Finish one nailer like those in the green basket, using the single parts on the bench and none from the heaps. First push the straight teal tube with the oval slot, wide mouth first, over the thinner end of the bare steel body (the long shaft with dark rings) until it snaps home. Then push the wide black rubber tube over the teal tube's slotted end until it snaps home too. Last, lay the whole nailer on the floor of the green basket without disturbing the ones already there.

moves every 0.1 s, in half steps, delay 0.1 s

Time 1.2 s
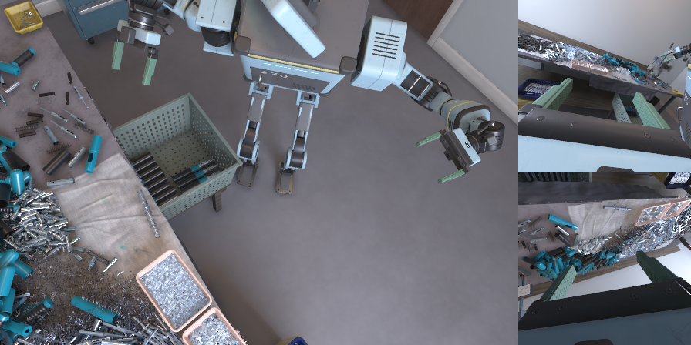C563 R428702421474574438580480444110e411689520 L638723375409508459459488590110e674755464

hold
R500506500e506496505 L500506500e497510496
R501522498e517496515 L500522500e493530492
R501538498e523504518 L500538500e489548490
R500546500e523514518 L500546500502500501500e488554492
R498546499500500500500e524514519 L500548500e489552495
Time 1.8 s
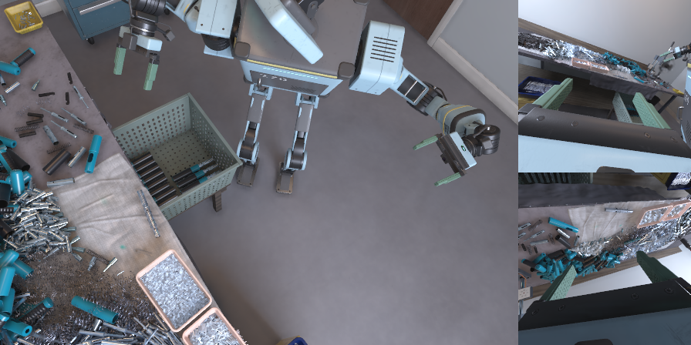C563 R428708420474574438580481444110e414689523 L638729375409508459459488590110e672761463

R498542499e522514513 L500544500e492550494
R498532499503500499500e513522504 L500530500498500499500e495544491
Re504518497 Le497526492
hold
R500500500
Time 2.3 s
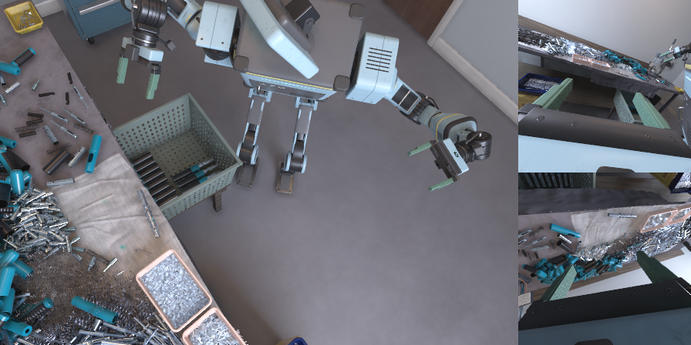C563 R427716420474575439580481443110e419694525 L638736375409508459459488590110e670773461

hold
R501502498
R499502497500500500460 L497502501500500500460
R499510488499510493460 L478504500504502500460
R497518479501522485460 L452508499511506501460
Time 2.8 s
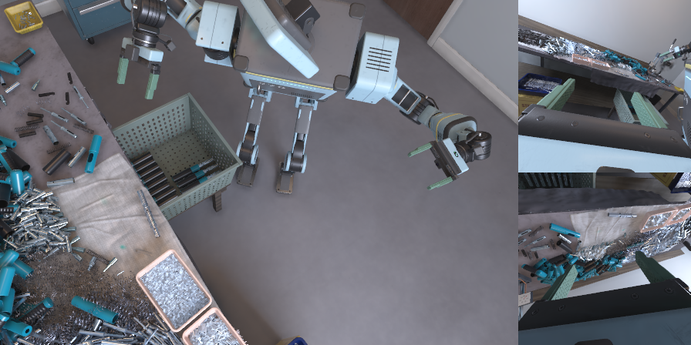C563 R427717419474575439578479441092e418693524 L636737375409508460459487590088e670773461

R495528464502534477460 L423512498518508500460
R496538454503544470468 L404516500522510500468
R495542451503550466500 L394516502524512501500
R496540449503550466500 L393516501524512501500
R496540449503550466500 L393516501524512501500
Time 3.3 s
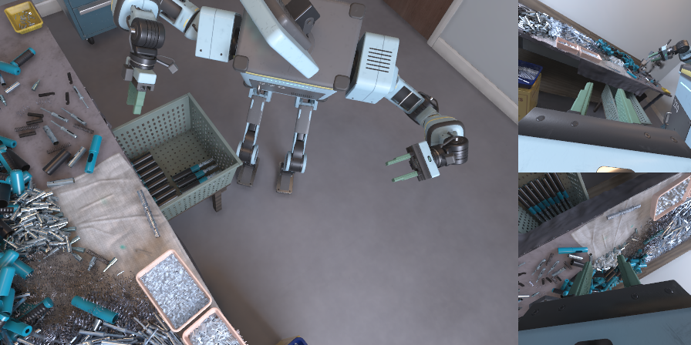C563 R426726407474584453541465415045e410686504 L611741375405515471468469589042e673769458

R498540450503550466500e489474428 L393516501524512501500
R497540452503550466500 L393516501526512502500
R498540450503548466500 L394514499525512499500
R500540451502546468500 L397514501524512501500
R499538453501546470500 L402514501524510501500e490488420
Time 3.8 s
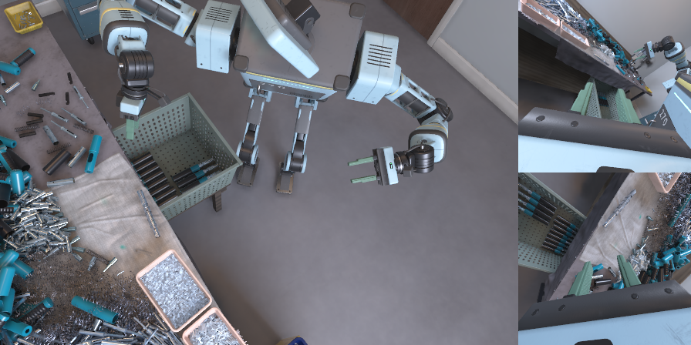C563 R425736395482592466492464407045e409681488 L585745375403520485477450584042e678761446

R499536453502546468500 L402514501524510501500e462526414
R500538451502548468500 L395512500522512500500e446538409
R499540448502548468500 L394512499524512501500e436536408
R499538448501548465500 L394512499524512501500
R500536449501550465500 L394514499525512499500
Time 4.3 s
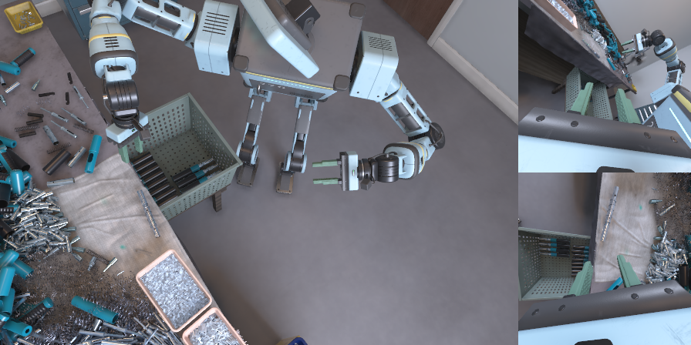C563 R425746382496596474442477422045e410677471 L557749376402521500486432572042e668765423

R500538449502550468500 L393514501525512499500
R503550448501544470500 L393512501524512501500
R505566449502536474500 L394512499524512501500
R506568461501522485500 L392512498525512499500
R508560475499508493500 L392512498525512499500
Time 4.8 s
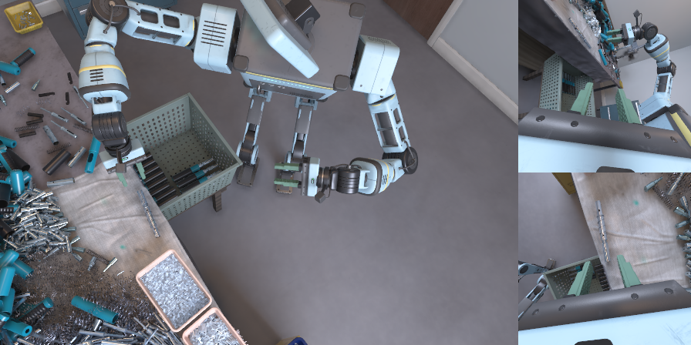C563 R426760368512596475412499452045e411681455 L528753376403519517494417556042e644773404

R505540489 L393512501524510501500
L394512502524510501500
R500500500499500502500 L409510500522510500500
L429508499518508500500
L456506499509504500500
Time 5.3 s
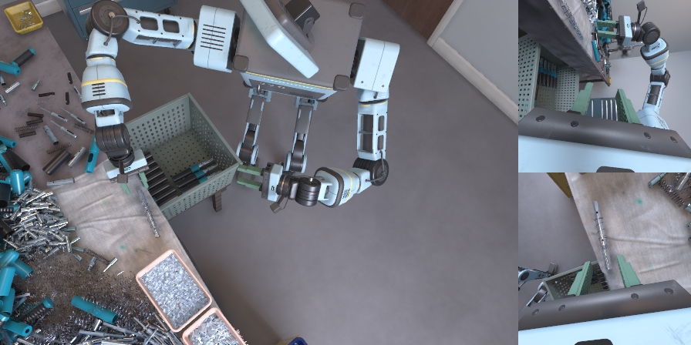C563 R427767366513596474412500453045e411684450 L501756376406514530498407537042e618776395

R500500500
hold
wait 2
L500500500
hold
R511520483
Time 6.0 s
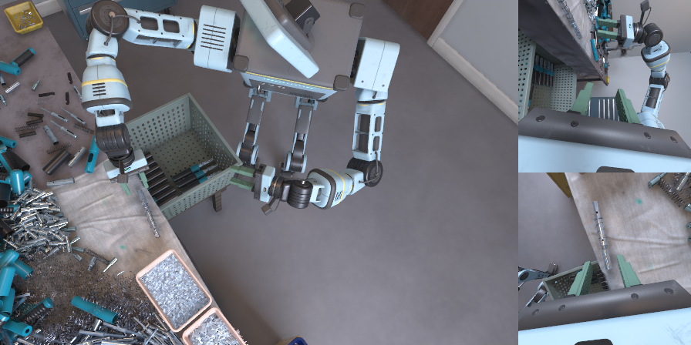C563 R427767366513596474412499453045e411684450 L497756376406513532499406535042e612776394

R523546458e522508442
R531562442e529518423
R534564439e531526424
R528564451498498499500
R518562467e510544456
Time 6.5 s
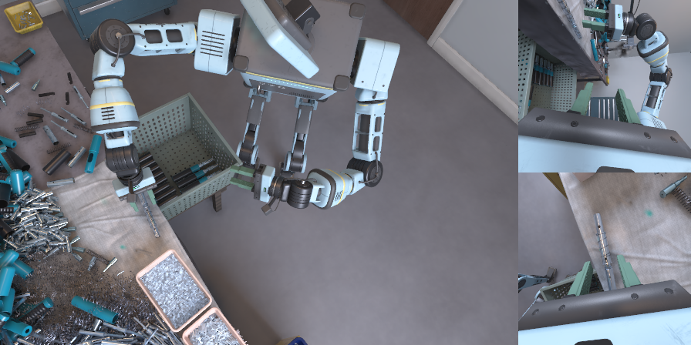C563 R434781354513596475412500453045e418690432 L497756376406513531499406535042e612776394

R510548480e502540474
R505530489
R502512496
hold
hold
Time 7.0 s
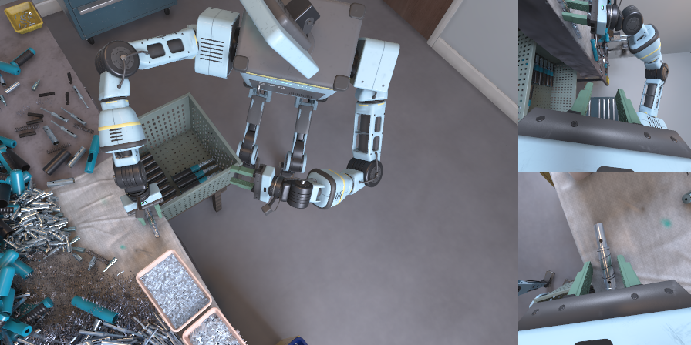C563 R436790350513596474412500453045e418696428 L498756376406513531499406535042e612776394

R500500500500500500460
R500500500500500500460
R500500500500500500462
hold
hold
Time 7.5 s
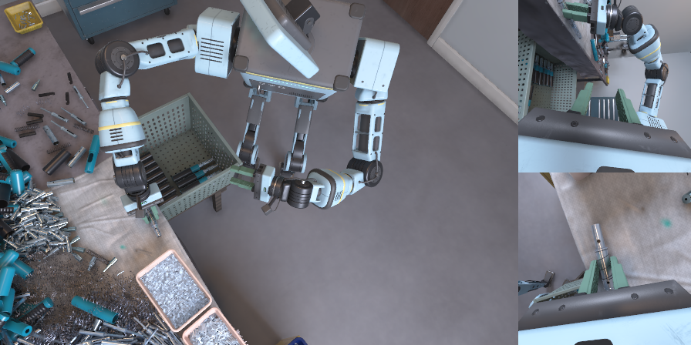C563 R436790350513596474412500453022e418696428 L497756376406513531499406535042e612776394

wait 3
R500476500
R499448502500502500500
R500432504500514500500
R502432510499528497500
R504440515498548495500e500456531
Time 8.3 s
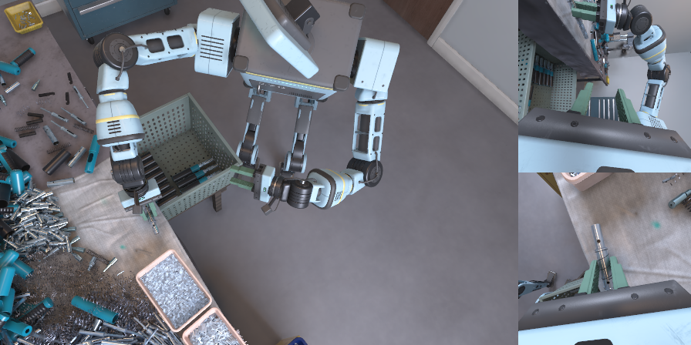C563 R436781350512596474410500457022e418691431 L497756376406513531499406535042e612776394

R503452521498564495500e499460533
R504462524498570495500e507458526
R504468524496572494500e518454518
R503474526496572494500e512466517
R502476528498572495500e496490518
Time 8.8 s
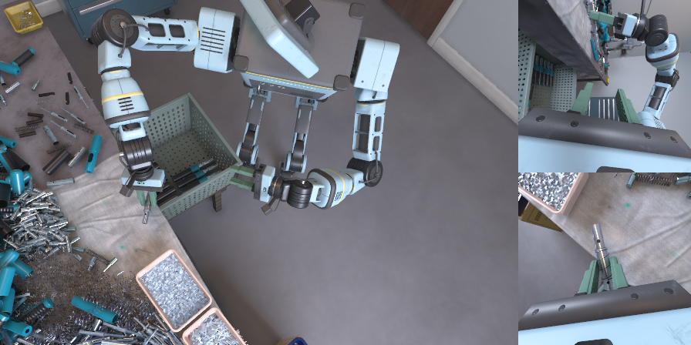C563 R437768356499595468401503512022e420679439 L497756376406513532499406535042e612776394

R501476530499574493500e481510520 L489500499
R504474529497576492500e488506516 L476500499
R504474529496578494500e496498509 L469500500
R503474530496576494500e503492504 L470500499
R505476531497576492500e508488502 L470500499
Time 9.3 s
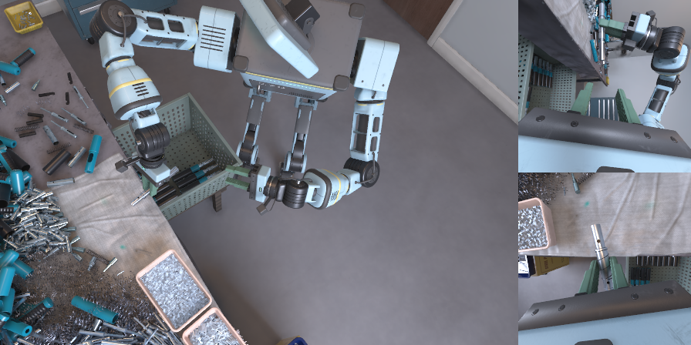C563 R437761364480594473438509578022e418677443 L492756376406513532499406535042e607775393

R511476532497576492500e505494498 L469500500
R522480528496568494500e506496492 L470500499
R535484524497554496500e507500486 L470498499
R548494517499534497500e511504478 L470500499
R555502507501514498500e509512473 L470500499
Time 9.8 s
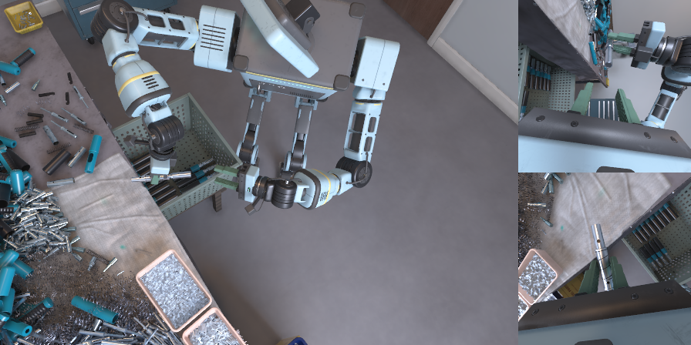C563 R442756371472595484490514599022e420676441 L485756376406513532499406535042e601774392

R539504501e503514479 L480500499
R515502501
hold
L499500502
hold
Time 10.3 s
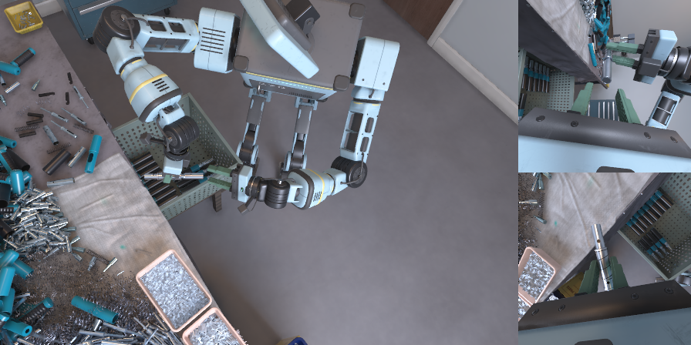C563 R450756372471595486496513599022e421678437 L480756376406513531499406535042e597773391

L500500500
L498500499
L479500498501500498500
L453500497
L438500494501498498500
L437502496
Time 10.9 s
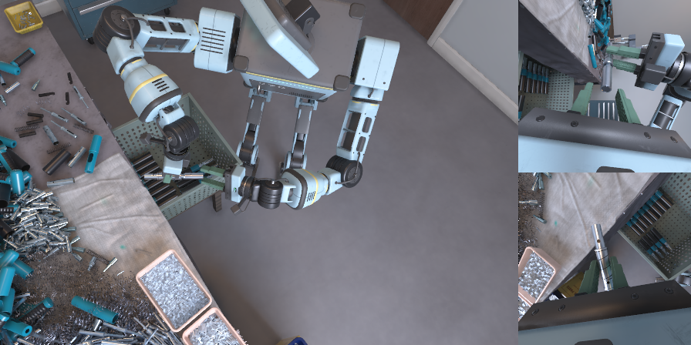C563 R449756372471595486496513599022e421678437 L472756375406514531498406534042e589771391

L454502498
L474500498
hold
L497500501
L500500500500500500460
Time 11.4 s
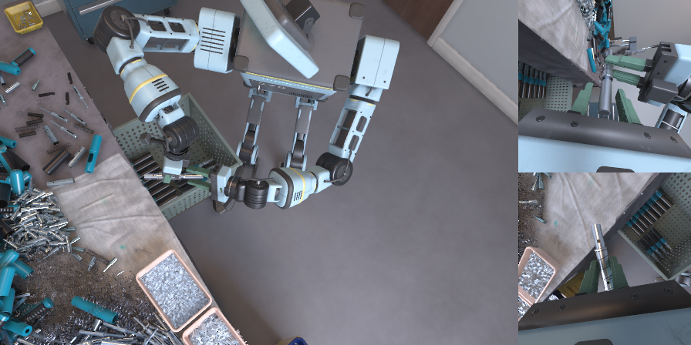C563 R449756372471595486496513599022e421678437 L465757375406514531497406534042e583769391

L500500500500500500460
L500500500500500500465
hold
hold
hold
R502498501498500499521
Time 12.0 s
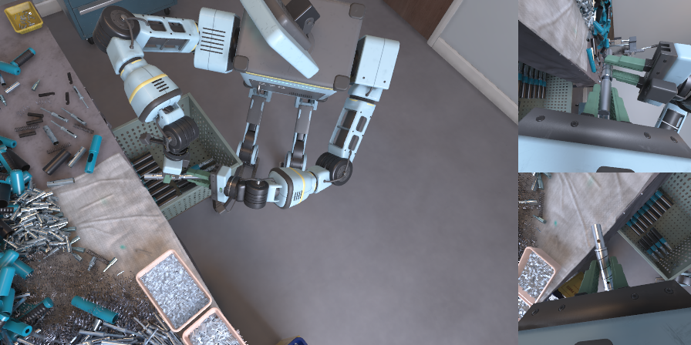C563 R449756372471595486496513599022e421678437 L465756375406514531498406534018e583769391

hold
hold
hold
R502494501
R507478504
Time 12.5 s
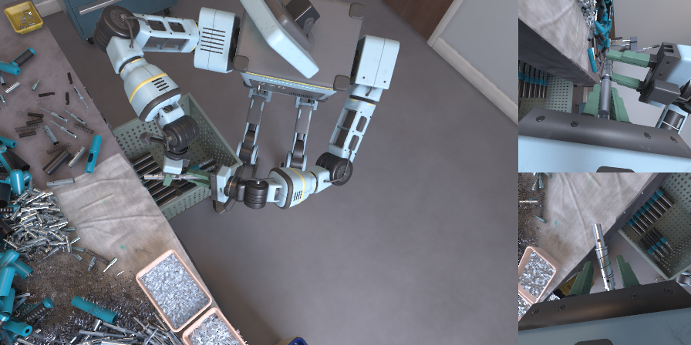C563 R450756372472595486496514599043e421678438 L465757375406514531497406534018e583768391

R506460510502496501500
R494450522502486501500
R473454532501474503500
R443474543503458504500 L499498502
R420494550505446504500
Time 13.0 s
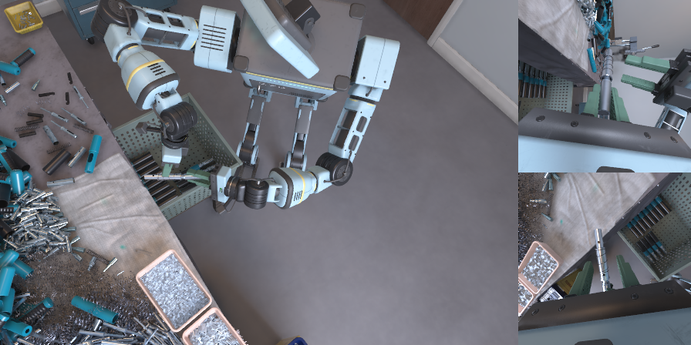C563 R447745378473595482481513597043e414678450 L465757375406514531497406534018e583768391

R411502555504442506500
R413504555505442507500
R416502554505442507500 L500498500499502502500
R416502553504442506500 L500498500
R416504554504440506500 L499498502
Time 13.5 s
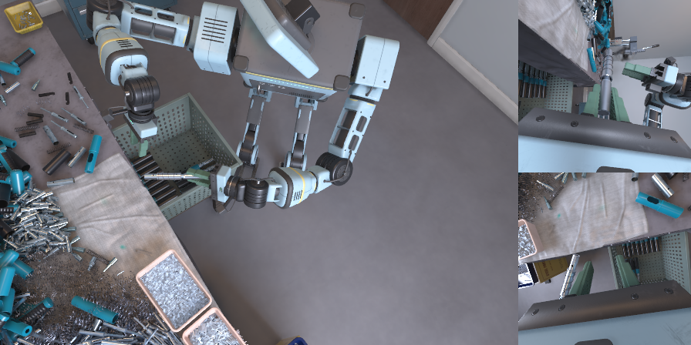C563 R426745391480594473437509577043e401697474 L465757375406514531497406534018e583768391

R416504554505440507500
R416502554505442507500e506618543
R415504556505442507500e513596533 L502498501501500503500
R414506558505444507500e515572529
R419514556505450504500 L500500500
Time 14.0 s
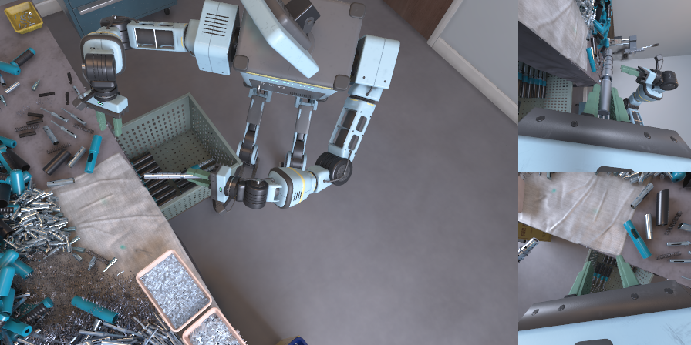C563 R401746406494595468404503526043e401735491 L465756375406513532498406534018e583769391

R427536549505462504500e515542528
R435560542503478504500e517538533
R445576535503492504500
R454578531
R464566523
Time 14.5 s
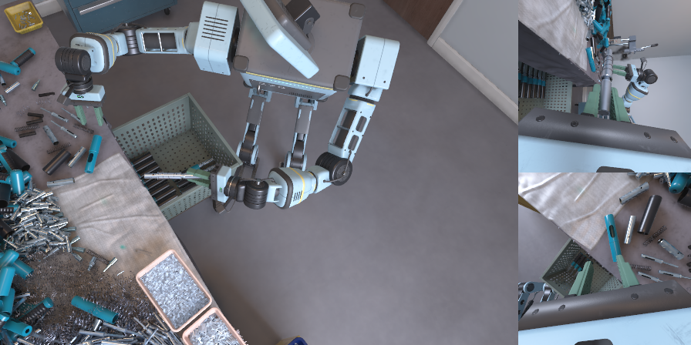C563 R385758417500595469400500502043e405745497 L465756375406513532498406534018e583769391

R477546515
R489520508
hold
R500500500
hold
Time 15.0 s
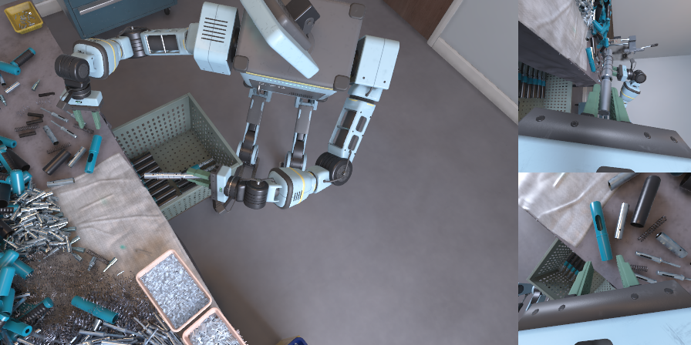C563 R380769421499595470400500502043e408751500 L465756375406513532498406534018e583769391

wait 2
R499526488
R500554478
R499566475
R498564477
R499558479
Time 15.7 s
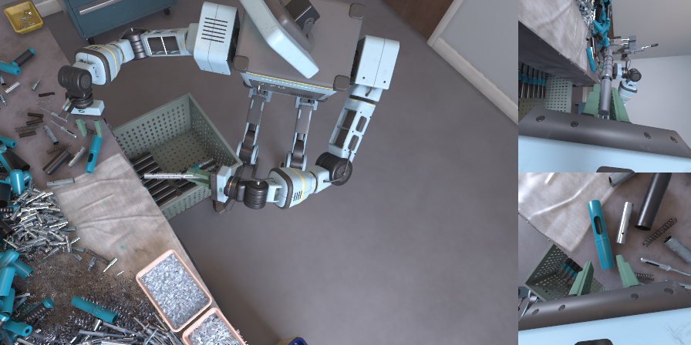C563 R379778417499595470400500502043e408752500 L465756375406513532498406534018e583769391

R499548484
R501534489
R501518494
R499508497
hold
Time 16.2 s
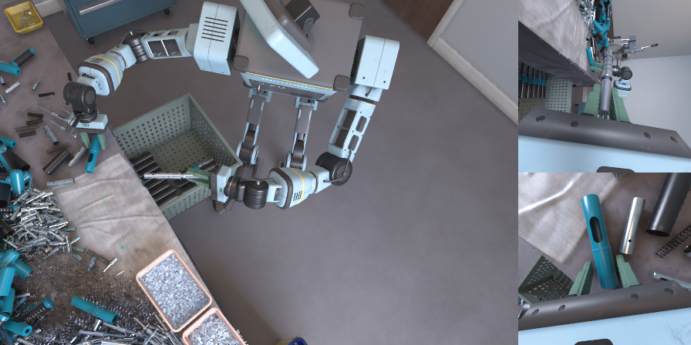C563 R379789413499595469400500502043e409754499 L465756375406513532498406534018e583769391

hold
R500500500500498500460
R500500500500498500460
R499500502500500500460
hold
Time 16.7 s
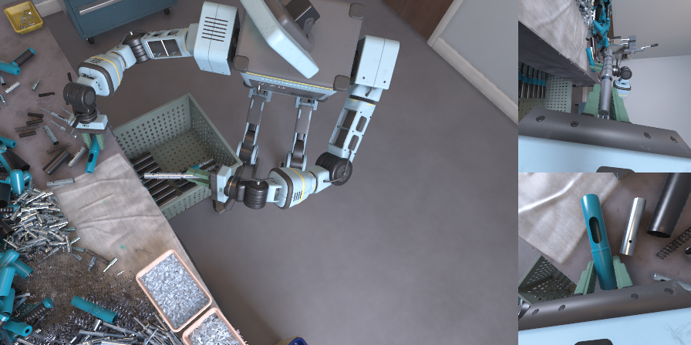C563 R379790413499595469400500502030e409754499 L465756375406513532498406534018e583769391

hold
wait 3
R501474498
R504448497500502500500
R513428482498516499500
R528424465497534496500
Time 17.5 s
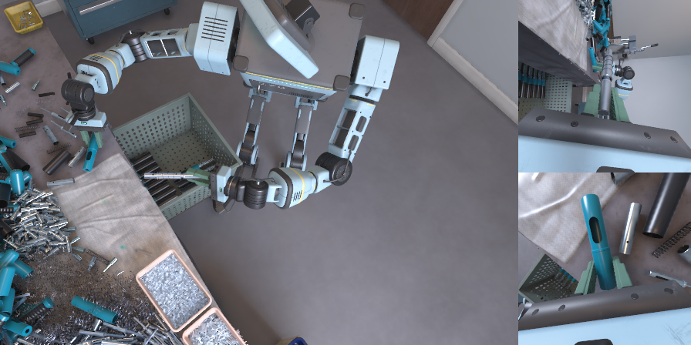C563 R380782412499595469400500504030e407751497 L465756375406513532498406534018e583769391

R542436447497552496500
R551456436495564496500
R551468436494564495500e473426464
R548472443494558495500e474406463
R543474448494552495500e477372460
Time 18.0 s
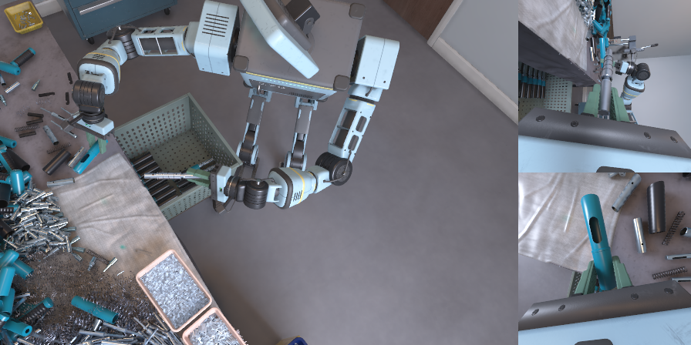C563 R392769398486594470415504553030e400733488 L465756375406513532498406534018e583769391

R536476453495548496500e488350456
R534478457495546496500e502360445
R539480457495544496500e513388437
R546476447494554495500e522402417
R556470436494566495500e536406399
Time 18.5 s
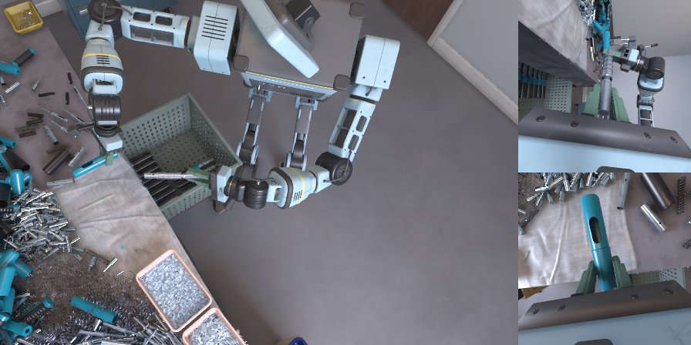C563 R402763386476594476447508585030e401698471 L465756375406513532498406534018e583769391

R564468433494568495500
R567470439494564495500
R560480460494544495500
R545492484497518496500
R525498499
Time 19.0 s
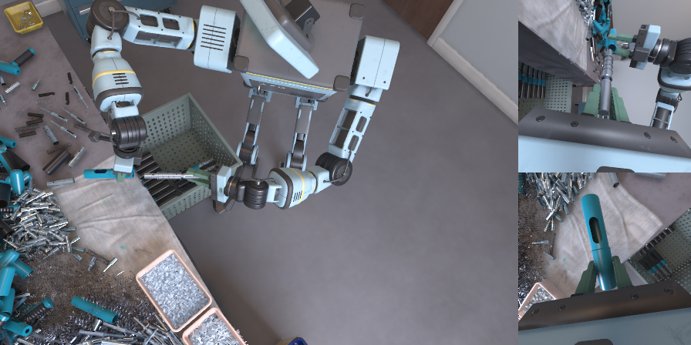C563 R417756372469594486495513599030e411683450 L465756375406513532498406534018e583769391

R509500500 L499500502
hold
R500500500
L500498500
hold
hold
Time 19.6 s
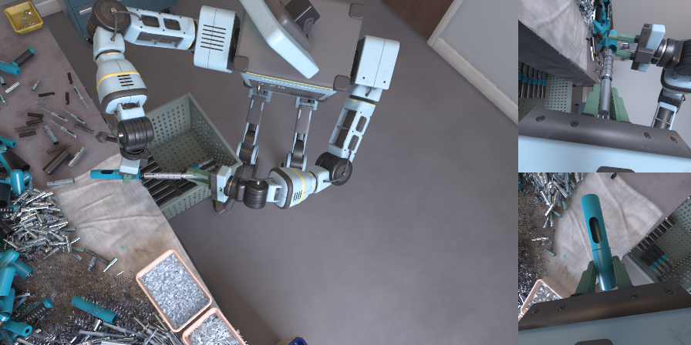C563 R421756371470594486497513599030e413682449 L465756375406513532498406534018e583769391

hold
R511506501
R521510502499502497500
R526510502499500493500
R529506501501496489500
R532506498500494487500
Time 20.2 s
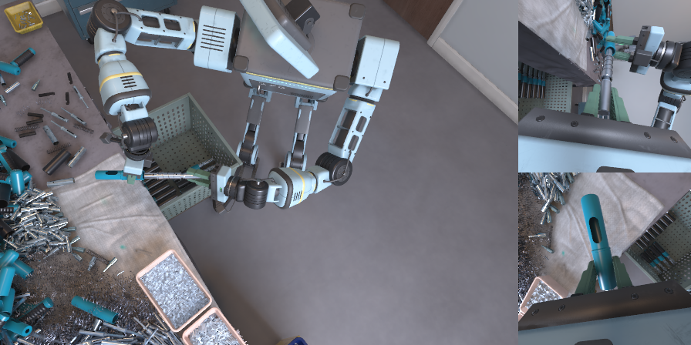C563 R425758372473595486497514599030e413682448 L465756375406513532498406534018e583769391

R533508496500496487500
R530506499500498491500
R527504500500498496500
R522502500
R516500499
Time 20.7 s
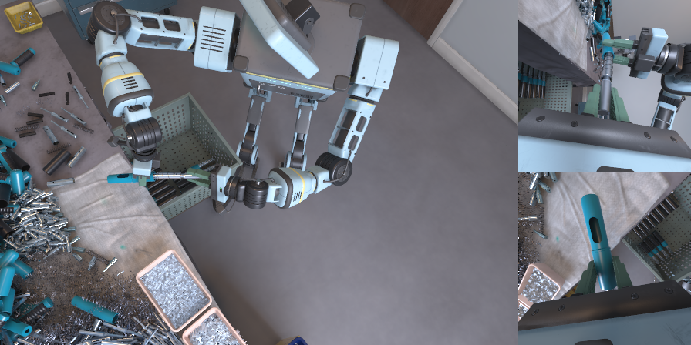C563 R432759371482597485495514599030e413683447 L465757375406514532498406534018e583769391

R513500500
R513498502
R510496503501502507500
R507494504500506513500
R508492502499506515500
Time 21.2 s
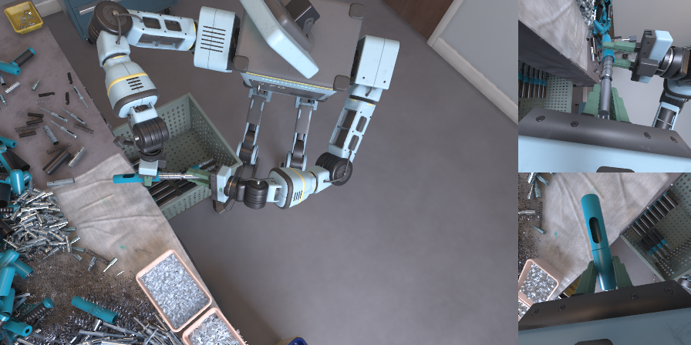C563 R436759372480597486495514599030e415681445 L465756375406514532498406534018e583769391

R508492502499506515500
R510496503
R513498502
R512500499501498498500
R510500498500496496500
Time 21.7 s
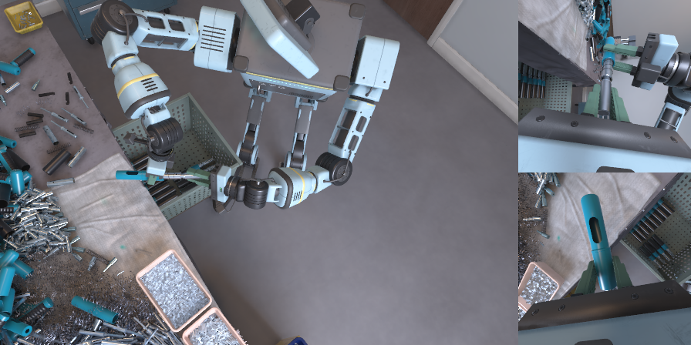C563 R439758372470594486498514599030e419677442 L465756375406513532498406534018e583769391

R505500498499494497500
R503498499500494504500
R502498501500500509500e504500491
R502496501499506511500
R501498503500510504500e499508493
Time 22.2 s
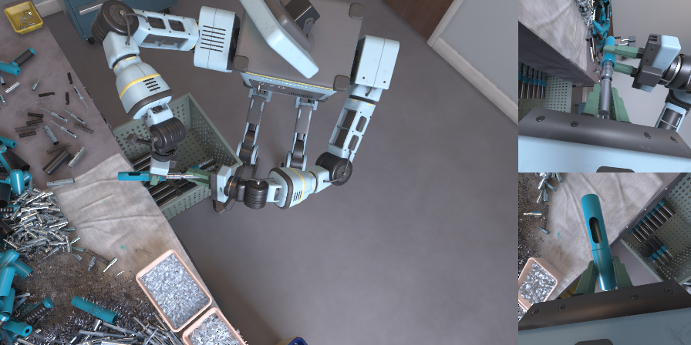C563 R440758372469594486495513599030e420677441 L465756375406513532499406534018e583769391

R501500503501510498500
R499502502500508491500
R502502501499504488500
R503502499499498493500
R504500497499494497500 L500500500
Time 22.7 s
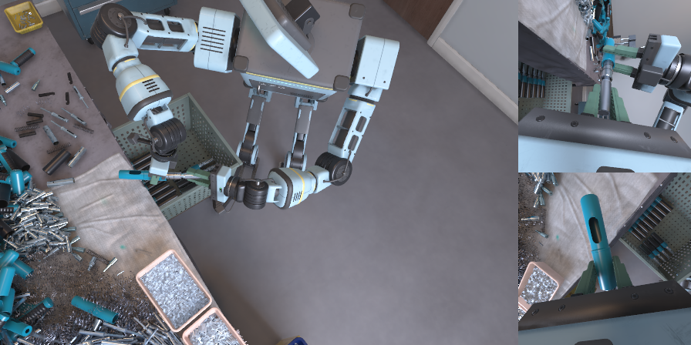C563 R440758372471595487500514599030e418680441 L465756375406513532498406534018e583769391

R507498499501496503500
R508498502500498504500
R506498501500500504500
hold
hold
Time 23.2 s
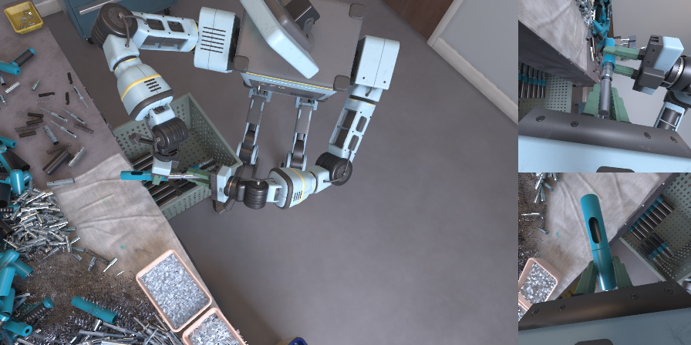C563 R442758372469594486498514599030e419679440 L465756375406513532498406534018e583769391

hold
R520500501e502502492
R538500501
R540500500e510504480
R536500500e503512484
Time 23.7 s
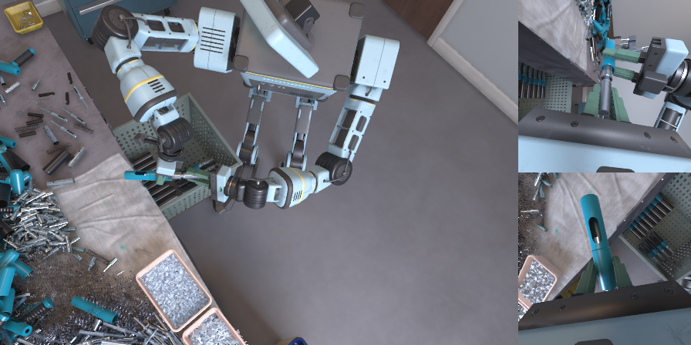C563 R445758372469594487498514599030e420678438 L465756375406513532498406534018e583768391

R533500501e505508485
R538498501e510500485
R541498502e508504484
R541500502500498496500e503512484
R537498502e503508488
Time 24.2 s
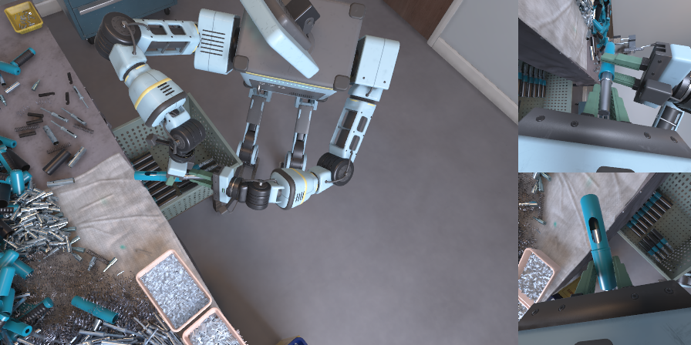C563 R452758372467593487498514599030e421682433 L468756375406513533499406534018e585769391

hold
hold
hold
R506498501
R487498500
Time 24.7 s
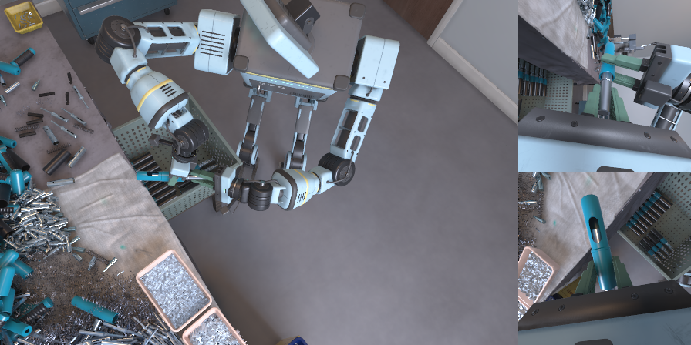C563 R453758372466593487498513599030e421682433 L468757374407513533499406534018e585769391

R470496501
R469496500
R480496499
R489498499
hold
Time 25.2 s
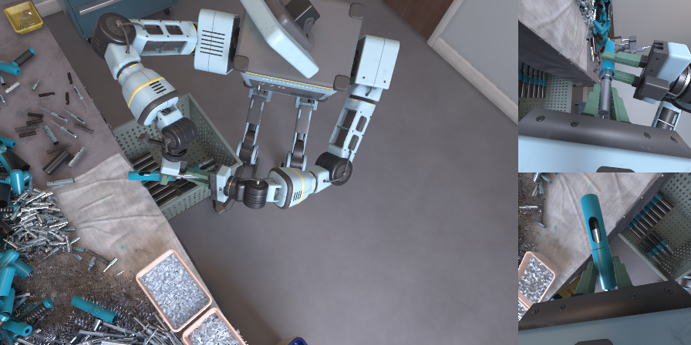C563 R447758372469594486497514599030e417684437 L464756375406514532498406534018e582768391

hold
R498498499
R503500499500502500516
hold
hold
hold
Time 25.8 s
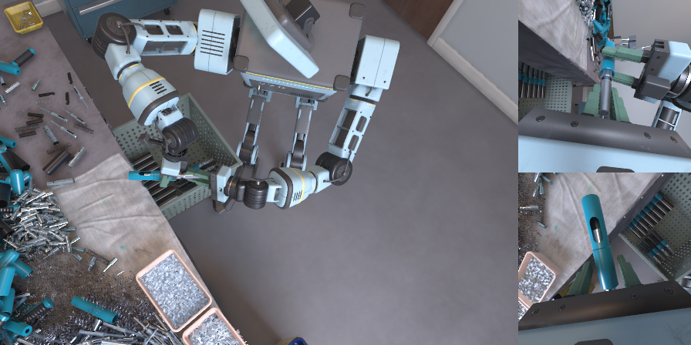C563 R447758372469594486498514599046e418683437 L465756375406513532498406534018e583769391

R500496500
R507480504 L500498500493500501500
R510462507 L500500500487500500500
R493452514500492500500 L500500500480500499500
R465452521502482501500 L500500500475500501500
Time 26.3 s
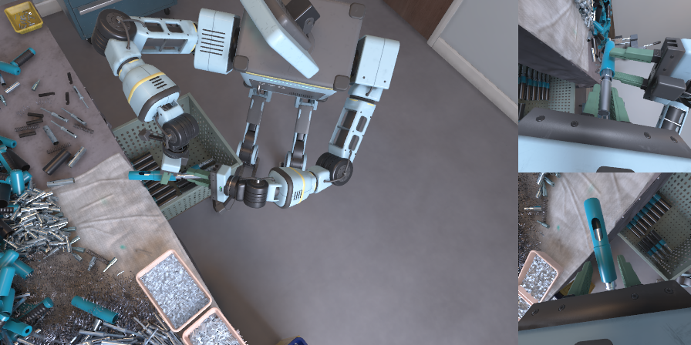C563 R448752373469594486497514599046e418682438 L465757375406516531498409540018e583768391

R431470527504474502500e454526567 L500500500473500500500
R404490529505468503500 L500502500473500500500
R392502530505464503500 L500500500473500500500
R392502530505462503500 L500500500473500500500
R394502531505464504500 L500500500473500500500
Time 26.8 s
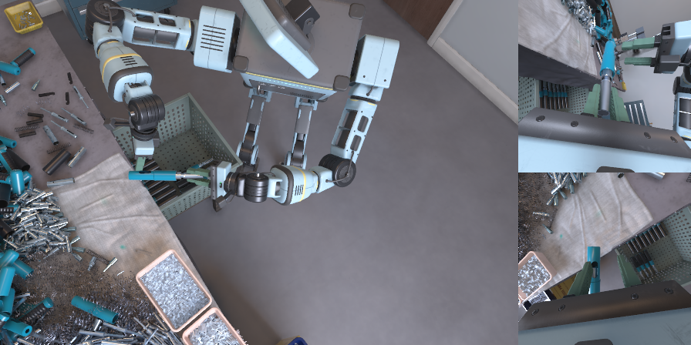C563 R426747380473594481469510594046e407689457 L465757375406524526497422562018e585766389

R394502531506464505500 L501500498473500500500
R394502531506462505500 L501500498473500500500
R394502531505462504500 L501500498473500500500
R396502531505464503500 L501500498473500500500
R396502531507464504500 L500500500473500500500
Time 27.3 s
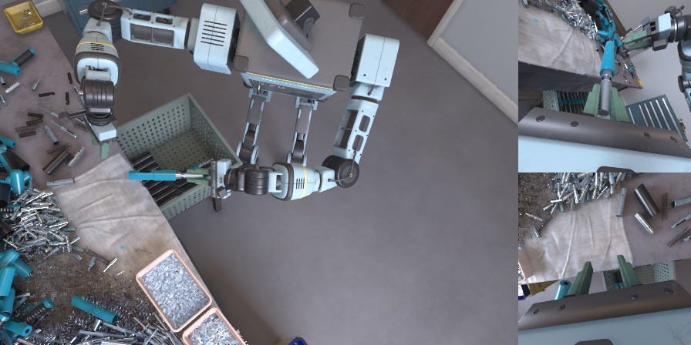C563 R397748388478595476438505578046e399706476 L465757374407530519497440580018e586763386

R397502530506464505500 L500500500478500500500
R397504530505464504500 L501498498485500499500
R401522530503470504500 L500498500491500500500
R409542527503478504500
R420564523503488504500
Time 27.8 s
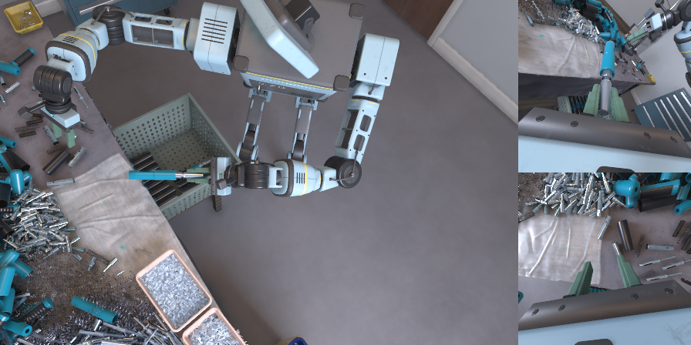C563 R369751396484595474417501556046e399715483 L465757374407534514496454589018e587762385

R433578519
R448572515
R463552511
R479526506
hold
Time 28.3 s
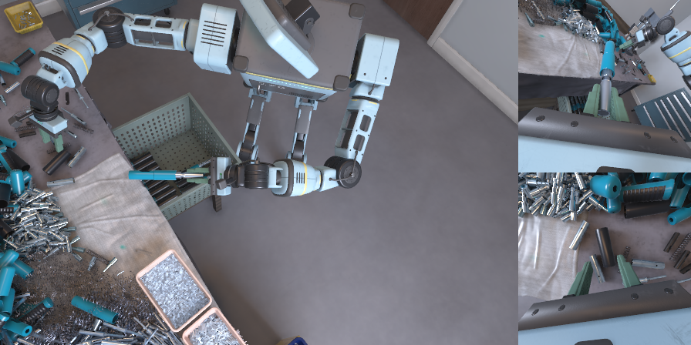C563 R354768401484595474415500553046e398719483 L465757374407534514496454588018e587762385

R501500498 L500500500
hold
hold
L500498500
R501504498
R495526491
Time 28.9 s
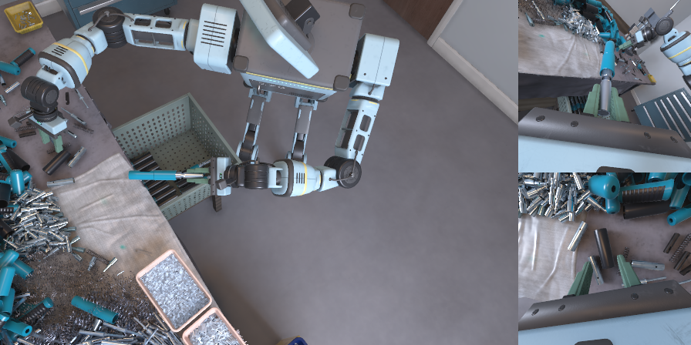C563 R354769400483595474415500553046e398719483 L465757374407534514496453588018e587762385

R489552481500498500500
R486564478
R488562479500498500500e499484462
R491556482
R492548485
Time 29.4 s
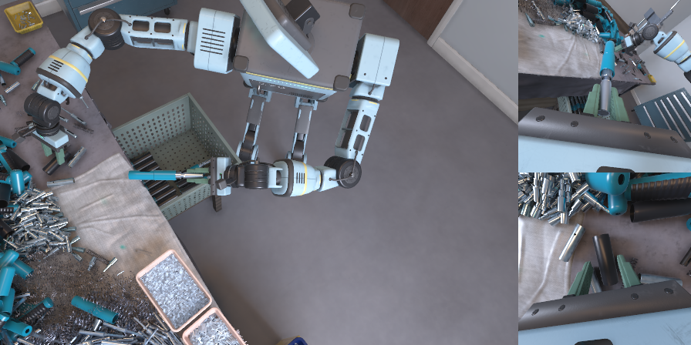C563 R352785395484595475415500552046e398713474 L465757374407534514496454588018e587761385

R494532490499500502500
R495520496
hold
hold
R503500499
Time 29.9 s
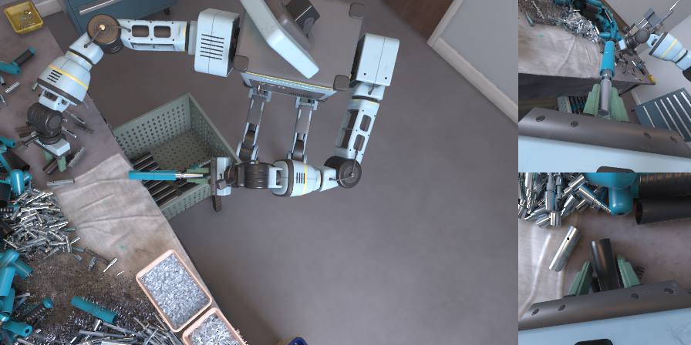C563 R351790394484595474415499552046e399713470 L465757374407534514496453588018e587762385

R502500501500500500497
R500500500
R500500500500500500497
hold
R500500500500500500497
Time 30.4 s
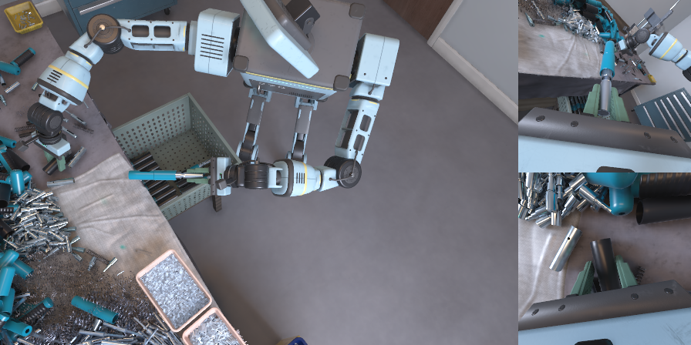C563 R351790394484595474415499552040e399713470 L465757374407534514496453588018e587762385

hold
R500500500500500500497
hold
R500500500500500500497
hold
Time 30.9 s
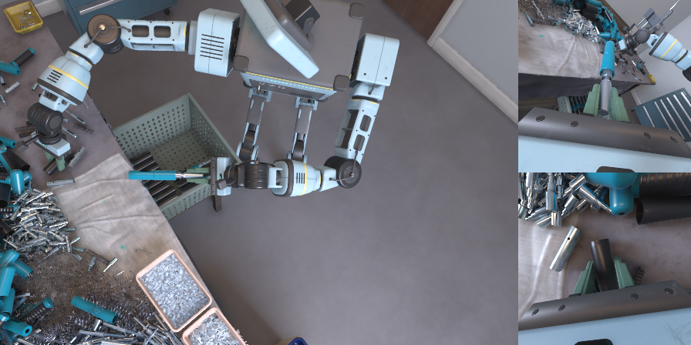C563 R351790394484595474415499552031e399713470 L465757374407534514496453588018e587762385

R500500500500500500497
hold
R500500500500500500497
hold
hold
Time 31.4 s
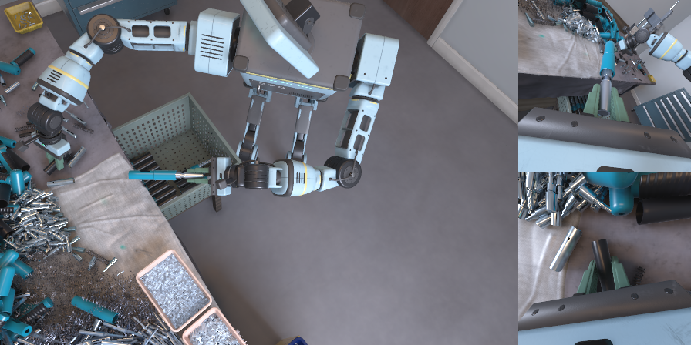C563 R351790394484595474415499552025e399713470 L465757374407534514496453588018e587762385

R500476500
R502448501498500499500
R506422496495502496500
R512406488493506492500
R527404473485514486500
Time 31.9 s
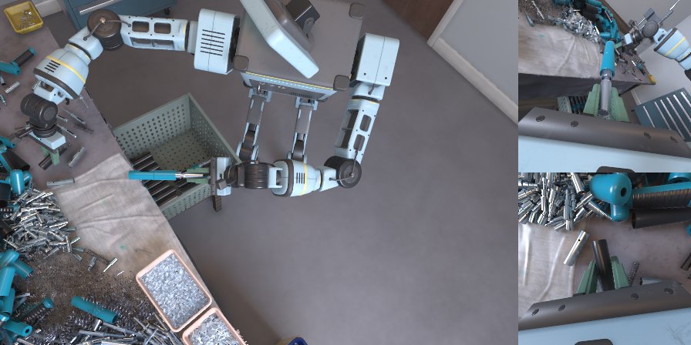C563 R351777393485595472415502553025e399712473 L465757374407534514497453588018e587762385

R540410459476520477500
R545414453471524473500
R547414449469524472500
R547412449469524472500
R545412449469524472500 L500496500
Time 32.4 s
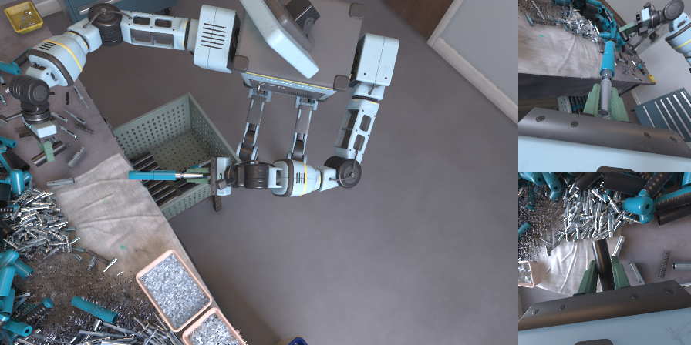C563 R363752381498588452431534564025e399710476 L465758374407534514496453588018e587762385

R545412449468524471500 L501484498502496501500
R545412449468524471500 L502468496502490501500
R548414448468524471500 L500452496499486502500
R551418445466522470500 L500440496499484502500
R556432440463516471500 L501434494499482502500
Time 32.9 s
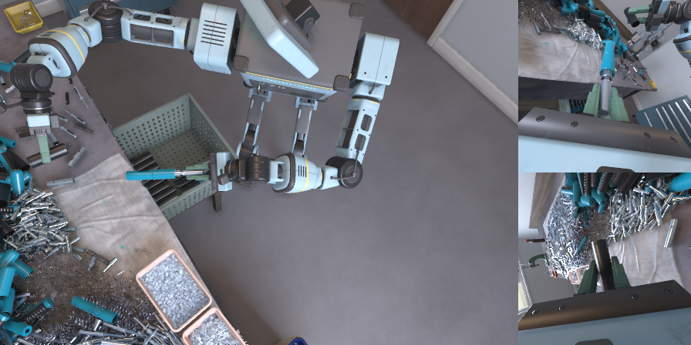C563 R375728367506569428461568562025e399707477 L465750373406534506489453588018e587759384

R560448436459512474500 L501434494499482502500
R566464434457506474500 L501436494501482503500
R570474434456502476500 L501436494501482503500
R573480433452500479500 L503436495500482500500
R572484435454500480500 L503438495500482500500
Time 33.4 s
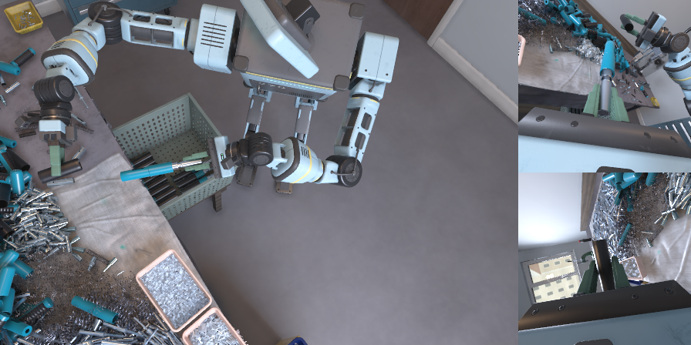C563 R393717349513534407485594532025e399708476 L465732371406533490474453584018e584753381

R551490454467500486500 L500452496499488502500
R534494472479500492500 L500468496499492502500
R528494480484500492500 L501476498499494502500
R528494483486500493500 L501476498499494502500
R528496483486500493500 L502478496500492500500
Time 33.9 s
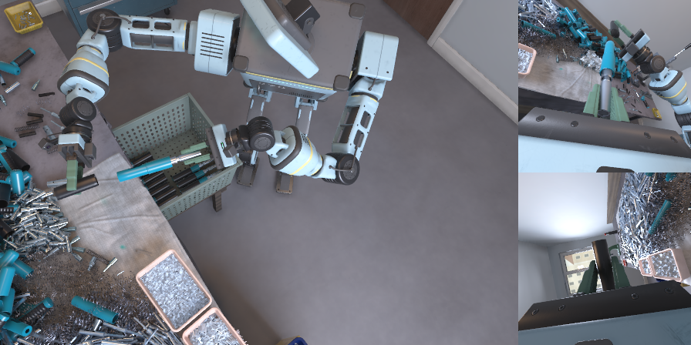C563 R406714338515507401498600506025e399711470 L466721370408533479465453581018e580746380

R528496489487500494500 L502474496500492500500
R528498502 L501468498499492502500
R524496510497500501512 L501472498499492502500
R514496507 L502486501
R504502502 L500496500
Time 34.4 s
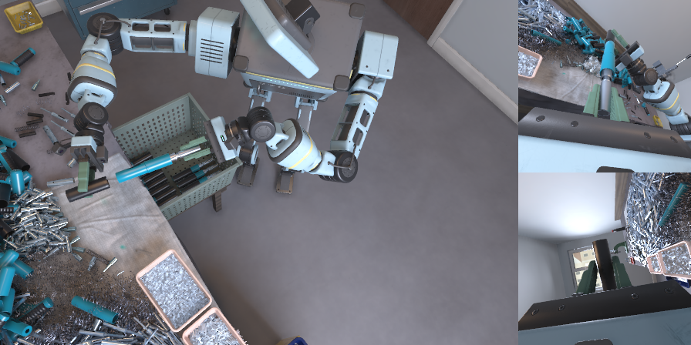C563 R412713338515500401500600500035e399713469 L466715369409533473460453579018e578742380

hold
hold
hold
hold
hold
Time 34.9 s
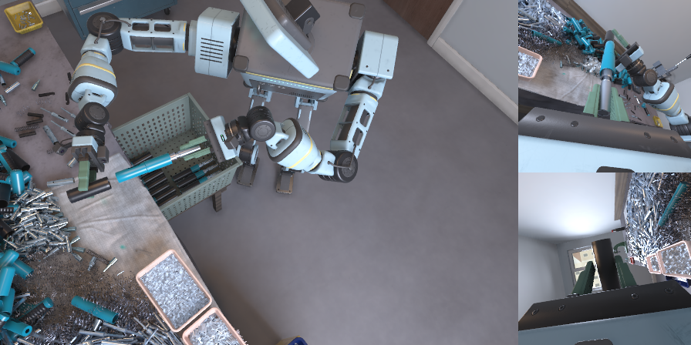C563 R412713338515501401500600501037e399712469 L466715369409533473460453579018e577742380

hold
hold
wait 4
R513492504
R525486508501500498500
R522488509
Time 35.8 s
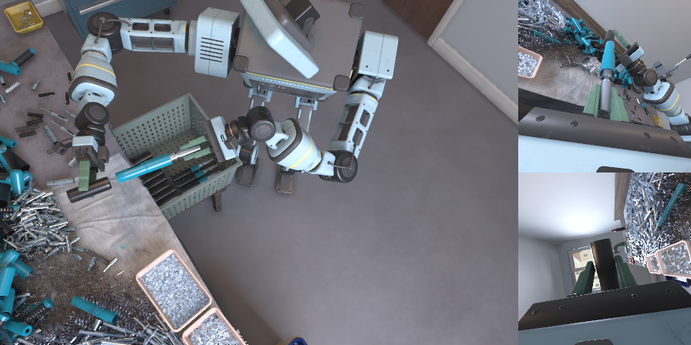C563 R414712339515501401500600501037e399709470 L466715369409533473460453578018e578742380

R514498507e502484505
R508502506e502486505
R511498505e502486505
R513498506e502490501
R511500505e502490501
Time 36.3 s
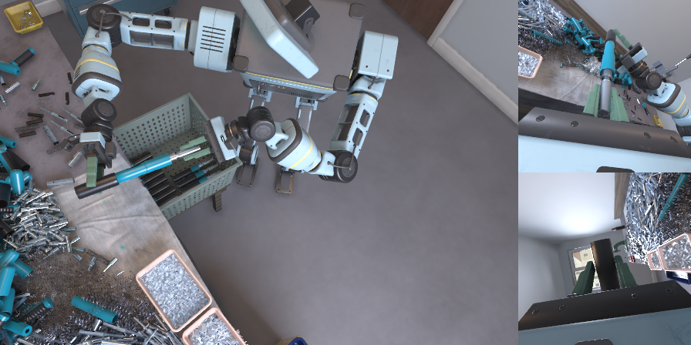C563 R418712340515501401501600501037e400706471 L466715369409533473460453578018e578742380

R507502504
hold
hold
R500498500
R502498501499500502500
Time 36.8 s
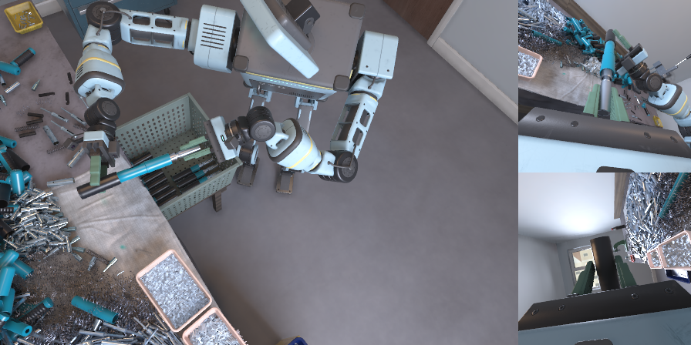C563 R419712341515501401501600501037e400704472 L466715369409533473460453578018e578742380

R506498505496500507500
R511500510494500513500
R511500510492500516500
R508500506492500516500
R509500504
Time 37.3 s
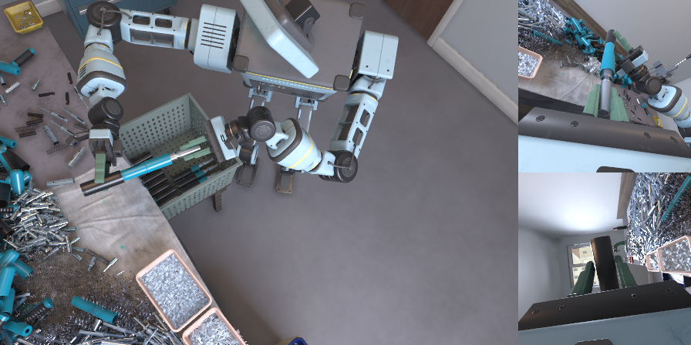C563 R421711343515498401491600496037e400705473 L466715369409533473460453579018e578742380

R508500506
R505498507
R504498506499500502500
R506500501
R509500495
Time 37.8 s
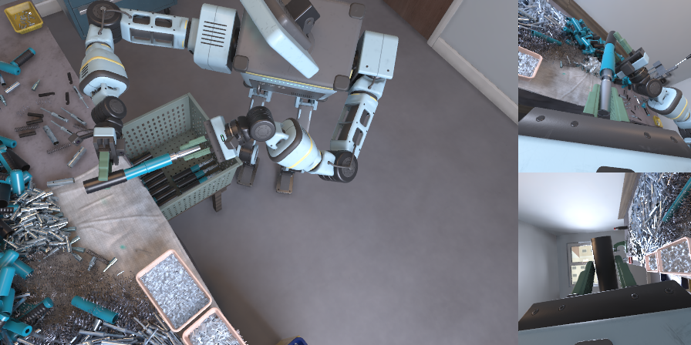C563 R423711344515497401488599495037e399705474 L466715369409533473460453579018e578742380

R506500501
R503502508
R505500504
R507500499
R511498501501500498500
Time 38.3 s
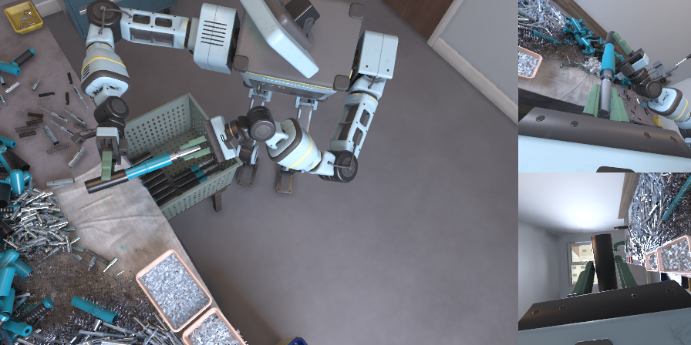C563 R424712345515497401488599495037e400705474 L466715369409533473460453579018e578742380

R509498504
R506498505501500498500
hold
hold
hold
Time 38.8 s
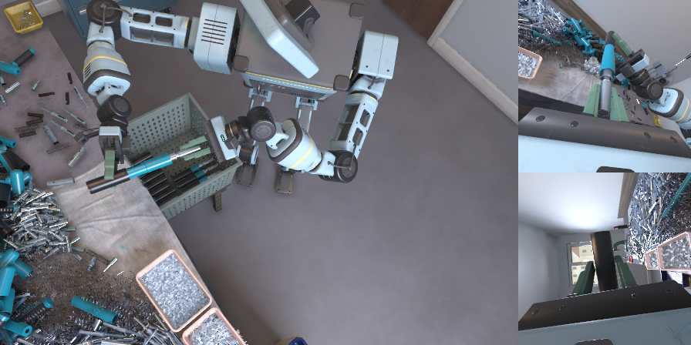C563 R426711345515497401490599496037e400703474 L466715369409532473460453579018e578742380

R500500500500500500519
hold
hold
hold
hold
Re503488499
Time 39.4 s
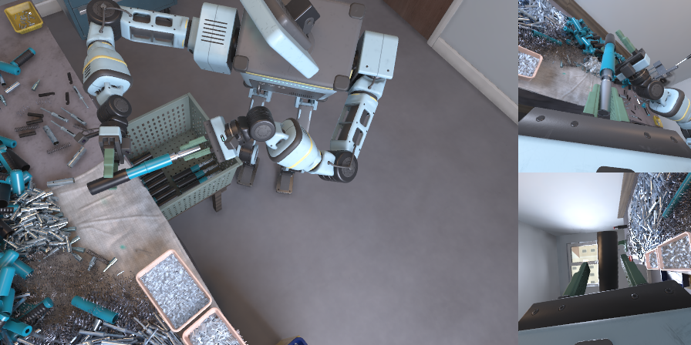C563 R426711345515497401490599496056e400703474 L466715369410533473459453578018e577742380

Re505474498
Re508466497
R502498501e510466494
R500498500498500499500e512462495
R500498500e514454494
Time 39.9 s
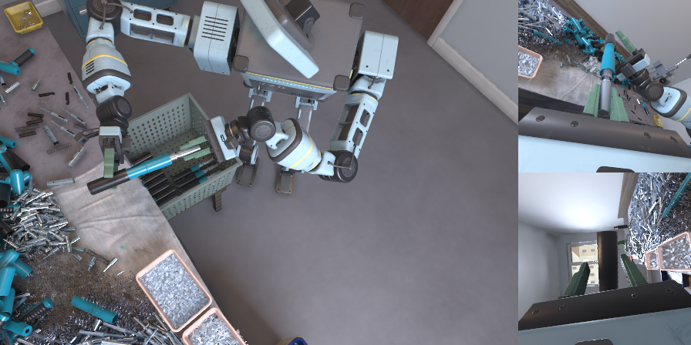C563 R426711345515497401490599496056e402695473 L466715369410533473460453578018e577742380

Re519448489
Re522446486
R503500499e526444484
R497500496500498500500e522456482
R480502486501490498500e502498487
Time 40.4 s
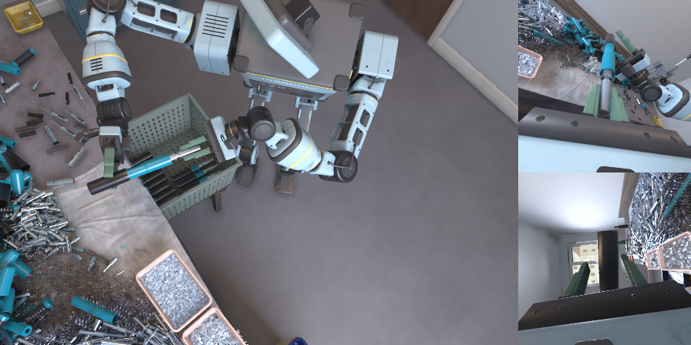C563 R426712345515497401490599495056e407684470 L466715369410533473460453578018e577742380

R460508476504486495500e490524484
R453508473505482494500e495518473
R462502473504478493500e506500461
R468502473506476492500e517486446
R468502473507472490500
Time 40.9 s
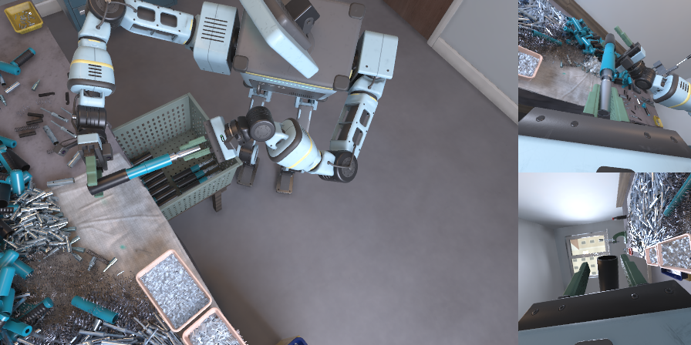C563 R416712338531498405496600497056e409683460 L466715369410533473460453578018e578742380

R470502474507472490500
R486502484505482494500
hold
hold
R499498502500502500460
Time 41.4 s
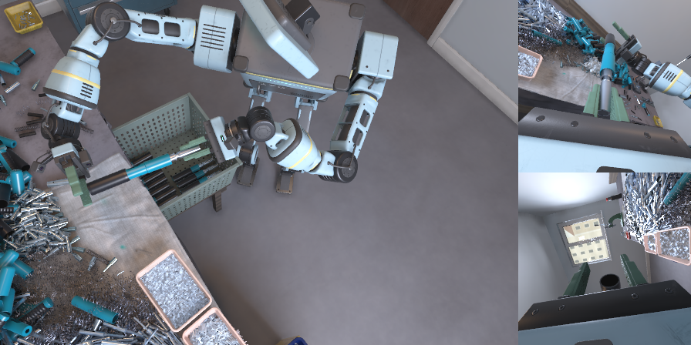C563 R411713334545500411501600501056e412683450 L466715369410533473460453578018e577742380

R498500499500502500460
R498502499500500500460
hold
hold
hold
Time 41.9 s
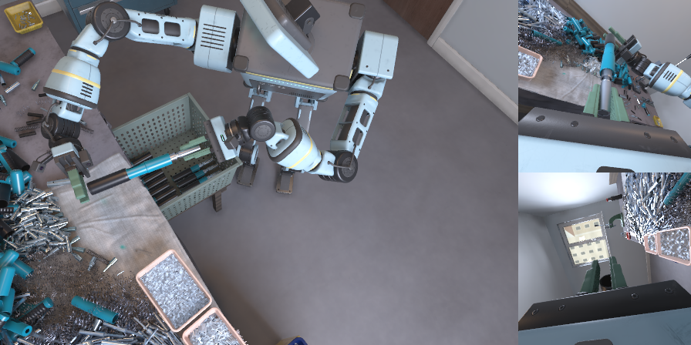C563 R411713334545500411501600501015e412683450 L466715369410533473460453578018e577742380

R504498502
R516498508
R527498513
R535496519
R540496519
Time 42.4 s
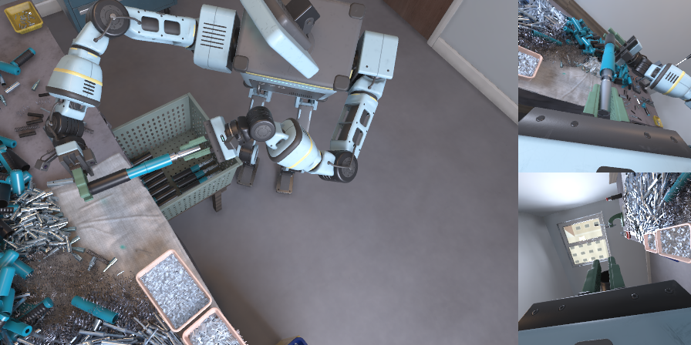C563 R415713336545500411501600501015e411681454 L466715369410533473459453578018e578742380

R541496520
R541498520
R543498521
R541498520
R536498518
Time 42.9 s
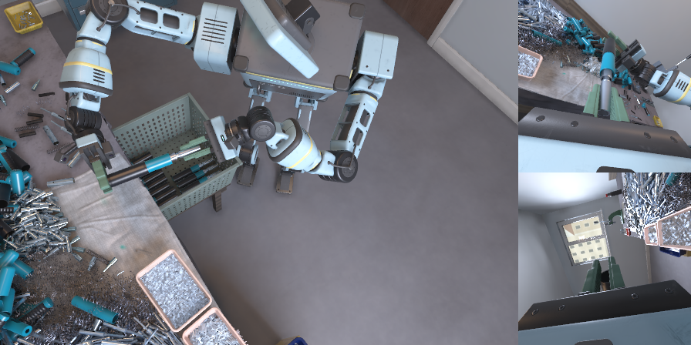C563 R425712341545500411501600501015e410680460 L466715369410533473459453578018e578742380

R531500515
R532500516
R535498515e497502516
R537498516e497502516
R539498517e496504513
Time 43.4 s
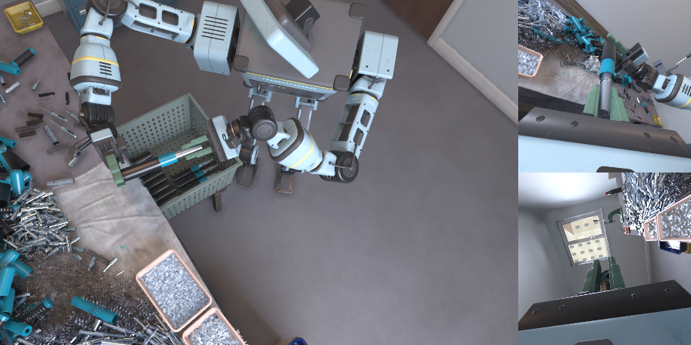C563 R432712345544501410501600501015e408682466 L467715370410534474460453579018e579742379

R536498513e497502510
R533496510e499500506
R530496508498496499500e498502504
R530496508
hold
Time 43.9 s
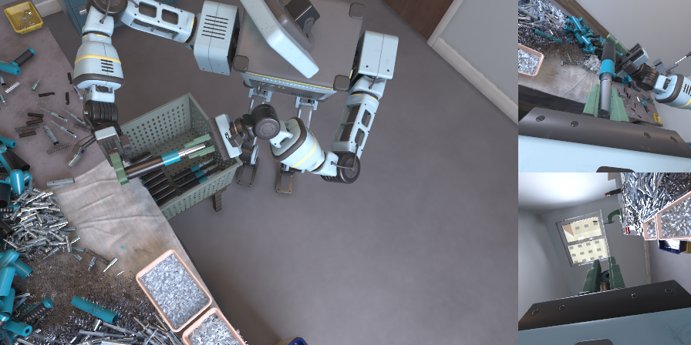C563 R434712346543501410500600501015e408682467 L469714371410534474460454579018e579742379

R526496506
R510496498
R492496489
R477498484
R474498485499498497535
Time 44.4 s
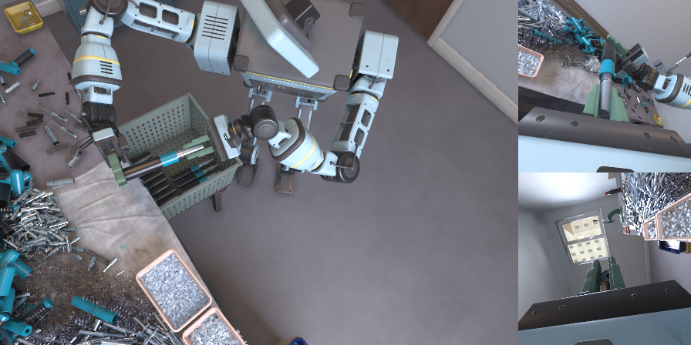C563 R431712344544501410500600501015e409681464 L467715370410533473460453579018e578742379

R485498490
hold
hold
hold
hold
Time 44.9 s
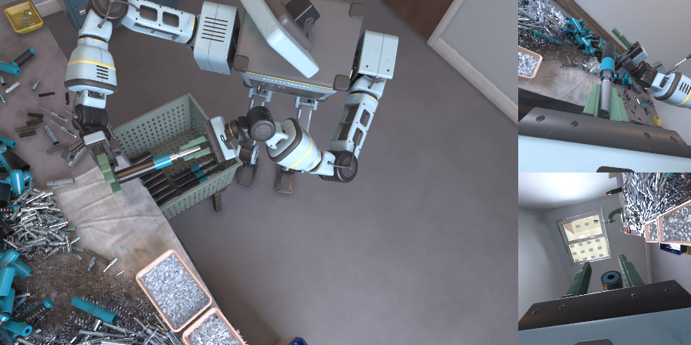C563 R428712343545500411501600501050e409680462 L466715369410533473460453578018e578742380

R508500506
R540500524
R573498542
R589496550e480528555
R582498547500500500500e481536544
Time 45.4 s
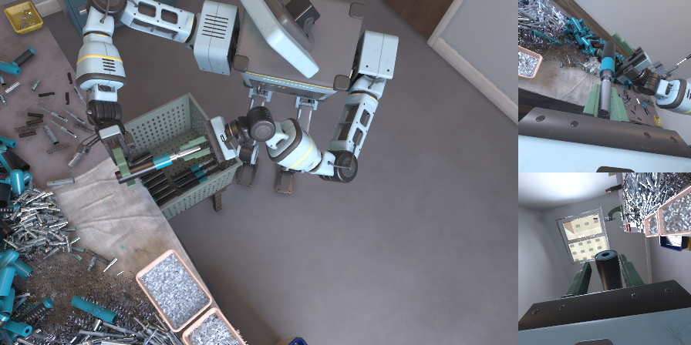C563 R439712349545500411501600501050e407683468 L466715369409533473460453578018e578742380

R555500529e487528527
R525500512e495512511
R509500504e499502502
hold
hold
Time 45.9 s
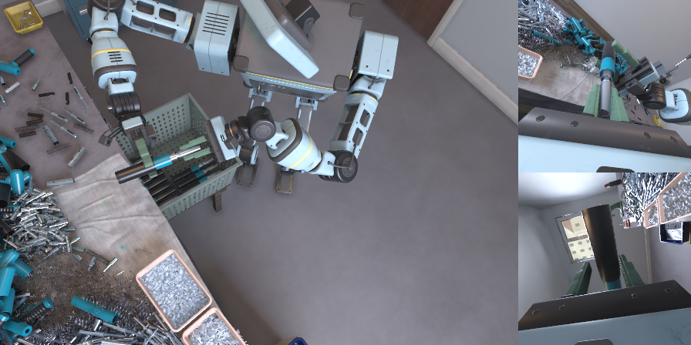C563 R449711355545500411501600501050e404689475 L466715369410533473460453578018e577742380

R498500499500500500460
R498500499500500500460
R500500500500500500460
R500494500500500500466
hold
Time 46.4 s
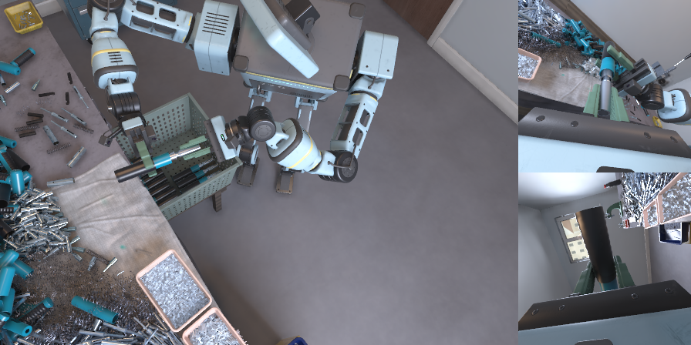C563 R449712355545501411501600501033e404688475 L466714369409531473460453579018e578742380

R495496497
R491498496
R491498496
hold
hold
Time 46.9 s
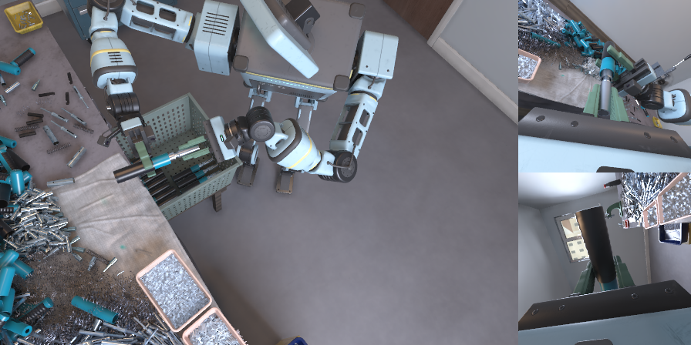C563 R449712354545501411500600501033e404688474 L465714369409531473460453579018e577742380

R500496500
R504496502 L505506503502500496532
R504496502
hold
hold
L504500502
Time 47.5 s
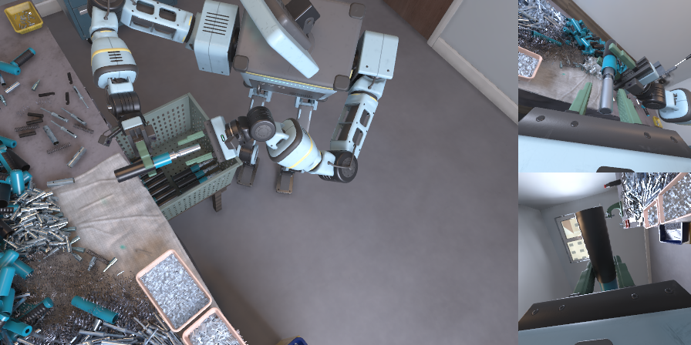C563 R449711355545501411501600501033e404688475 L466715369409532473460453578050e578742380

L520500510
R500504500 L540500519
R492524498 L563500526
R483546503503498504500 L581500531
R484562532513494511500e505488518 L589500523
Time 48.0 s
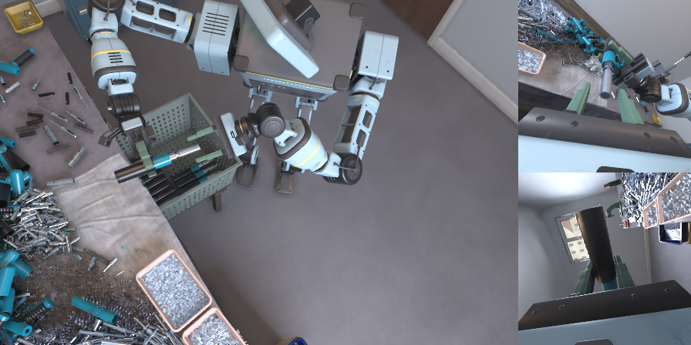C563 R448715355545501411501600501033e404690474 L476715374409532473460453578050e586746378

R489564564521492517500e524446534 L592500516
R494562581525490521500 L594498513
R493564588529488523500 L591498509
R491566587529488523500 L576502504
R489566586529488523500 L556500503
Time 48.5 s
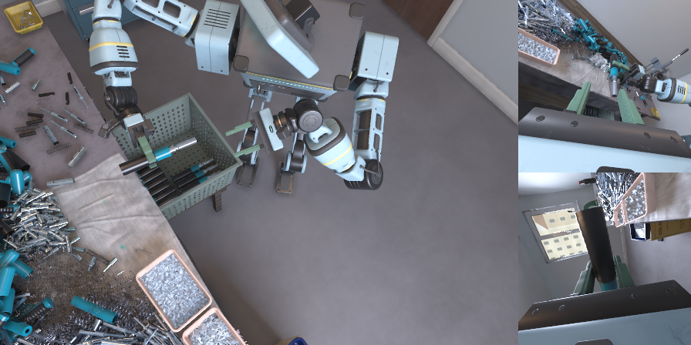C563 R445733373550527418482596521033e414671481 L501714377409532473460453578050e605751377

R490566589529488523500e547440503 L530500503
R490564589529488523500e533462514
R487564590529488523500e523476520
R487566590529488523500e524478514 L498500499
R489564590528488525500e525476508
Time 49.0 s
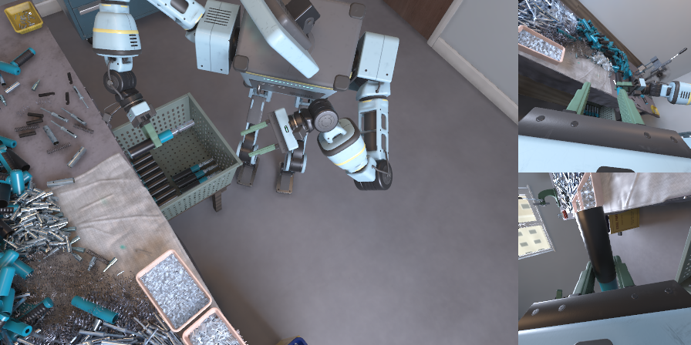C563 R442750397550557434459582540033e422661485 L506714378409533473460453578050e608751378

R489564590528490525500e526474497
R487562591529490523500e522478491
R487564591529488523500e520480481
R487564591529488523500e518482469
R487568590528488525500e509490460
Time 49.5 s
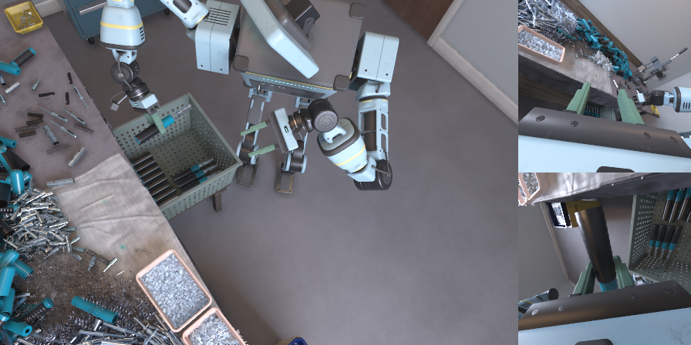C563 R439768422540581457439559553033e427656482 L506715378409533473460453578050e608751378

R487574587526486524500e493504459
R486580584524484523500
R486586578520484523500
R486588569515484523500
R488592561515482520500
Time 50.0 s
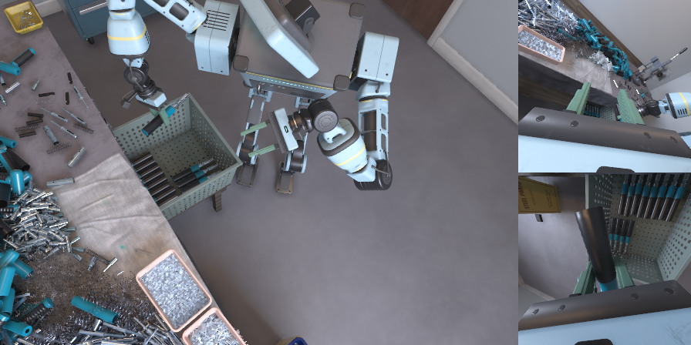C563 R435787442527594478423534553033e422661475 L506714378409533473460453578050e608751378

R489598555513482520500
R490598548508482520500
R489598546506482519500 L500500500
R489598546507482517500
R490600544507482517500
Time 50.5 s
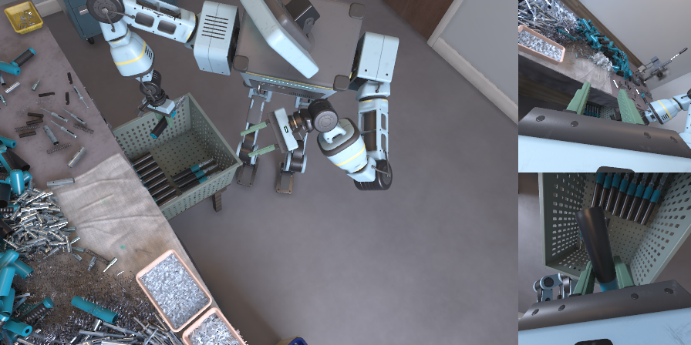C563 R432816458510599491409513539033e403691470 L507714378409533473460453578050e608751378

R493600537506484516500
R494602530503488512500
R496600522503492508500
R496596513502496505500
R496596509503498504500
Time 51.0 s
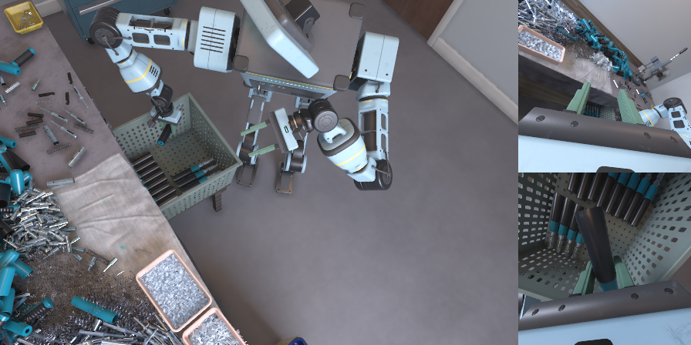C563 R430842466500600494404501529033e398717481 L506714378409533473460453578050e608751378

R499598506e538618605
R504588502
R504570497
R503540499
hold
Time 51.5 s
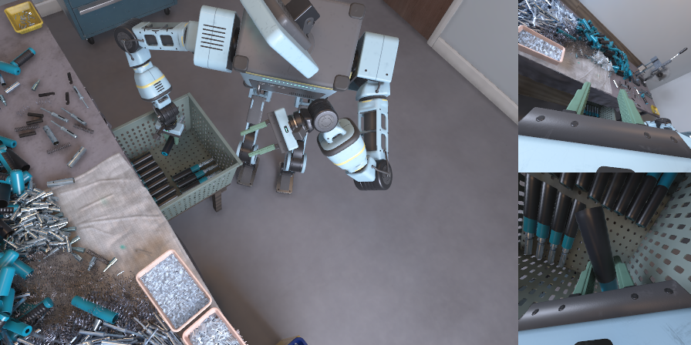C563 R430867467498600495404500528033e408748504 L506714378409533473460453578050e608751378

hold
R500498500
hold
R500510500
R500542500
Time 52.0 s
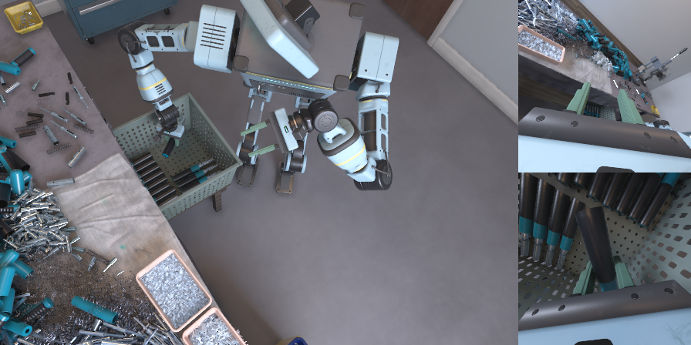C563 R430868467498600495404499528033e408748504 L506714378409533473460453578050e608751378

R500572500
R500582500
R501582498500498500500
R503580499
R500574500
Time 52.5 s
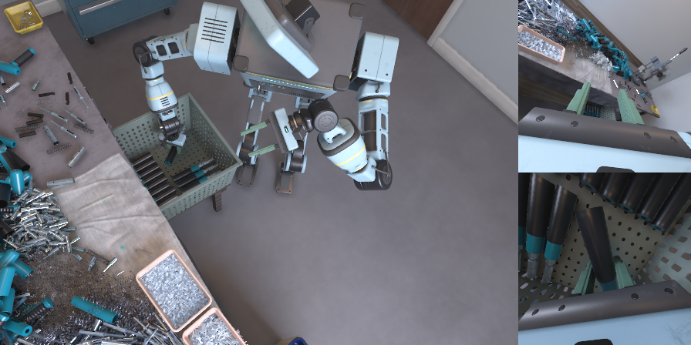C563 R430891466498600495404500527033e419768504 L507714378409533473460453578050e608751378

R500562500
R500546500
R500530500
R499518502
R499508502
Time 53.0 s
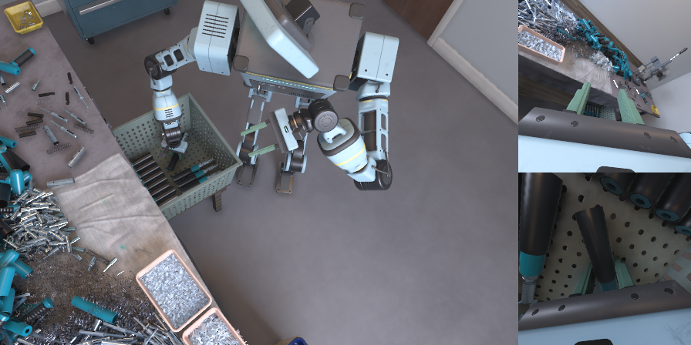C563 R430903466498600495404500527033e426777500 L507714378409533473460453578050e608751378

hold
R502504501502500501500
hold
hold
R501502503
R501502503500500500517
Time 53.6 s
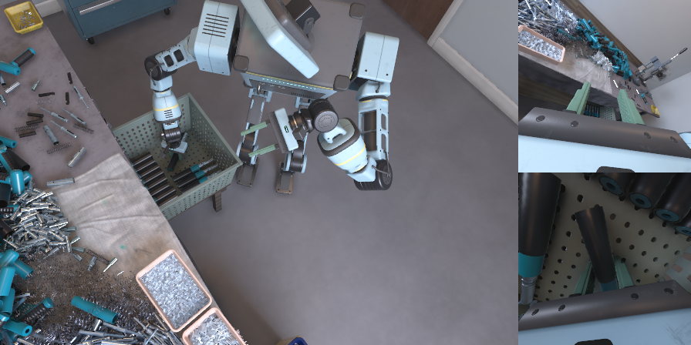C563 R430903466499600495404500527033e426777500 L507714378409533473460453578050e608751378

hold
hold
hold
R504500500
R504490500
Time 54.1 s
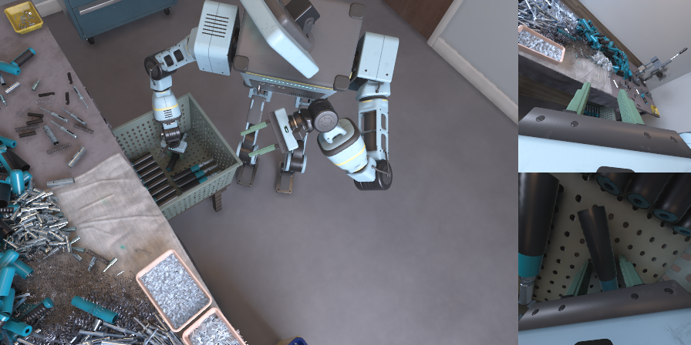C563 R430903466499600495404500527050e426777500 L507714378409533473460453578050e608751378

R501474498
R498450499
R500432500
R499416497
R498404495
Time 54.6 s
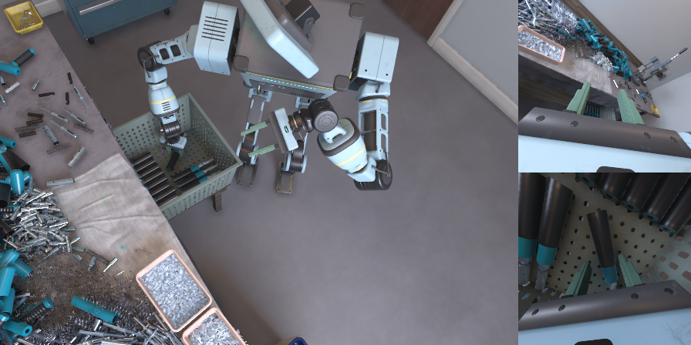C563 R430890466499600495404500527050e420770504 L506714378409533473460453578050e608751378

R496400489
R495400487e448410484
R494400486e449406468
R494400486500500500500e452400457
R496400485e455392438
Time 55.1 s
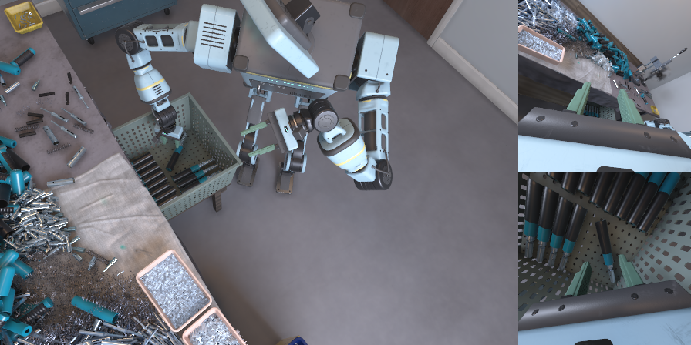C563 R429863463498600495404500527050e407746502 L506714378409533473460453578050e608751378

R496400485
R496400485
R498404486
R496418489
R495438491
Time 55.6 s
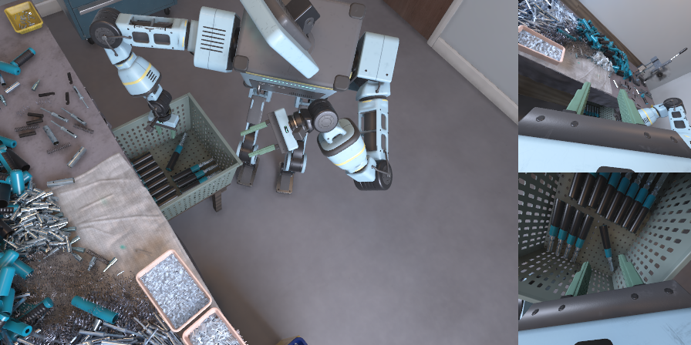C563 R428836460498600496404499527050e398715478 L506714378409533473460453578050e608751378

R497468496
hold
hold
R500500500
hold
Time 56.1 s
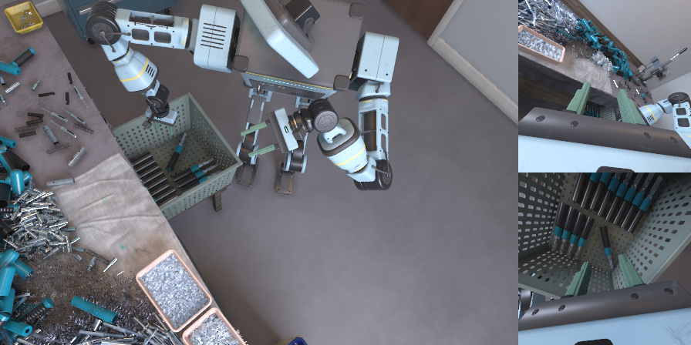C563 R428830459498600496404499527050e400705472 L507714378409533473460453578050e608751378

hold
hold
hold
hold
hold
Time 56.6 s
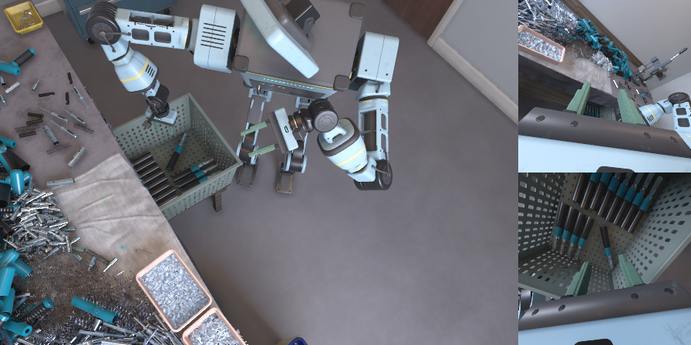C563 R428830459498600496404499527050e400705472 L507714378409533473460453578050e608751378

done
